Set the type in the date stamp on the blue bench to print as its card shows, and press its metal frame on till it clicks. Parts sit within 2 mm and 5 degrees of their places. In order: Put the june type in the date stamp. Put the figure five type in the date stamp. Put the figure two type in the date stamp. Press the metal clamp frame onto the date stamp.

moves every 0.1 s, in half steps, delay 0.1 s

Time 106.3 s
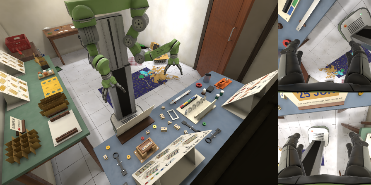C541 R448652420511599498417508445126t518426647i518574647m482574647r482426647e410620486 L568669502505600493402506518126t518574647i518426647m482426647r482574647e497636525

hold
R513498501497502497500
R535496501490506493500
R567494498478510486500
R598492497470514475500 L497498501
R596492498470514473500
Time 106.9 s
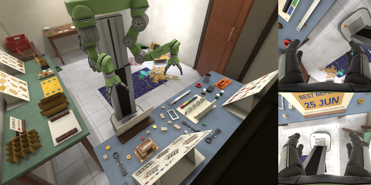C541 R459651420518597485414509449126t518426647i518574647m482574647r482426647e409626484 L569669502505600493402506518126t518574647i518426647m482426647r482574647e497636525

R573492498480512477500
R542494499489506486500
R515496500494502493500
L499500502
hold
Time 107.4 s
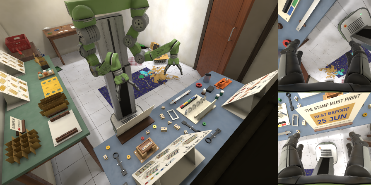C541 R473650419529591471412514454126t518426647i518574647m482574647r482426647e409636481 L568669502505600493402506518126t518574647i518426647m482426647r482574647e497636525

hold
hold
B501500500
B508503503
B519508507
B531514511
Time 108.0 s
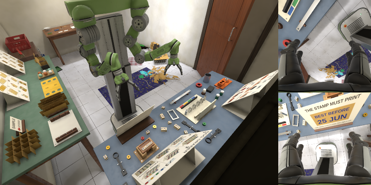C541 R473649418530591471413514454126t518426647i518574647m482574647r482426647e410636480 L569668502505600492402506518126t518574647i518426647m482426647r482574647e498636525

B541518514
B549521517
B553523518
B552523518
B549521517
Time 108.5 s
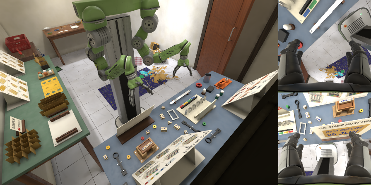C541 R500650405531591473415514449126t518426647i518574647m482574647r482426647e432636464 L590669494505600493401506513126t518574647i518426647m482426647r482574647e517636513

B542518515
B532514512
B521509507
hold
hold
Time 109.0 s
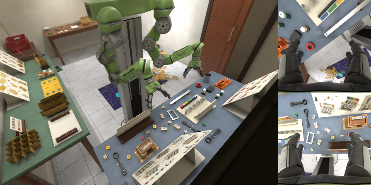C541 R524650395532591474418513445126t518426647i518574647m482574647r482426647e452636451 L610669488505600493400506508126t518574647i518426647m482426647r482574647e535636504

hold
hold
hold
hold
hold
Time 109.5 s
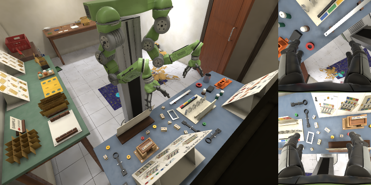C541 R522649395533591474418514445126t518426647i518574647m482574647r482426647e452636450 L608668489506600493401506508126t518574647i518426647m482426647r482574647e535636503

hold
R496500502
hold
R496498502
hold
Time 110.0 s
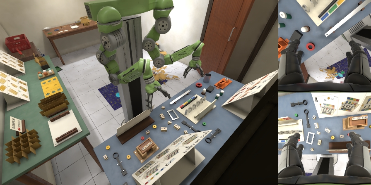C541 R523650395533591474418514445126t518426647i518574647m482574647r482426647e452636450 L609669488506600493400506508126t518574647i518426647m482426647r482574647e535636503

hold
hold
hold
hold
hold
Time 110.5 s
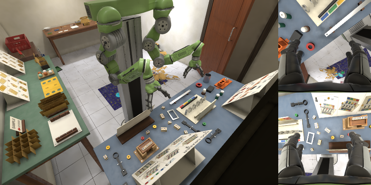C541 R523650395533591474418514445126t518426647i518574647m482574647r482426647e452636450 L609669488506600493400506508126t518574647i518426647m482426647r482574647e535636503

hold
hold
R511506497507498509500t500503500i500497500m500497500r500503500
R525516494513496517500t500508500i500492500m500492500r500508500
R545540492520492526500t500512500i500488500m500488500r500512500
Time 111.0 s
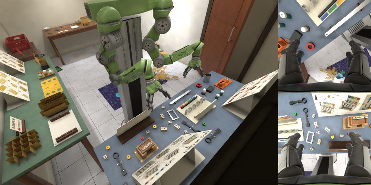C541 R524651395529593477418512445126t518428647i518572647m482572647r482428647e454635449 L609669488506600493400506508126t518574647i518426647m482426647r482574647e535636503

R563564488522490529500t500510500i500489500m500489500r500511500
R571582486516490521500t500508500i500489500m500489500r500511500
R570594488507490509500t500506500i500489500m500489500r500511500
R564600489501488503500t500505500i500489500m500489500r500511500
R561600492499488502500t500506500i500489500m500489500r500511500
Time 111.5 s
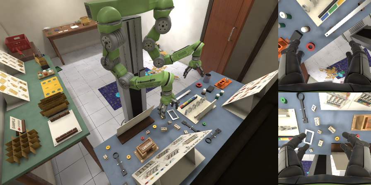C541 R541672392512599492421504438094t518443647i518553647m482553647r482447647e472635437 L609669488506600493400506508126t518574647i518426647m482426647r482574647e535636503

R560600494502490504500t500507499i500489495m500489495r500511495
R556600492505492508500t500508500i500489491m500489491r500511491
R547588491507492509500t500509499i500488485m500488485r500512485
R536574494508494510500t500509495i500489488m500489488r500511488
R520550498506496506500t500509492i500489493m500489493r500511493
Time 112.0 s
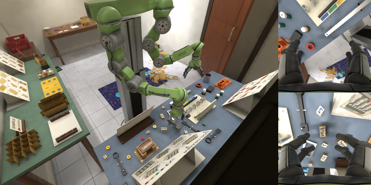C541 R556697390503600498427500432063t518455646i518534635m482534635r482466635e485638430 L609669488506600493400506508126t518574647i518426647m482426647r482574647e535636503

R507528500502498504500t500509489i500490498m500490498r500510498
R500512500t500511488i500494499m500494499r500506499
Rt500510492i500496499m500496499r500504499
Rt500507496m500498500
Rt500505499
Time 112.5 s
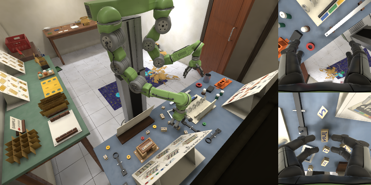C541 R558703389500600500428500431035t518472631i518523630m482523630r482477630e491637427 L609669488506600493400506508126t518574647i518426647m482426647r482574647e535636503

Rt500505500i500499500m500499500r500501500
R500500500t500504500
R500510500
R500522500501502498500
R500532500
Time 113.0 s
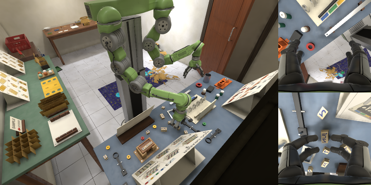C541 R558705389500600500428500431028t518478630i518522630m482522631r482478630e491637427 L609669488506600493400506508126t518574647i518426647m482426647r482574647e535636503

R500536500
R500526500
R497516501
R497506501
hold
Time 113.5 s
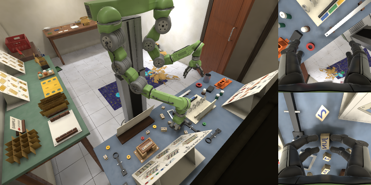C541 R558712389500600500427500432028t518478630i518522630m482522631r482478630e492637426 L609669488506600493400506508126t518574647i518426647m482426647r482574647e535636503

hold
Rt500502500i500498500m500497500r500502500
Rt500504500i500495500m500495500r500505500
Rt500504500m500495500
Rt500504500i500495500m500495500r500505500
Rt500503500i500495500m500495500r500505500
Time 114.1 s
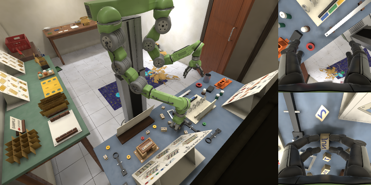C541 R558712389500600500427500432020t518482631i518518630m482518631r482482630e492637426 L609669488506600493400506508126t518574647i518426647m482426647r482574647e535636503

Rt500503500i500495500m500499500r500500501
Rt500499499i500498499m500497499r500502499
Rt500501498i500495497m500494497r500506497
hold
R497496501i500497498
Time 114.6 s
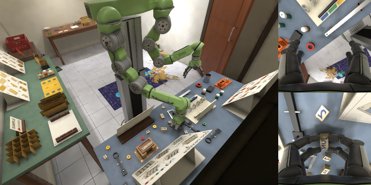C541 R558712389500600500427500432017t518482630i518515630m482516630r482483630e492637426 L609669488506600493400506508126t518574647i518426647m482426647r482574647e535636503

R497490501t500502499i500496498r500506497
R500472500t500503499m500494497r500507497
R499458502i500495497m500493496r500508496
R497458501t500504498i500494497m500492496r500509495
R497466501i500493497r500510495
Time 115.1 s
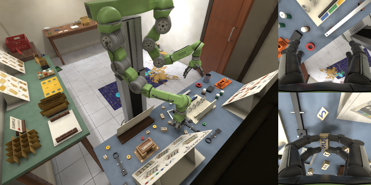C541 R558705389501600500427501432016t518483630i518515630m482515630r482483631e491637427 L609669488505600493400506508126t518574647i518426647m482426647r482574647e535636503

R497480501t500505497i500492496m500491495
Ri500491495m500490494r500511494
Rt500506497m500489494r500512493
hold
hold
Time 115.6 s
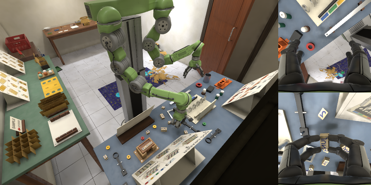C541 R558702389500600500427500432016t518483630i518515630m482515630r482483630e491636427 L609669488505600493400506508126t518574647i518426647m482426647r482574647e535636503

hold
R497498501
R495498501
hold
R497498501
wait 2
R484488493498512496500
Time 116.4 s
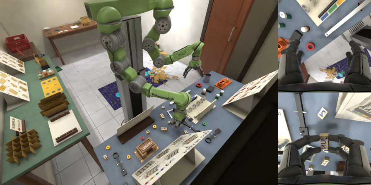C541 R558702389500600500427500432016t518483630i518515630m482515630r482483630e491636427 L609669488506600493400506508126t518574647i518426647m482426647r482574647e535636503

R466478482493526491500
R444470469488542486500
R426466456484556479500
R416466450485566475500
R414470449489568472500
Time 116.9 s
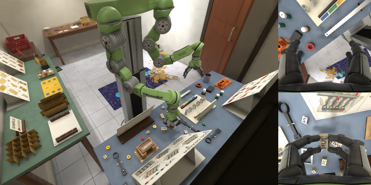C541 R545695381512599489408507461016t518483630i518515630m482515630r482483630e478640432 L609669488505600493400506508126t518574647i518426647m482426647r482574647e535636503

R414470444494570475500
R413472443502570480500
R413472443509570482500
R412476445511572486500
R414482449515570490500
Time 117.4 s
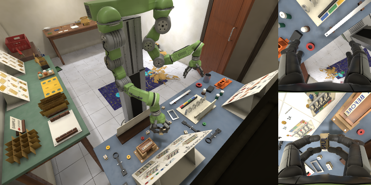C541 R522687365521595478407526525016t518483630i518515630m482515630r482483630e464643439 L609669488505600493400506508126t518574647i518426647m482426647r482574647e535636503

R419492456519568495500
R427500462521562501500
R437508465519554504500
R454510475513540505500
R472508488509526505500
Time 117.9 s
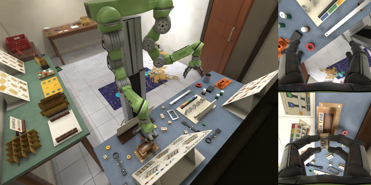C541 R503687355512598485436520574016t518483630i518515630m482515630r482483630e465642434 L609669488506600493400506508126t518574647i518426647m482426647r482574647e535636503

R486502496
hold
R499498502
hold
hold
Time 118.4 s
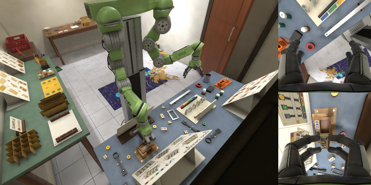C541 R500688354509599486442517580016t518483630i518515630m482515630r482483630e465642432 L609669488506600493400506508126t518574647i518426647m482426647r482574647e535636503

hold
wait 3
R501504503501502498500
R502510501
R500514500
R500516500
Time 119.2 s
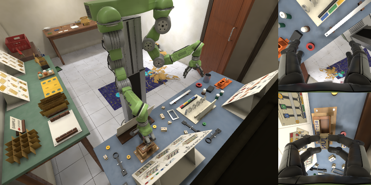C541 R501689353510599487442516580016t518483630i518515630m482515630r482483630e466642431 L609669488506600493400506508126t518574647i518426647m482426647r482574647e535636503

R501514498
R502510497
R501508498
R499508502500500500500
R498506503505500503500
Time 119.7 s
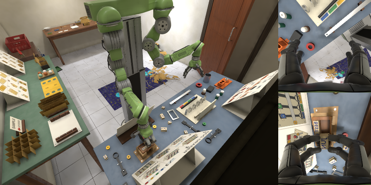C541 R501693353510599487442516580016t518483630i518515630m482516630r482483630e466642431 L609669488506600493400506508126t518574647i518426647m482426647r482574647e535636503

R498504503510500506500
R499502502511500509500
R502502501511500509500
R503502502511500509500t500505498i500491496r500513492
R504502500509500508500
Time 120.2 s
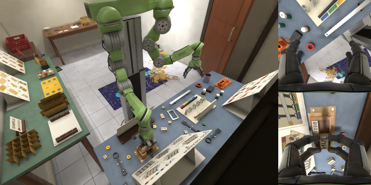C541 R501694353504600495442506581016t518483630i518515630m482515630r482483630e468641426 L609669488506600493400506508126t518574647i518426647m482426647r482574647e535636503

hold
R502498501502500501500
hold
hold
Rt500503499i500495498m500494498r500507497
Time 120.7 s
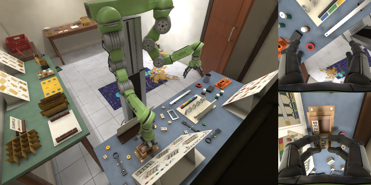C541 R502695353500600499442501581016t518483630i518515630m482516630r482483630e470640423 L609669488506600493400506508126t518574647i518426647m482426647r482574647e535636503

Rt500499500i500499500m500499500r500501500
Ri500501500m500501500r500499500
Rt500498500i500502500m500502500r500498500
R499500502t500497500i500503500m500503500r500497500
Rt500496500i500506500m500506500r500495500
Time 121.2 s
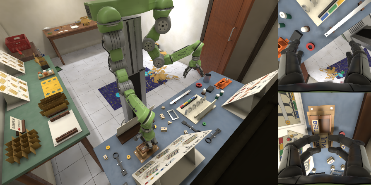C541 R502694353500600499442501581019t518481630i518516630m482517631r482482631e470640423 L609669488506600493400506508126t518574647i518426647m482426647r482574647e535636503

hold
Rr500496500
Rm500501500
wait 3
R496492500
R488482497498500499500r500500501
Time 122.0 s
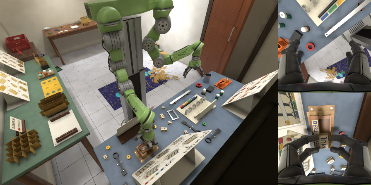C541 R502695353500600499442501581028t518478630i518522630m482522631r482477630e470640423 L609669488506600493400506508126t518574647i518426647m482426647r482574647e535636503

R469472489493500500500
R449468479488500500500r500501500
R427470466482500499500
R411478459478500501500
R402484453476500502500
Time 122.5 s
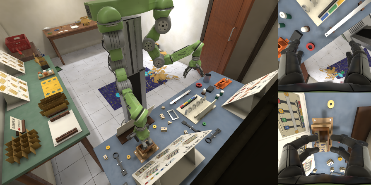C541 R492688348501600491442508581028t518478630i518522630m482522631r482478631e467640425 L609669488506600493400506508126t518574647i518426647m482426647r482574647e535636503

R400490452474500501500
R403496456477500500500
R410500460478500501500
R434500470483500501500
R459500483487500502500
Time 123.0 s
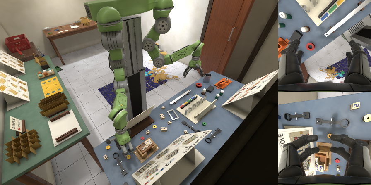C541 R466686335501595470441525577028t518478630i518522630m482522631r482478631e461642429 L609669488506600493400506508126t518574647i518426647m482426647r482574647e535636503

R481498493
hold
hold
hold
R497496501504510498500
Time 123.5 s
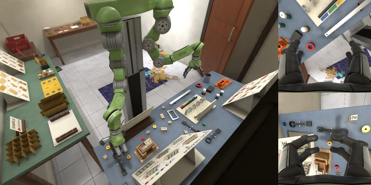C541 R461686332501594465441529576028t518478630i518522630m482522631r482478631e460642430 L609669488506600493400506508126t518574647i518426647m482426647r482574647e535636503

R492490502509524493500
R485490502514540488500
R478492501518554485500
R477496500520562486500
R476500502517566487500
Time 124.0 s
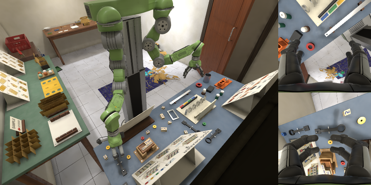C541 R458684333500597474467524591028t518478630i518522630m482522631r482478631e460640424 L609669488506600493400506508126t518574647i518426647m482426647r482574647e535636503

R476504505513568489500
R476506505511568490500
R475506504506568490500
R475508504503568490500
R474510505501570491500
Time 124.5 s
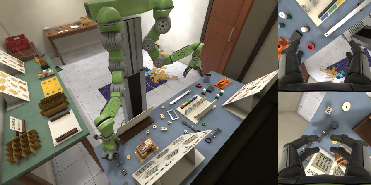C541 R451686333499599486530513594028t518478630i518522630m482522631r482478631e458639417 L609669488506600493400506508126t518574647i518426647m482426647r482574647e535636503

R476510505500570493500
R475512506500568493500
R474512505498568492500
R476512505498570492500
R476512505498570492500
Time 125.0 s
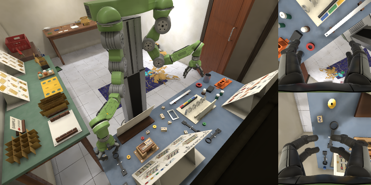C541 R444689334498599488582509556028t518478630i518522630m482522631r482478631e456640417 L609669488506600493400506508126t518574647i518426647m482426647r482574647e535636503

R474514505499570490500
R474516505499570490500
R476516505501570491500
R476516505502568492500
R475518504505568491500
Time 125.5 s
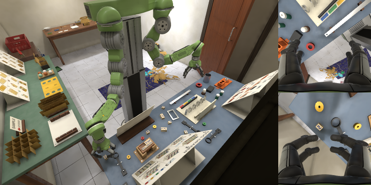C541 R438694335499599488600500494028t518478630i518522630m482522631r482478631e454641417 L609669488506600493400506508126t518574647i518426647m482426647r482574647e535636503

R475522504507568492500
R476526505510568494500
R479528504512562495500
R485526502508546498500
R489520503504528500500
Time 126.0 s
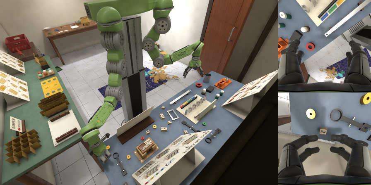C541 R432700336500600497577498436028t518478630i518522630m482522631r482478631e451640412 L609669488506600493400506508126t518574647i518426647m482426647r482574647e535636503

R493510503503514499500
hold
hold
hold
hold
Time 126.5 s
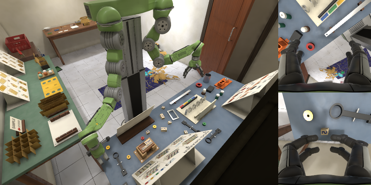C541 R430703336500600500567500426028t518478630i518522630m482522631r482478631e451640410 L609669488506600493400506508126t518574647i518426647m482426647r482574647e535636503

hold
R501510503
R501522503
R501530503
R499532502499498502500
R500526504
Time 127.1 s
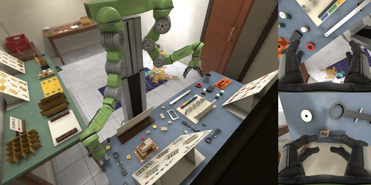C541 R430708336500600500568500426028t518478630i518522630m482522631r482478631e451640410 L609669488506600493400506508126t518574647i518426647m482426647r482574647e535636503

R501514503500500500500
R501506503
hold
hold
Rt500503500i500497500m500497500r500503500
Rt500505500i500495500m500495500r500505500
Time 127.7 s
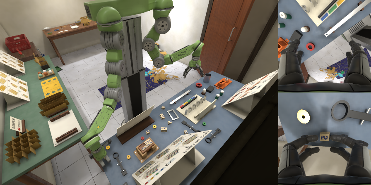C541 R430712336500600500568500427028t518478630i518522630m482522631r482478631e451640410 L609669488506600493400506508126t518574647i518426647m482426647r482574647e535636503

Rm500495500r500505500
Rt500503500i500495500m500495500r500505500
Rt500502500i500495500m500495500r500505500
Rt500498500i500501500m500495500r500505500
Ri500501500m500495500r500505500
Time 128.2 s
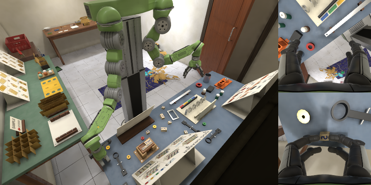C541 R430712336500600500568500427018t518483631i518516631m482515631r482485631e451640410 L609669488506600493400506508126t518574647i518426647m482426647r482574647e535636503

Rm500495500r500505500
Rm500495500r500505500
R499498502m500495500r500505500
Rm500495500r500505500
Rt500504500i500497499m500498499r500502499
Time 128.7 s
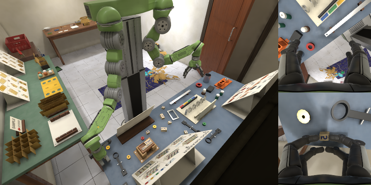C541 R430712336500600500568500427021t518481630i518517631m482508631r482492631e451640410 L609669488506600493400506508126t518574647i518426647m482426647r482574647e535636503

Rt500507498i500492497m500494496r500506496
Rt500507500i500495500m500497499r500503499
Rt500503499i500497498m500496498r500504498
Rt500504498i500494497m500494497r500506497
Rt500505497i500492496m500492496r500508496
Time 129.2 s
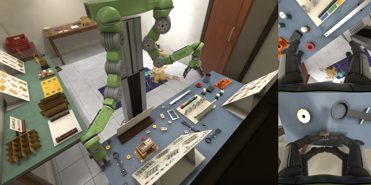C541 R430712336500600500568500427016t518484631i518516631m482506631r482494631e450640409 L609669488506600493400506508126t518574647i518426647m482426647r482574647e535636503

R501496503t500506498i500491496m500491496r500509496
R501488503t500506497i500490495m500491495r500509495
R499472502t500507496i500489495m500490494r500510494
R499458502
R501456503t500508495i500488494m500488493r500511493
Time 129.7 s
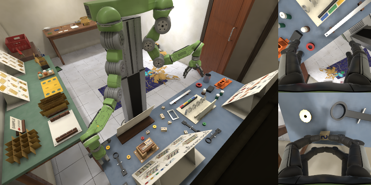C541 R430708336500600500568500427016t518484631i518516631m482505631r482494631e451640410 L609669488506600493400506508126t518574647i518426647m482426647r482574647e535636503

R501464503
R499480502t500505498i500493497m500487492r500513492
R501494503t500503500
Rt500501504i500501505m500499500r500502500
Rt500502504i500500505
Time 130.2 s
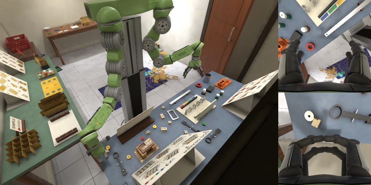C541 R430702336500600500568500427000t518492627i518505626m482505631r482494631e451639410 L609669488506600493400506508126t518574647i518426647m482426647r482574647e535636503

R499498502t500503502i500499503
Rt500501499i500499499m500495497r500505497
Rt500502497i500496497m500493496r500507496
Rt500498498i500501498m500498497r500501497
Rt500491501i500509501m500509499r500491499
Rt500486501i500515501m500516499r500484499
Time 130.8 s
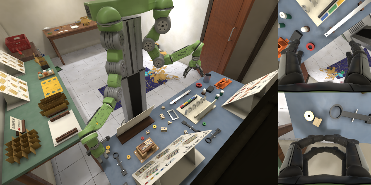C541 R430702336500600500568500427000t518492630i518507629m482506631r482493631e451639410 L609669488506600493400506508126t518574647i518426647m482426647r482574647e535636503

Rt500488501i500514501
hold
hold
hold
hold
hold
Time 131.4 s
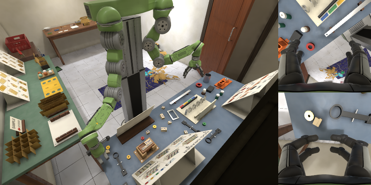C541 R430702336500600500568500427028t518478631i518522630m482522630r482478630e451639410 L609669488506600493400506508126t518574647i518426647m482426647r482574647e535636503

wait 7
R500498504
hold
hold
hold
R502498501
R505498503 B500499499
R510498503 B500498498
R512498503500498500500 B500496497
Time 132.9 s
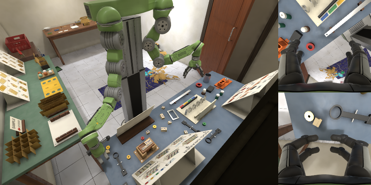C541 R430702336500600500568500427028t518478631i518522630m482522630r482478630e451640410 L609669488506600493401506508126t518574647i518426647m482426647r482574647e535636503

R514498504 B499495497
R519498504500498500500 B499494496
R523500504 B499493495
R527500506500498500500 B499491494
R531500506500496500500 B499490493
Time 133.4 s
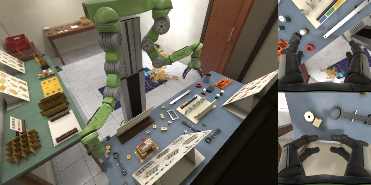C541 R431702336500600500568500427028t518478631i518522630m482522630r482478630e449640411 L606669485506600493401506509126t518574647i518426647m482426647r482574647e533636501

R535498506 B499489492
R537498507498496499500 B499489492
R539500508 B499488492
R541498509500496500500 B499487491
R545498508 B498486490
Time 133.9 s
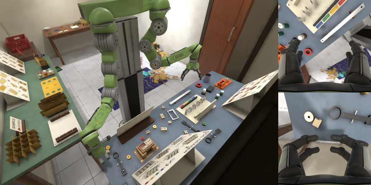C541 R431702336500600500568500427028t518478631i518522630m482522630r482478630e445642412 L601669478505600493401506512126t518574647i518426647m482426647r482574647e528636497

R547500509501496498500 B498485489
R549498510501494498500 B498484489
R551498510 B499484489
R552500508500496500500 B498484489
R554500508498494499500 B498484488
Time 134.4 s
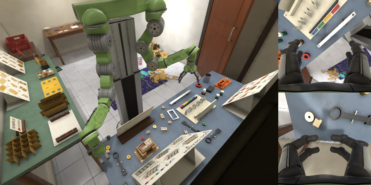C541 R431702336499600500568501427028t518478631i518522630m482522630r482478630e439643413 L593669470505600493401506516126t518574647i518426647m482426647r482574647e521636491

R555498511 B498483488
R554498512501496498500 B498483488
R555500510501494498500 B498483488
R553500508500494500500 B498483488
R554498510500496500500 B498483488
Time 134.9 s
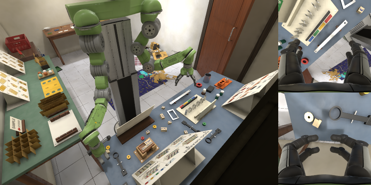C541 R431702336500600500568500427028t518478631i518522630m482522630r482478630e431643413 L584669461505600493402506521126t518574647i518426647m482426647r482574647e513636485

R553498509501496498500 B498484488
R552500511499494497500 B499484488
R552500510 B499484489
R549498511500496500500 B498485490
R546498509500496500500 B498486490
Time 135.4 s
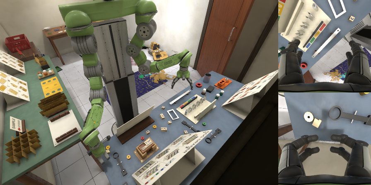C541 R431702336500600500568500427028t518478631i518522630m482522630r482478630e423644413 L575669452504600492403506525126t518574647i518426647m482426647r482574647e505636480

R543498510500496500500 B499486490
R542498509501496498500 B499486491
R538500505501496498500 B498487491
R536500506500496500500 B498489492
R533498507 B499490493
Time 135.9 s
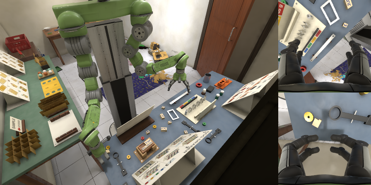C541 R431702336500600500568501427028t518478631i518522630m482522630r482478630e417644411 L567669445504600492404506528126t518574647i518426647m482426647r482574647e498636476

R532496506498498499500 B499491493
R528498505 B499492494
R522500505501498498500 B499493495
R517498505 B500494496
R513498504500498500500 B500495497
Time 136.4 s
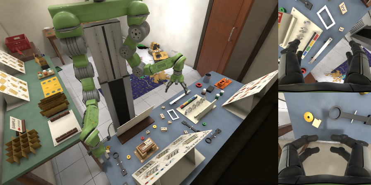C541 R431702336500600500568500427028t518478631i518522630m482522630r482478630e413644411 L562669441504600492405506531126t518574647i518426647m482426647r482574647e494636473

R510498501 B500496498
R508498502 B500498498
hold
R501498502
hold
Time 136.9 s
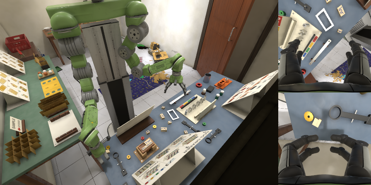C541 R431702336499600500568500427028t518478631i518522630m482522630r482478630e411644410 L560669439504600492405506531126t518574647i518426647m482426647r482574647e492636472

hold
hold
hold
R503492505494492500500t500498499i500501500m500502500r500498500
R508484509487484500500
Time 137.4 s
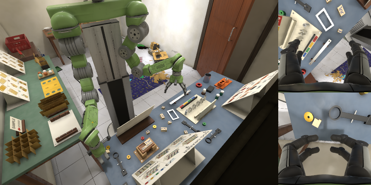C541 R431702336499600500568500427028t518478631i518522630m482522630r482478630e411644410 L560669440504600492405506531126t518574647i518426647m482426647r482574647e492636472

R514478515476470503500t500499500i500501500
R519476518467460505500
R520480523461454505500
R518484522459452504500
R510492522456452506500
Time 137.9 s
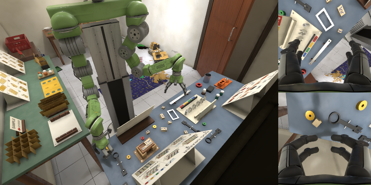C541 R435696339500597476587488451030t518477631i518523630m482524630r482476630e408646425 L560669440504600492405506531126t518574647i518426647m482426647r482574647e492636472

R502500520456454508500
R497506518453456511500
R493512517452458513500
R491520516454462515500
R493526517457468518500
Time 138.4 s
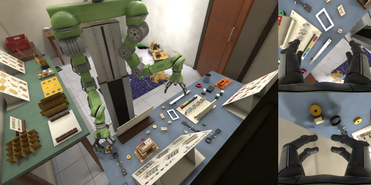C541 R436696342510580441599487498030t518477631i518523630m482524630r482476630e398646449 L560669440504600492405506531126t518574647i518426647m482426647r482574647e493636472

R496526513466478515500
R499520510479486508500
R498512506491492503500
hold
hold
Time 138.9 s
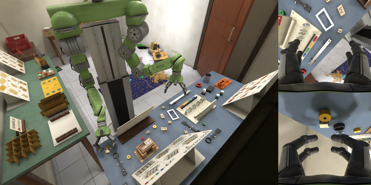C541 R436701345514565425598500519030t518477631i518523630m482524630r482476630e392643458 L560669440504600492405506531126t518574647i518426647m482426647r482574647e493636472

hold
hold
hold
R496502499
hold
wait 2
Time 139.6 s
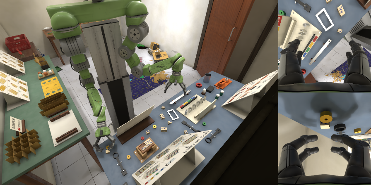C541 R435701344515565425598499519030t518477631i518523630m482524630r482476630e392643458 L560669440504600492405506531126t518574647i518426647m482426647r482574647e493636472

R500510500499500502500
R500522500
R500532500
R499536502
R499526502
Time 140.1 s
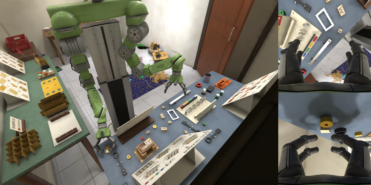C541 R435706344514564425598500519030t518477631i518523630m482524630r482476630e393644457 L560669440504600492405506531126t518574647i518426647m482426647r482574647e493636472

R499516502
hold
R500502500t500503500i500497500m500497500r500502500
Rt500506500i500495500m500495500r500505500
hold
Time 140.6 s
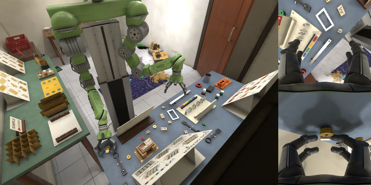C541 R435710344514564425598500519029t518477631i518523630m482523630r482476630e393645456 L560669440504600492405506531126t518574647i518426647m482426647r482574647e493636472

Ri500495500m500495500r500504500
Rt500502500i500495500m500495500r500504500
Rt500497500i500501500m500495500r500504500
Ri500501500m500495501r500504501
Rm500495500r500504500
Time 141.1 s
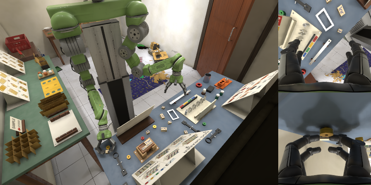C541 R435710344514564425598500519020t518482631i518518631m482516630r482483630e393645456 L560669440504600492405506531126t518574647i518426647m482426647r482574647e493636472

Rm500495500r500505500
Rm500495500r500505500
Rm500495500r500505500
Rm500495500r500505500
Rm500495500r500505500
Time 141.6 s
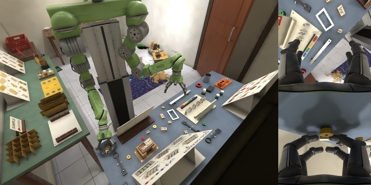C541 R435710344514564425598500519023t518479631i518519631m482509631r482490631e393645456 L560669440504600492405506531126t518574647i518426647m482426647r482574647e493636472

Rr500505500
Rt500506499i500494498m500495497r500504498
Rt500505500i500497500m500498499r500503499
Rt500508500i500495500r500503499
Rt500504499i500496498m500495497r500505497
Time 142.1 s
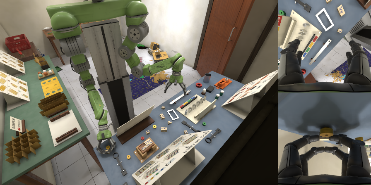C541 R435710344514564425598500519019t518482631i518517631m482506631r482493631e393645456 L560669440504600492405506531126t518574647i518426647m482426647r482574647e493636472

Rt500506496i500490494m500490493r500510493
Rt500508494i500486491m500486490r500514491
R500498500i500487493m500487492r500513492
R500492500t500509496i500486494m500486492r500514492
R499484502
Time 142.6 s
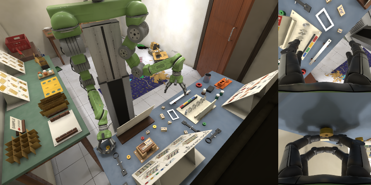C541 R436710344514565425598500519017t518484630i518517630m482505631r482494630e393645456 L560669440504600492405506531126t518574647i518426647m482426647r482574647e493636472

R498476499506502502500
R497472495517502505500
R495478488538500507500
R495488482557500511500
R496496478569500513500
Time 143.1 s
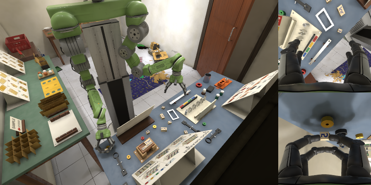C541 R435705343511575434598501518016t518484631i518517631m482505631r482494630e396645453 L560669440504600492405506531126t518574647i518426647m482426647r482574647e493636472

R495500475574500512500
R495506474576500513500
R495512474575502514500
R494516477569502515500
R495518482559502512500
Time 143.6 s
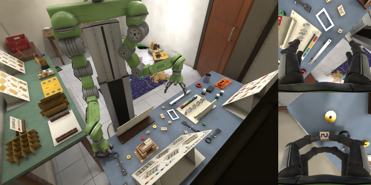C541 R433707339501600493598500518016t518484631i518516631m482505631r482494630e410645417 L560669439504600492405506531126t518574647i518426647m482426647r482574647e493636472

R497520491538502507500
R497522497518500503500
R498518501
R499510502
hold
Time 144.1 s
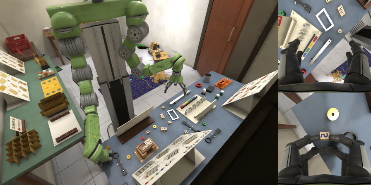C541 R433713337495597524598501518016t518484631i518517631m482505631r482494630e415638396 L560669439504600492405506531126t518574647i518426647m482426647r482574647e492636472

hold
hold
Rt500505497i500493497m500493496r500507496
Rt500501500i500499500m500499500r500501500
Rt500499500i500501500m500501500r500499500
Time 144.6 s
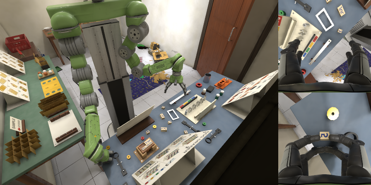C541 R433714337495597523598501518017t518484631i518517631m482505631r482494630e416638396 L560669439504600492405506531126t518574647i518426647m482426647r482574647e492636472

Rt500498500i500501500m500501500r500499500
Rt500498499i500502500m500502499r500498499
Rt500498499i500503500m500502499r500498499
Rt500493500i500509500m500512500r500488500
Rt500493500i500509500m500516500r500485500
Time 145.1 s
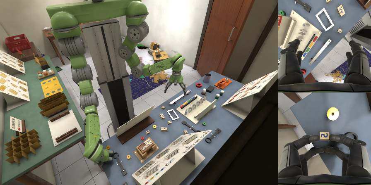C541 R433714337495597523598501518022t518481631i518519631m482508631r482492631e415638396 L560669440504600492405506531126t518574647i518426647m482426647r482574647e492636472

Rt500496500i500505500
Rt500501500i500500499
Ri500497500
Rt500501500i500497500
hold
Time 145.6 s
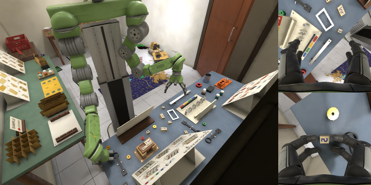C541 R433714337495597523598501518032t518477631i518525631m482523631r482477631e415638396 L560669440504600492405506531126t518574647i518426647m482426647r482574647e492636472

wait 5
R499498504
hold
R499498502
hold
hold
R499492502
R499482502
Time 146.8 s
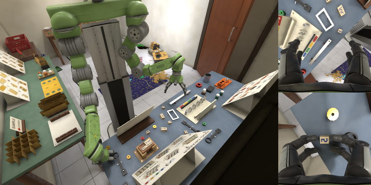C541 R433713337495597523598501518031t518476631i518524631m482524631r482477631e415639396 L560669439504600492405506531126t518574647i518426647m482426647r482574647e492636472

R499470502
R500460500
R499466502
R499476502
hold
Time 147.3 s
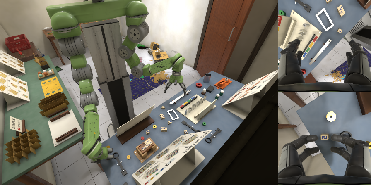C541 R433706337495597523598500518031t518476631i518524631m482524631r482477631e415638397 L560669440504600492405506531126t518574647i518426647m482426647r482574647e492636472

R499496502
hold
hold
R498486499494500498500t500502500i500498500m500498500r500501500
R499474498486502498500t500502499i500496498m500496498r500504498
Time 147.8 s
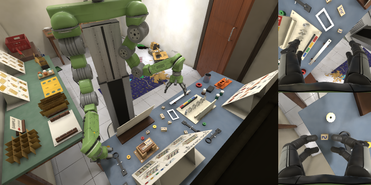C541 R433705337495597523598501518031t518476631i518524631m482524631r482477631e415638397 L560669439504600492405506531126t518574647i518426647m482426647r482574647e492636472

R499478496476502495500t500501500i500499500m500499500r500501500
R498492493470502495500
R497506495475502494500
R501514498484500497500
R500512500
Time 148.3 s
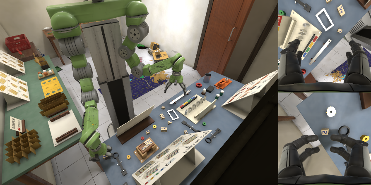C541 R433702335499600503599500516028t518478631i518522631m482522631r482478630e412642407 L560669440504600492405506531126t518574647i518426647m482426647r482574647e492636472

R500506500498500499500
hold
hold
R499508504
R499520504
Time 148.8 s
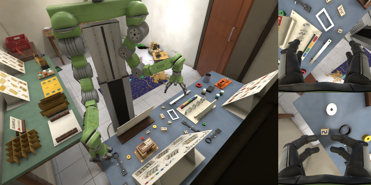C541 R433704335500600500599500517028t518478631i518522631m482522631r482478630e412643409 L560669439504600492405506531126t518574647i518426647m482426647r482574647e493636472

R499530504
R499534504499500498500
R499526502
R498516501
R499506502
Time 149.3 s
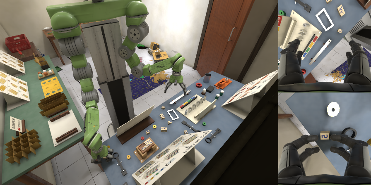C541 R433711335500600500599500517028t518478631i518522631m482522631r482478630e412644409 L560669439504600492405506531126t518574647i518426647m482426647r482574647e493636472

hold
R499498502
hold
Rt500504500i500495500m500495500r500505500
hold
Rt500504500i500495500m500495500r500505500
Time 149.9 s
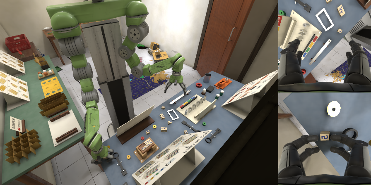C541 R433712335501600500599499517027t518479631i518521631m482521631r482479631e412644409 L560669440504600492405506531126t518574647i518426647m482426647r482574647e492636472

Rt500503500i500495500m500495500r500505500
Rt500503500i500495500m500495500r500505500
Rt500501500i500498500m500495500r500505500
Rt500498500i500500499m500495500r500505500
Ri500500499m500495499r500505500
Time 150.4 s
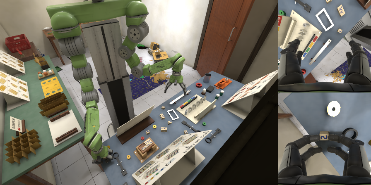C541 R433712335501600500599499517017t518483631i518516631m482513631r482487631e412644409 L560669440504600492405506531126t518574647i518426647m482426647r482574647e492636472

Rm500495500r500505500
Rm500495500r500505500
Rm500495500r500505500
Rt500506498i500495498m500497497r500504497
Rt500505499i500498500m500497499r500503499
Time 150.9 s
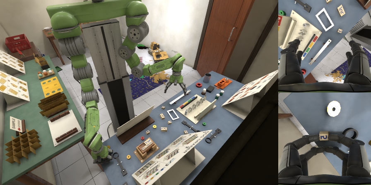C541 R433712335501600500599499517019t518481631i518516630m482507631r482493631e412644409 L560669439504600492405506531126t518574647i518426647m482426647r482574647e493636472

Rt500502499i500500501m500499499r500501499
Rt500504499i500495498m500495498r500505498
Rt500505498i500493497m500493496r500507496
R499498502t500506498i500492496m500492496r500508496
R499494502i500491495m500491495r500508495
R499480502t500507497i500490495m500491495r500509495
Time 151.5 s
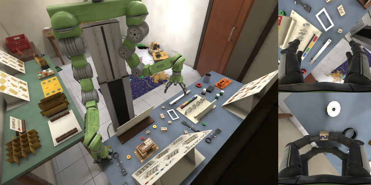C541 R433711335501600500599499517016t518484631i518516631m482506631r482494630e412644409 L560669440504600492405506531126t518574647i518426647m482426647r482574647e493636472

R498464501t500507496i500489494m500490494r500510494
R499458502
R499460502t500508495i500488493m500488493r500511493
R500472500
R500488500
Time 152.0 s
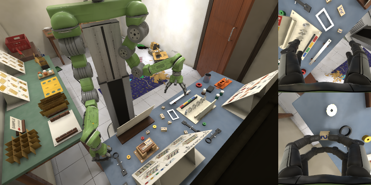C541 R433703335501600500599499517016t518484631i518515631m482506630r482494630e412643410 L560669440504600492405506531126t518574647i518426647m482426647r482574647e492636472

hold
hold
R514490502496488499500
R532478504492472498500
R555470504485454493500
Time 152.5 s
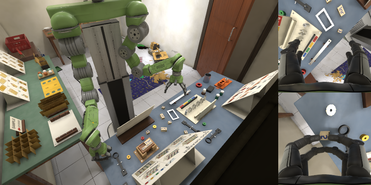C541 R434701335501600499598499520016t518484631i518515630m482506631r482494630e412643410 L560669439504600492405506531126t518574647i518426647m482426647r482574647e493636472

R574466504480440492500
R579470507475434492500
R579472507473432494500
R579476509473430498500
R580476512474430503500
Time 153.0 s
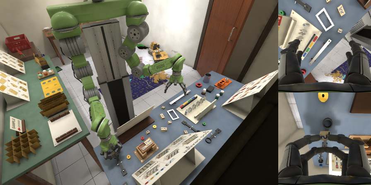C541 R453693336511598483574503568016t518484631i518515630m482506631r482494630e414644415 L560669440504600492405506531126t518574647i518426647m482426647r482574647e492636472

R578476519479430508500
R578478524483430514500
R579480530485430514500
R579482536487430517500
R576486540490430518500
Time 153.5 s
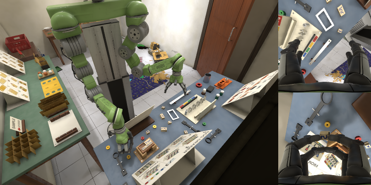C541 R475688341517595475515523596016t518484631i518515630m482506631r482494630e418643416 L560669439504600492405506531126t518574647i518426647m482426647r482574647e493636472

R573492541496432522500
R569500535500436521500
R562506529504442520500
R544510520504458514500
R528508511504474507500
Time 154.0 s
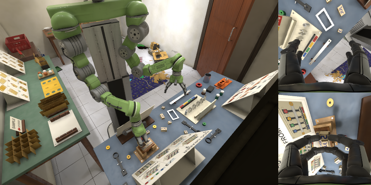C541 R495687350512597481453523585016t518484631i518515630m482506631r482494630e429639412 L561669440504600492405506531126t518574647i518426647m482426647r482574647e492636472

R511504505501486502500
hold
hold
hold
hold
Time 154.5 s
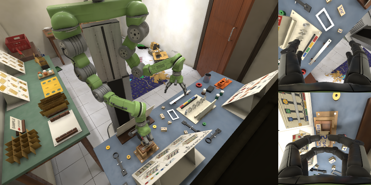C541 R499688352511598483441520579016t518484631i518515630m482506631r482494630e433637410 L561669440504600492405506531126t518574647i518426647m482426647r482574647e492636472

hold
R498502501
R498506501
R498512501
R498514501
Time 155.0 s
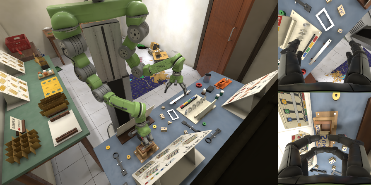C541 R499689352511598483442520579016t518484631i518515630m482506631r482494630e432637410 L561669440504600492405506531126t518574647i518426647m482426647r482574647e493636472

R499512498
R501510496
R501510496
R500508500
R497506503505500504500
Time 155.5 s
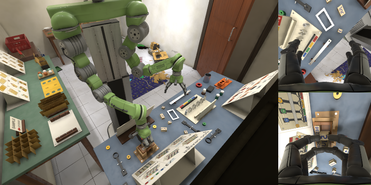C541 R499693351511598483442520579016t518484631i518515630m482506631r482494630e433638410 L561669440504600492405506531126t518574647i518426647m482426647r482574647e492636472

R497504503508500507500
R499502502510500507500
R500502500512500508500
R502502501512500508500
R502502501510500507500t500509495i500488495r500512493
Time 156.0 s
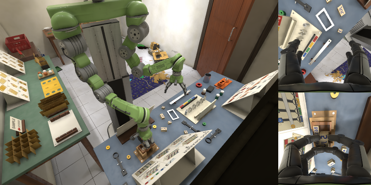C541 R499694351504600492441509580016t518484631i518515630m482506631r482494630e437635406 L561669439504600492405506531126t518574647i518426647m482426647r482574647e492636472

R502500501
hold
R499500502500500500500
hold
Ri500487493
hold
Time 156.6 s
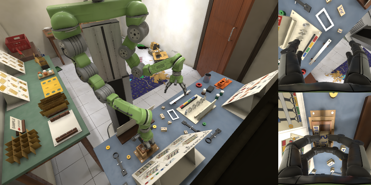C541 R500694351502600496441504580016t518484631i518516631m482506631r482494630e440633404 L560669440504600492405506531126t518574647i518426647m482426647r482574647e492636472

Rt500507496i500490495m500491495r500509495
Rt500502499i500496499m500497499r500503499
Rt500499500i500501500m500501500r500499500
Rt500498500
Rt500497500i500503500m500502500r500498500
Rt500496500i500504500m500505500r500496500
Rt500494500i500507500m500511500r500491500
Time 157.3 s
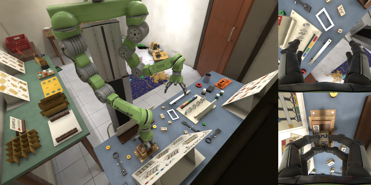C541 R500694351502600496440504580018t518482631i518517631m482507630r482492631e440633404 L561669440504600492405506531126t518574647i518426647m482426647r482574647e492636472

Rt500491501i500508500m500518500r500485500
Rt500492501i500504500m500518500r500488500
Ri500500499m500510500r500493500
Rt500497500m500501500r500498500
Rm500497501
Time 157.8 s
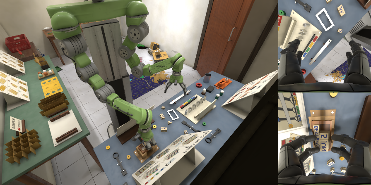C541 R500694351502600496440504580035t518473631i518524631m482526630r482478631e440633404 L561669440504600492405506531126t518574647i518426647m482426647r482574647e492636472

Rt500500499i500499500
Rt500499499m500498500
Rt500505500
Rt500505499i500497499m500497499r500503499
Rt500508498i500493497m500492497r500508497
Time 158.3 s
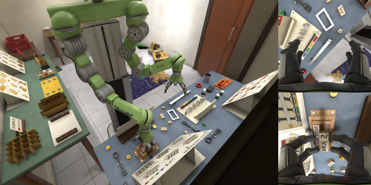C541 R500695351502600496440504580032t518474631i518522630m482523631r482478631e440633404 L561669440504600492405506531126t518574647i518426647m482426647r482574647e492636472

Rt500508497i500488495m500488495r500511495
Rt500501501i500502501m500502501r500497501
Ri500506503
hold
R498498501
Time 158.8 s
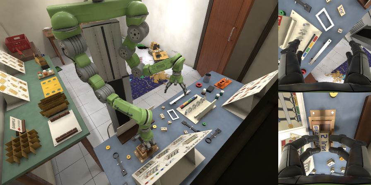C541 R500695351502600496440504580025t518479630i518520630m482520630r482480630e440633404 L561669440504600492405506531126t518574647i518426647m482426647r482574647e492636472

hold
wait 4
R498490501
R496478499499500498500
R494458498491500489500
R492442498484500478500
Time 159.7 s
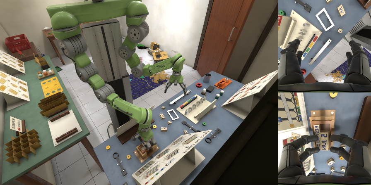C541 R500692351502600495441505580028t518478631i518522631m482522631r482478630e439633404 L561669440504600492405506531126t518574647i518426647m482426647r482574647e492636472

R487438494474500469500
R486446492469500463500
R487462494474500469500
R493480496484500478500
R497492497491500489500
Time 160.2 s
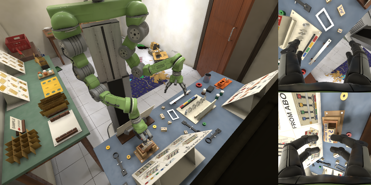C541 R498678349527593474446537576028t518478631i518522631m482522631r482478630e425640415 L560669440504600492405506531126t518574647i518426647m482426647r482574647e492636472

hold
hold
hold
hold
B502506504
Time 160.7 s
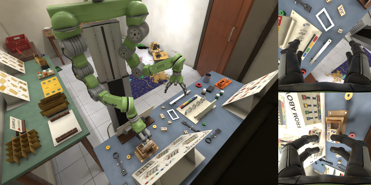C541 R498678348532590471448542574028t518478631i518522631m482522631r482478630e423641417 L561669439504600492405506531126t518574647i518426647m482426647r482574647e493636472

B506517511
B510529518
B513539525
B515548530
B517553533
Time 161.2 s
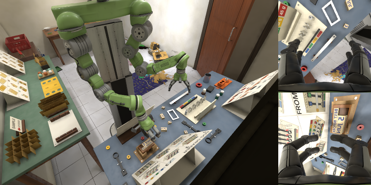C541 R514677352534590472445543571028t518478631i518522631m482522631r482478630e437641416 L572668446505600492404507527126t518574647i518426647m482426647r482574647e504636475

R501498503500500500500 B517555535
B517554535
B516550532
R492498503 B514544528
B511535523
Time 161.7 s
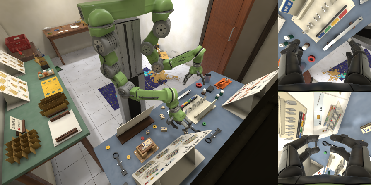C541 R560678366536590477436542564028t518478631i518522631m482522631r482478630e474641420 L606669467505600493401506514126t518574647i518426647m482426647r482574647e533636486

R494498499 B508525516
B504513508
hold
hold
hold
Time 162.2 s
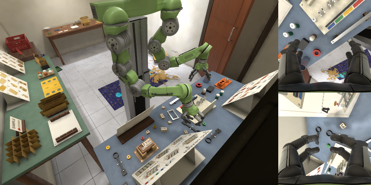C541 R578678373537590479432542560028t518478631i518522631m482522631r482478630e488641423 L618669476505600493401506509126t518574647i518426647m482426647r482574647e543636492

hold
hold
hold
hold
hold
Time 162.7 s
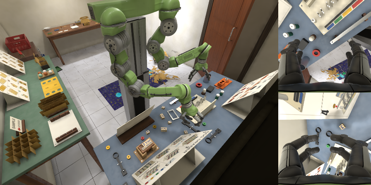C541 R577678373538590479433542560028t518478631i518522631m482522631r482478630e488641422 L617669476505600493401506509126t518574647i518426647m482426647r482574647e544636492

hold
R496500500
R496508502507506504500
R499518506513516510500
R499534509521530516500
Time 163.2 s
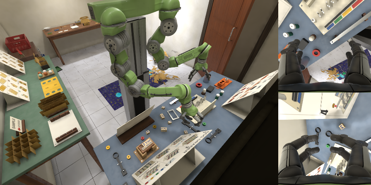C541 R576678373536591480433540562028t518478631i518522631m482522631r482478630e489641422 L617669476506600493401506509126t518574647i518426647m482426647r482574647e544636492

R498550511526540522500
R497560512529546526500
R496566511526548527500
R494564510521544524500
R494558510514536520500
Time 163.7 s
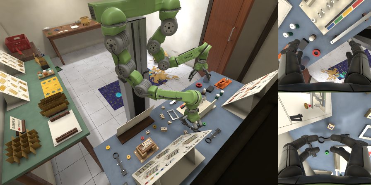C541 R576693376512599493456511589028t518478631i518522631m482522631r482478630e500637417 L617669476505600493401506509126t518574647i518426647m482426647r482574647e544636492

R495542509509524512500
R494524506506514506500
R495510501
R497502501500502500500
hold
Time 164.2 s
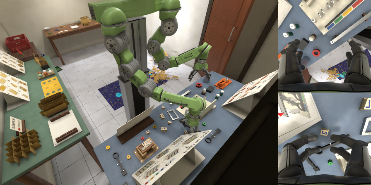C541 R575703378500600501475499597028t518478631i518522631m482522631r482478630e506635414 L617669476505600493401506509126t518574647i518426647m482426647r482574647e543636492

hold
R498510499
R500524500
R500534500
R500534500498500499500
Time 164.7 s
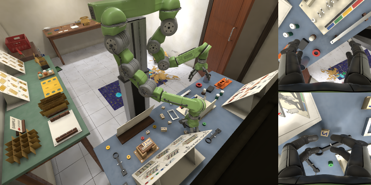C541 R575706378500600500475500597028t518478631i518522631m482522631r482478630e507634413 L617669476505600493401506509126t518574647i518426647m482426647r482574647e544636492

R498526499
R497516501
R497508501
hold
hold
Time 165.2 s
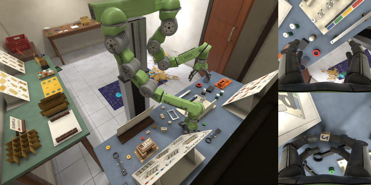C541 R575712378500600500475500597028t518478631i518522631m482522631r482478630e508634413 L617669476505600493401506509126t518574647i518426647m482426647r482574647e544636492

Rt500505500i500497500m500497500r500503500
Rt500507500i500495500m500495500r500505500
Ri500495500m500495500
Ri500495500m500495500r500505500
Rt500497500i500500499m500495500r500505500
Ri500500499m500495500r500505500
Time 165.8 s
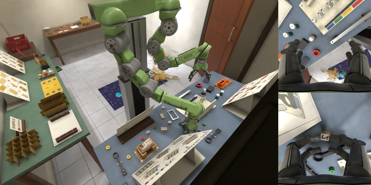C541 R575712378500600500475500597019t518484631i518518631m482517631r482483630e508634413 L617669476505600493401506509126t518574647i518426647m482426647r482574647e544636492

Rm500495500r500505500
Rm500495500r500505500
Rm500495500r500505500
Rm500495500r500505500
Rm500495500r500505500
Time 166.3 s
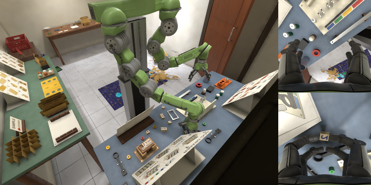C541 R575712378500600500475500597021t518481631i518518630m482509631r482491631e508634413 L617669476505600493401506509126t518574647i518426647m482426647r482574647e544636492

Rt500504499i500497499m500498499r500502499
Rt500508497i500492497m500494496r500506496
Rt500507500i500496501m500497500r500503500
Rt500503499i500497499m500496498r500504498
Rt500504498i500494497m500494497r500506497
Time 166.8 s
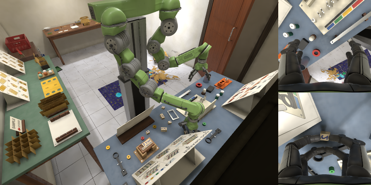C541 R575712378500600500475500597017t518484631i518517631m482506631r482494630e508634413 L617669476505600493401506509126t518574647i518426647m482426647r482574647e544636492

R497500501
R497494501t500503498r500505497
R497488501t500504498r500506497
R497472501t500505498i500493497m500492496r500508496
R497458501
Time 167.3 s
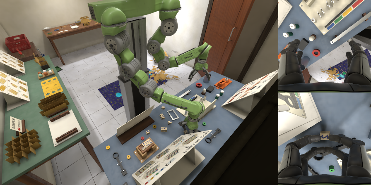C541 R575710378500600500476500597016t518485631i518517630m482506631r482494631e508635413 L617669476505600493401506509126t518574647i518426647m482426647r482574647e544636492

R497458501t500506497i500491496m500490495r500509495
R497466501t500507496i500490495m500489494r500510494
R499480502
Rt500508496i500488495m500488493r500512493
hold
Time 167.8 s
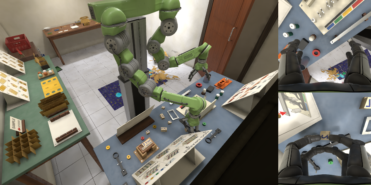C541 R575702378500600500476500597016t518485631i518517630m482505631r482494631e506634414 L617669476505600493401506509126t518574647i518426647m482426647r482574647e544636492

Rt500509495i500487494m500487492r500513492
R497496501
R494490503498498499500
R487482506495496497500
R472472509491494492500
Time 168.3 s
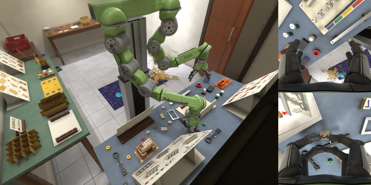C541 R575701378501600499474501597016t518485631i518516631m482505631r482494631e506635414 L617669476505600493401506509126t518574647i518426647m482426647r482574647e544636492

R454464504485490487500
R433464489481490485500
R416468473480490482500
R403472456484490484500
R396474440488490489500
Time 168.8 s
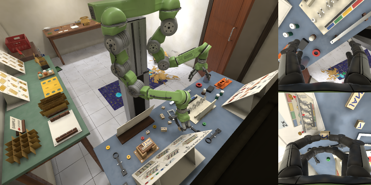C541 R559692375515598485468520593016t518485631i518516631m482505631r482494631e487642423 L617669476505600493401506509126t518574647i518426647m482426647r482574647e544636492

R395474433494490494500
R394472432498490499500
R391470437499490502500
R389470445498490503500
R386478458501486505500
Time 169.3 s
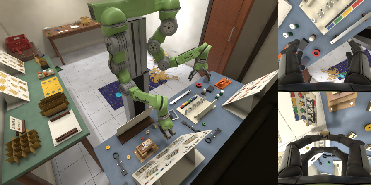C541 R531684358521596483460524588016t518485631i518516631m482505631r482494631e473643427 L617669476505600493401506509126t518574647i518426647m482426647r482574647e544636492

R384488468504484509500
R390500478504486509500
R401510484503486506500
R416518489501488503500
R433520492499492502500
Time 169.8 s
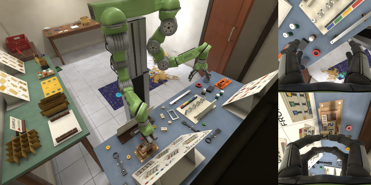C541 R503683351519597488447520582016t518485631i518516631m482505631r482494631e469642429 L617669476505600493401506509126t518574647i518426647m482426647r482574647e544636492

R453518494499496502500
R471512497499498502500
R487506499
hold
hold
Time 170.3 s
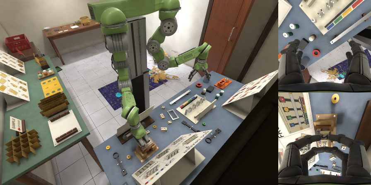C541 R494687349519597488444521581016t518485631i518516631m482505631r482494631e468642431 L617669476505600493401506509126t518574647i518426647m482426647r482574647e544636492

hold
R500504500503496499500
R501508498505494499500
R501512498
R501516498
R503514499
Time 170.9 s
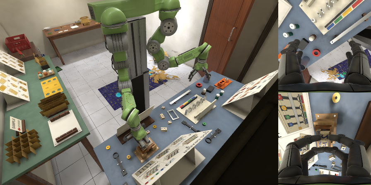C541 R495689349520598491443519580016t518485631i518516631m482505631r482494631e469642429 L617669476505600493401506509126t518574647i518426647m482426647r482574647e544636492

R504510500
R504506500
R502506501
R501506503499500502500
R501506503498500503500
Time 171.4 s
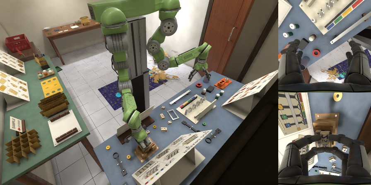C541 R496692348520598491442519580016t518485631i518516631m482505631r482494631e469642429 L617669476505600493401506509126t518574647i518426647m482426647r482574647e544636492

R500504504500500507500
R499504506505500512500
R499504502506500513500
R500504500508500514500
R502506501507500516500
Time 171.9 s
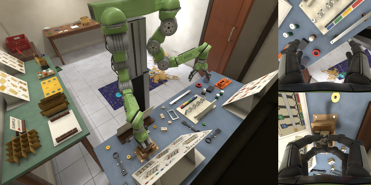C541 R496693349512599493441513580015t518485631i518516631m482505631r482494631e469642427 L617669476505600493401506509126t518574647i518426647m482426647r482574647e544636492

R503506499505500515500
hold
R499500502501500503500
R499500502
hold
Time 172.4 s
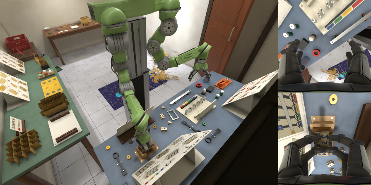C541 R496694349502600497440503580016t518485631i518516631m482505631r482494631e471641423 L617669476505600493401506509126t518574647i518426647m482426647r482574647e544636492

Rt500507496i500490495m500490494r500510494
Rt500502498i500496498m500496498r500504498
Rt500499500i500501500m500501500r500499500
Rt500498500
Rt500498500i500503500m500502500r500498500
Rt500496500i500504500m500505500r500496500
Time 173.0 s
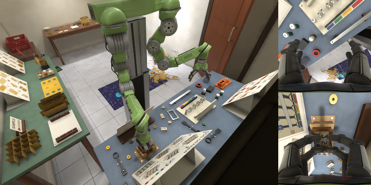C541 R496694349502600497440503580017t518484631i518517631m482506631r482493631e471641423 L617669476505600493401506509126t518574647i518426647m482426647r482574647e544636492

Rt500494500i500507500m500511500r500491500
Rt500490501i500508500m500518500r500486500
Ri500505499m500518499
Rt500494501i500501500m500509500r500493500
Rt500497500i500497499m500501500
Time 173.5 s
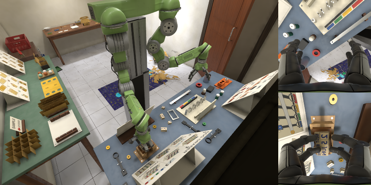C541 R496694349502600497440503580034t518475631i518525631m482522630r482480631e471641423 L617669476505600493401506509126t518574647i518426647m482426647r482574647e544636492

Ri500497500m500497500
Rt500500499m500497500
Rt500505499
Rt500506499i500497499m500497499r500504498
Rt500508498i500492497m500493497r500509496
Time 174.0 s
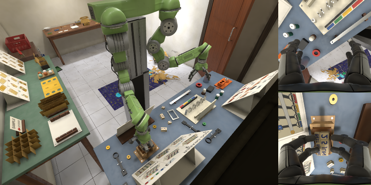C541 R496694349502600497440503580033t518473631i518522631m482522630r482478631e471641423 L617669476505600493401506509126t518574647i518426647m482426647r482574647e544636492

Rt500508497i500489495m500489495r500512494
Rt500500501i500502501m500502501r500497501
Rt500497502i500506503
hold
hold
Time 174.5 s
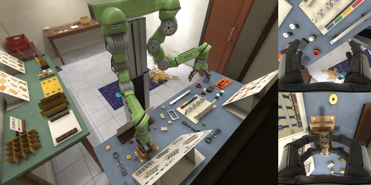C541 R496694349502600497440503580023t518480630i518519629m482519629r482482629e471641423 L617669476505600493401506509126t518574647i518426647m482426647r482574647e544636492

Rr500498501
hold
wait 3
R508492507500498500500t500495500i500506500m500505501r500495500
R518486513498494499500t500489501i500511501m500511502r500489501
R534480522498486499500t500487506i500516508m500516509r500485508
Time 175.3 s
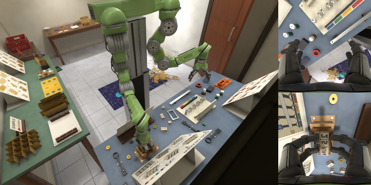C541 R497694349502600498440503580030t518477631i518523631m482523630r482477631e471641423 L617669476505600493401506509126t518574647i518426647m482426647r482574647e544636492

R550478533497478498500t500488510i500513510m500514510r500487510
R564480546493472496500i500508507m500508507
R572484555491468495500r500497503
R577486563486464492500t500499501
R581490572482460487500t500497501
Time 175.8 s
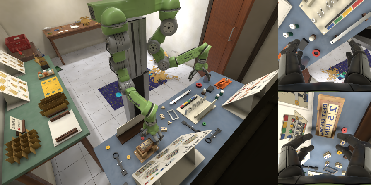C541 R511689358505600493424508565062t518461641i518539640m482540641r482461641e471641429 L617669476505600493401506509126t518574647i518426647m482426647r482574647e544636492

R583496585480456486500t500500499
R581502593481454489500
R573510597485454494500t500501499
R565518595489456498500
R562524593498458508500
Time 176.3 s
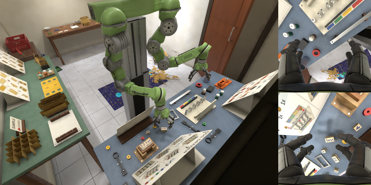C541 R533689381518597481407523527062t518461640i518540640m482539641r482460641e462642438 L617669476505600493401506509126t518574647i518426647m482426647r482574647e544636492

R563530591507458516500
R566536589513456521500
R566540589517454526500
R557540581518460522500
R545540565514468515500
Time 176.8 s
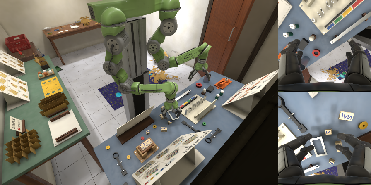C541 R550698406508599492401506488063t518461640i518540640m482539641r482460641e472643433 L617669476506600493401506509126t518574647i518426647m482426647r482574647e544636492

R528534544509478508500
R513524526507486504500
R503510511
hold
hold
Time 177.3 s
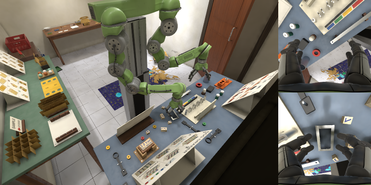C541 R558705417499600500405499470063t518461640i518540640m482539641r482460641e482642431 L617669476505600493401506509126t518574647i518426647m482426647r482574647e544636492

R498500499
R498502499
R497512501
R497522501500498500500
R496530500
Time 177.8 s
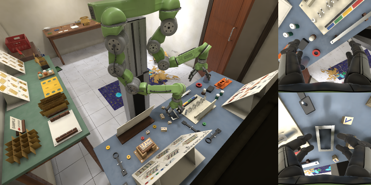C541 R557706416500600500404500470063t518461640i518540640m482539641r482460641e482643431 L617669476505600493401506509126t518574647i518426647m482426647r482574647e544636492

R496534500499498497500t500502498i500498497m500498497r500502497
R498528499t500503500i500495500m500496500r500504500
R497518501t500508499i500488498m500488498r500512498
R497506501500500500500t500501500i500498500m500498500r500502500
Rt500504499i500493498m500492498r500507498
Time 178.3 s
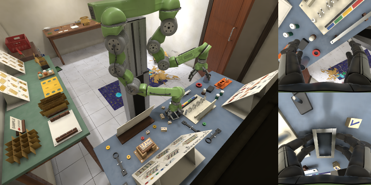C541 R557713416501600500405500469055t518464640i518535639m482536639r482465640e482643431 L617669476505600493401506509126t518574647i518426647m482426647r482574647e544636492

Rt500509498i500487496m500487496r500513496
Rt500514497i500481494m500481495r500519494
Rt500522493i500472489m500471489r500530488
Rt500525491i500467486m500467486r500535485
R495498501t500525491m500467486
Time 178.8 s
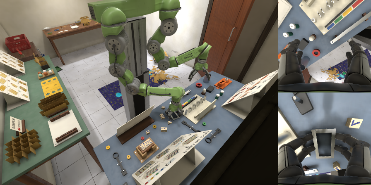C541 R558714416501600500405501469051t518465639i518532638m482533638r482466638e482644431 L617669476505600493401506509126t518574647i518426647m482426647r482574647e544636492

R496490500i500467486m500466486
R497474501
R497460501
R497458501
R499464502
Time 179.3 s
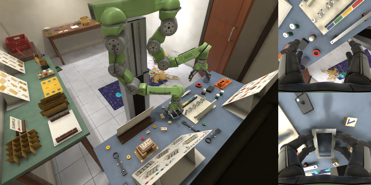C541 R557709416500600500405500469050t518466639i518533638m482533638r482467638e481643431 L617669476505600493401506509126t518574647i518426647m482426647r482574647e544636492

R497480501
R498492499
hold
hold
R489488487498506499500
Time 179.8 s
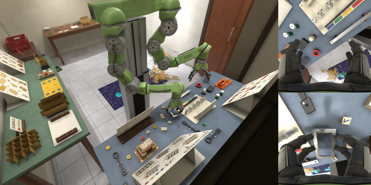C541 R557704416500600500405500469050t518466639i518533638m482533638r482467638e481642431 L617669476505600493401506509126t518574647i518426647m482426647r482574647e544636492

R479476469496514495500
R460466445491526488500
R444460421485536482500
R435458412483544477500
R435464412485546473500
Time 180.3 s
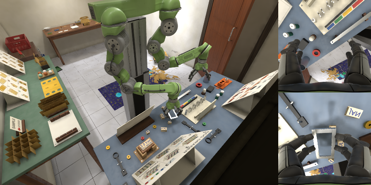C541 R550697404508599493401507486050t518466639i518533638m482533638r482467638e472643433 L617669476505600493401506509126t518574647i518426647m482426647r482574647e544636492

R437470413491546479500
R441472411497546485500
R442474404502546492500
R440478399507548500500
R434486402509548505500
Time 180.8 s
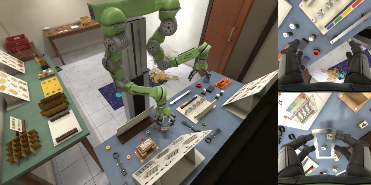C541 R534689380519596482407524527050t518466639i518533638m482533638r482467638e462642438 L617669476505600493401506509126t518574647i518426647m482426647r482574647e544636492

R427490407510546510500
R423494421509542512500
R422498432506540513500
R424504447504534509500
R429506459501530505500
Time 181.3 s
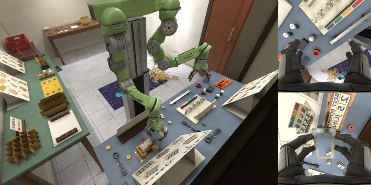C541 R514687357506599485425514564050t518466639i518533638m482533638r482467638e470641430 L617669476505600493401506509126t518574647i518426647m482426647r482574647e544636492

R436510470499526502500
R446514478498522499500
R460514486498516499500
R474510492498508499500
R488506497498504499500
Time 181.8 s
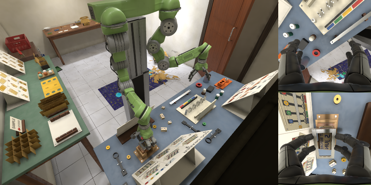C541 R499690349502599485441513579050t518466639i518533638m482533638r482467638e470642428 L617669476505600493401506509126t518574647i518426647m482426647r482574647e544636492

hold
hold
hold
R499504502
R499510502
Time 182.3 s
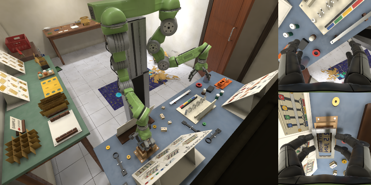C541 R497691348502599485442514580050t518466639i518533638m482533638r482467638e469642429 L617669476505600493401506509126t518574647i518426647m482426647r482574647e544636492

R499514502
R499512502
R500508500
R499502497
R499500495t500525490r500534486
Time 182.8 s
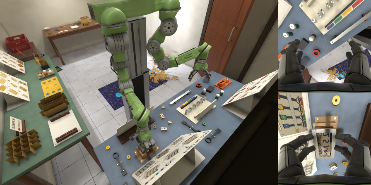C541 R497694348502599485442514580050t518466639i518533638m482533638r482467638e469643429 L617669476505600493401506509126t518574647i518426647m482426647r482574647e544636492

R497498494502500501500
R497500494506500501500
R499504495512500503500
R498504496515500502500
R499504497515500502500
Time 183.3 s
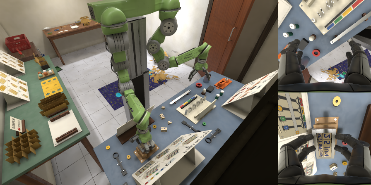C541 R497695347501599490442509581050t518467639i518533638m482533638r482467638e471642425 L617669476505600493401506509126t518574647i518426647m482426647r482574647e544636492

R500504500511500502500
R499504502507500500500
R500504504
R500502507
hold
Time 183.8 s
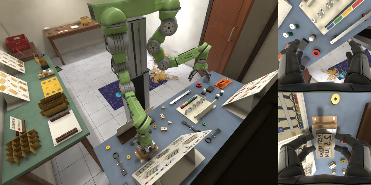C541 R497696347500600499442501581050t518467639i518533638m482533638r482467638e472641420 L617669476505600493401506509126t518574647i518426647m482426647r482574647e544636492

hold
hold
hold
R499506502
R499512502
R499514502
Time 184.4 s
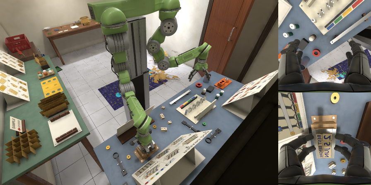C541 R497697347500600499442501581050t518467639i518533638m482533638r482467638e472641421 L617669476505600493401506509126t518574647i518426647m482426647r482574647e544636492

R498518503
R498522503
R498526503502500501500
R498528503t500523492m500466486
R498528503
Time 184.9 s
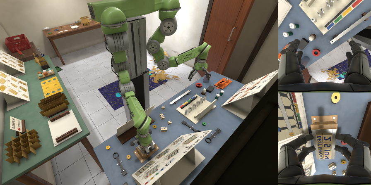C541 R497698347501600498442502581050t518467639i518533637m482533637r482467638e472641420 L617669476506600493401506509126t518574647i518426647m482426647r482574647e544636492

R498528503
hold
R498520503
R498512503
R499506502
R499498502
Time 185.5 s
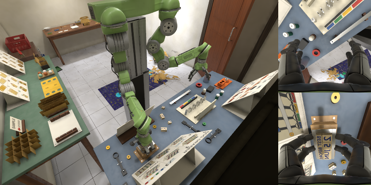C541 R497698347500600499442501581050t518466639i518533637m482533637r482467638e472641420 L617669476506600493401506509126t518574647i518426647m482426647r482574647e544636492

R498492503
R499490502
R499490502
hold
hold
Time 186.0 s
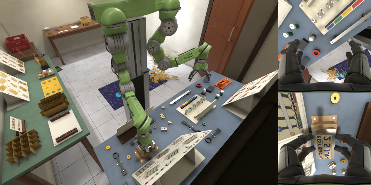C541 R497697347500600499442501581050t518466639i518532637m482533637r482467638e472641420 L617669476505600493401506509126t518574647i518426647m482426647r482574647e544636492

hold
R501502503
R501506503
R498506503
R498504503t500518494i500474491m500474491r500527490
Rt500507498i500491498m500490498r500510498
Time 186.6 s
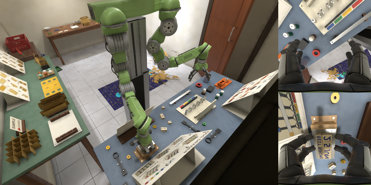C541 R497698347500600499442501581050t518466640i518532637m482533637r482467638e472641421 L617669476506600493401506509126t518574647i518426647m482426647r482574647e544636492

Rt500500501i500500501m500500501r500500501
Rt500499502i500501503m500501503r500499503
Rt500499503i500501504m500501504r500499504
Rt500498503i500501504m500501504r500499504
Rt500498504i500502504m500502504r500499505
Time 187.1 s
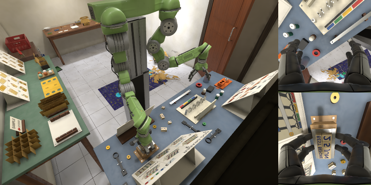C541 R497698348500600499442501581056t519463642i518535641m482536641r482463642e472641421 L617669476505600493401506509126t518574647i518426647m482426647r482574647e544636492

Ri500501502m500501502
Rt500499502i500500501m500500501r500501501
R499500502r500501498
Rt500492501i500506500m500505500r500495498
Rt500496498i500506500r500495499
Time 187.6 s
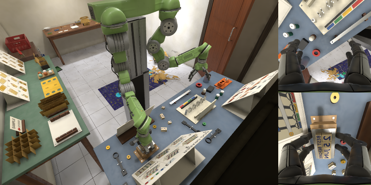C541 R497698348500600499442501581059t519462646i518536644m482537644r482463644e472641421 L617669476505600493401506509126t518574647i518426647m482426647r482574647e544636492

hold
hold
hold
hold
R499488502497502498500
R499474502492502498500
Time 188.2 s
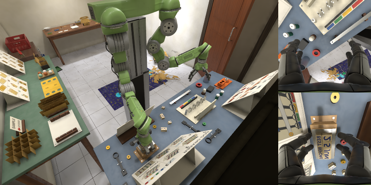C541 R497698347500600499442501581068t519458644i518542644m482542644r482459644e472641421 L617669476505600493401506509126t518574647i518426647m482426647r482574647e544636492

R497452501484500495500
R496432502477498492500
R496416502474500490500
R497406501472500489500
R497404501471500490500
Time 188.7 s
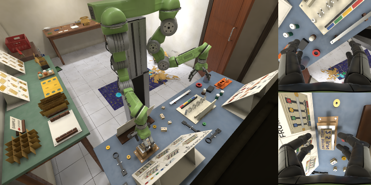C541 R497683347506598483443517580068t519458644i518542644m482542644r482459644e469641429 L617669476505600493401506509126t518574647i518426647m482426647r482574647e544636492

R497412505473500491500
R499434509479500493500
R500458507484500495500
R500482504
hold
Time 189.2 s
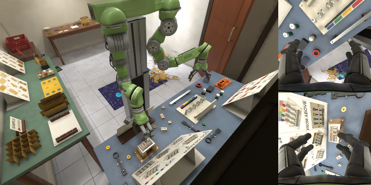C541 R497663348513591462445539574068t519458644i518542644m482542644r482459644e466640437 L617669476505600493401506509126t518574647i518426647m482426647r482574647e544636492

hold
R500500500
hold
hold
hold
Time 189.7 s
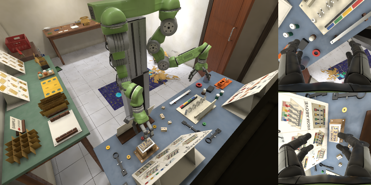C541 R497663348513591461445539573068t519458644i518542644m482542644r482459644e466640437 L617669476505600493401506509126t518574647i518426647m482426647r482574647e544636492

R500500500
hold
hold
hold
hold
hold
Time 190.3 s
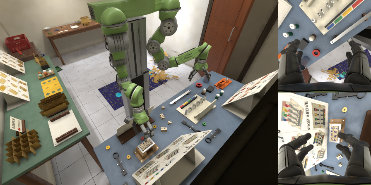C541 R497663348513591461445539573068t519458644i518542644m482542644r482459644e466640437 L617669476505600493401506509126t518574647i518426647m482426647r482574647e544636492

hold
hold
hold
hold
hold
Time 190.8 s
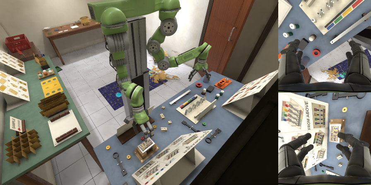C541 R497663348513591461445539573068t519458644i518542644m482542644r482459644e466640437 L617669476505600493401506509126t518574647i518426647m482426647r482574647e544636492

done
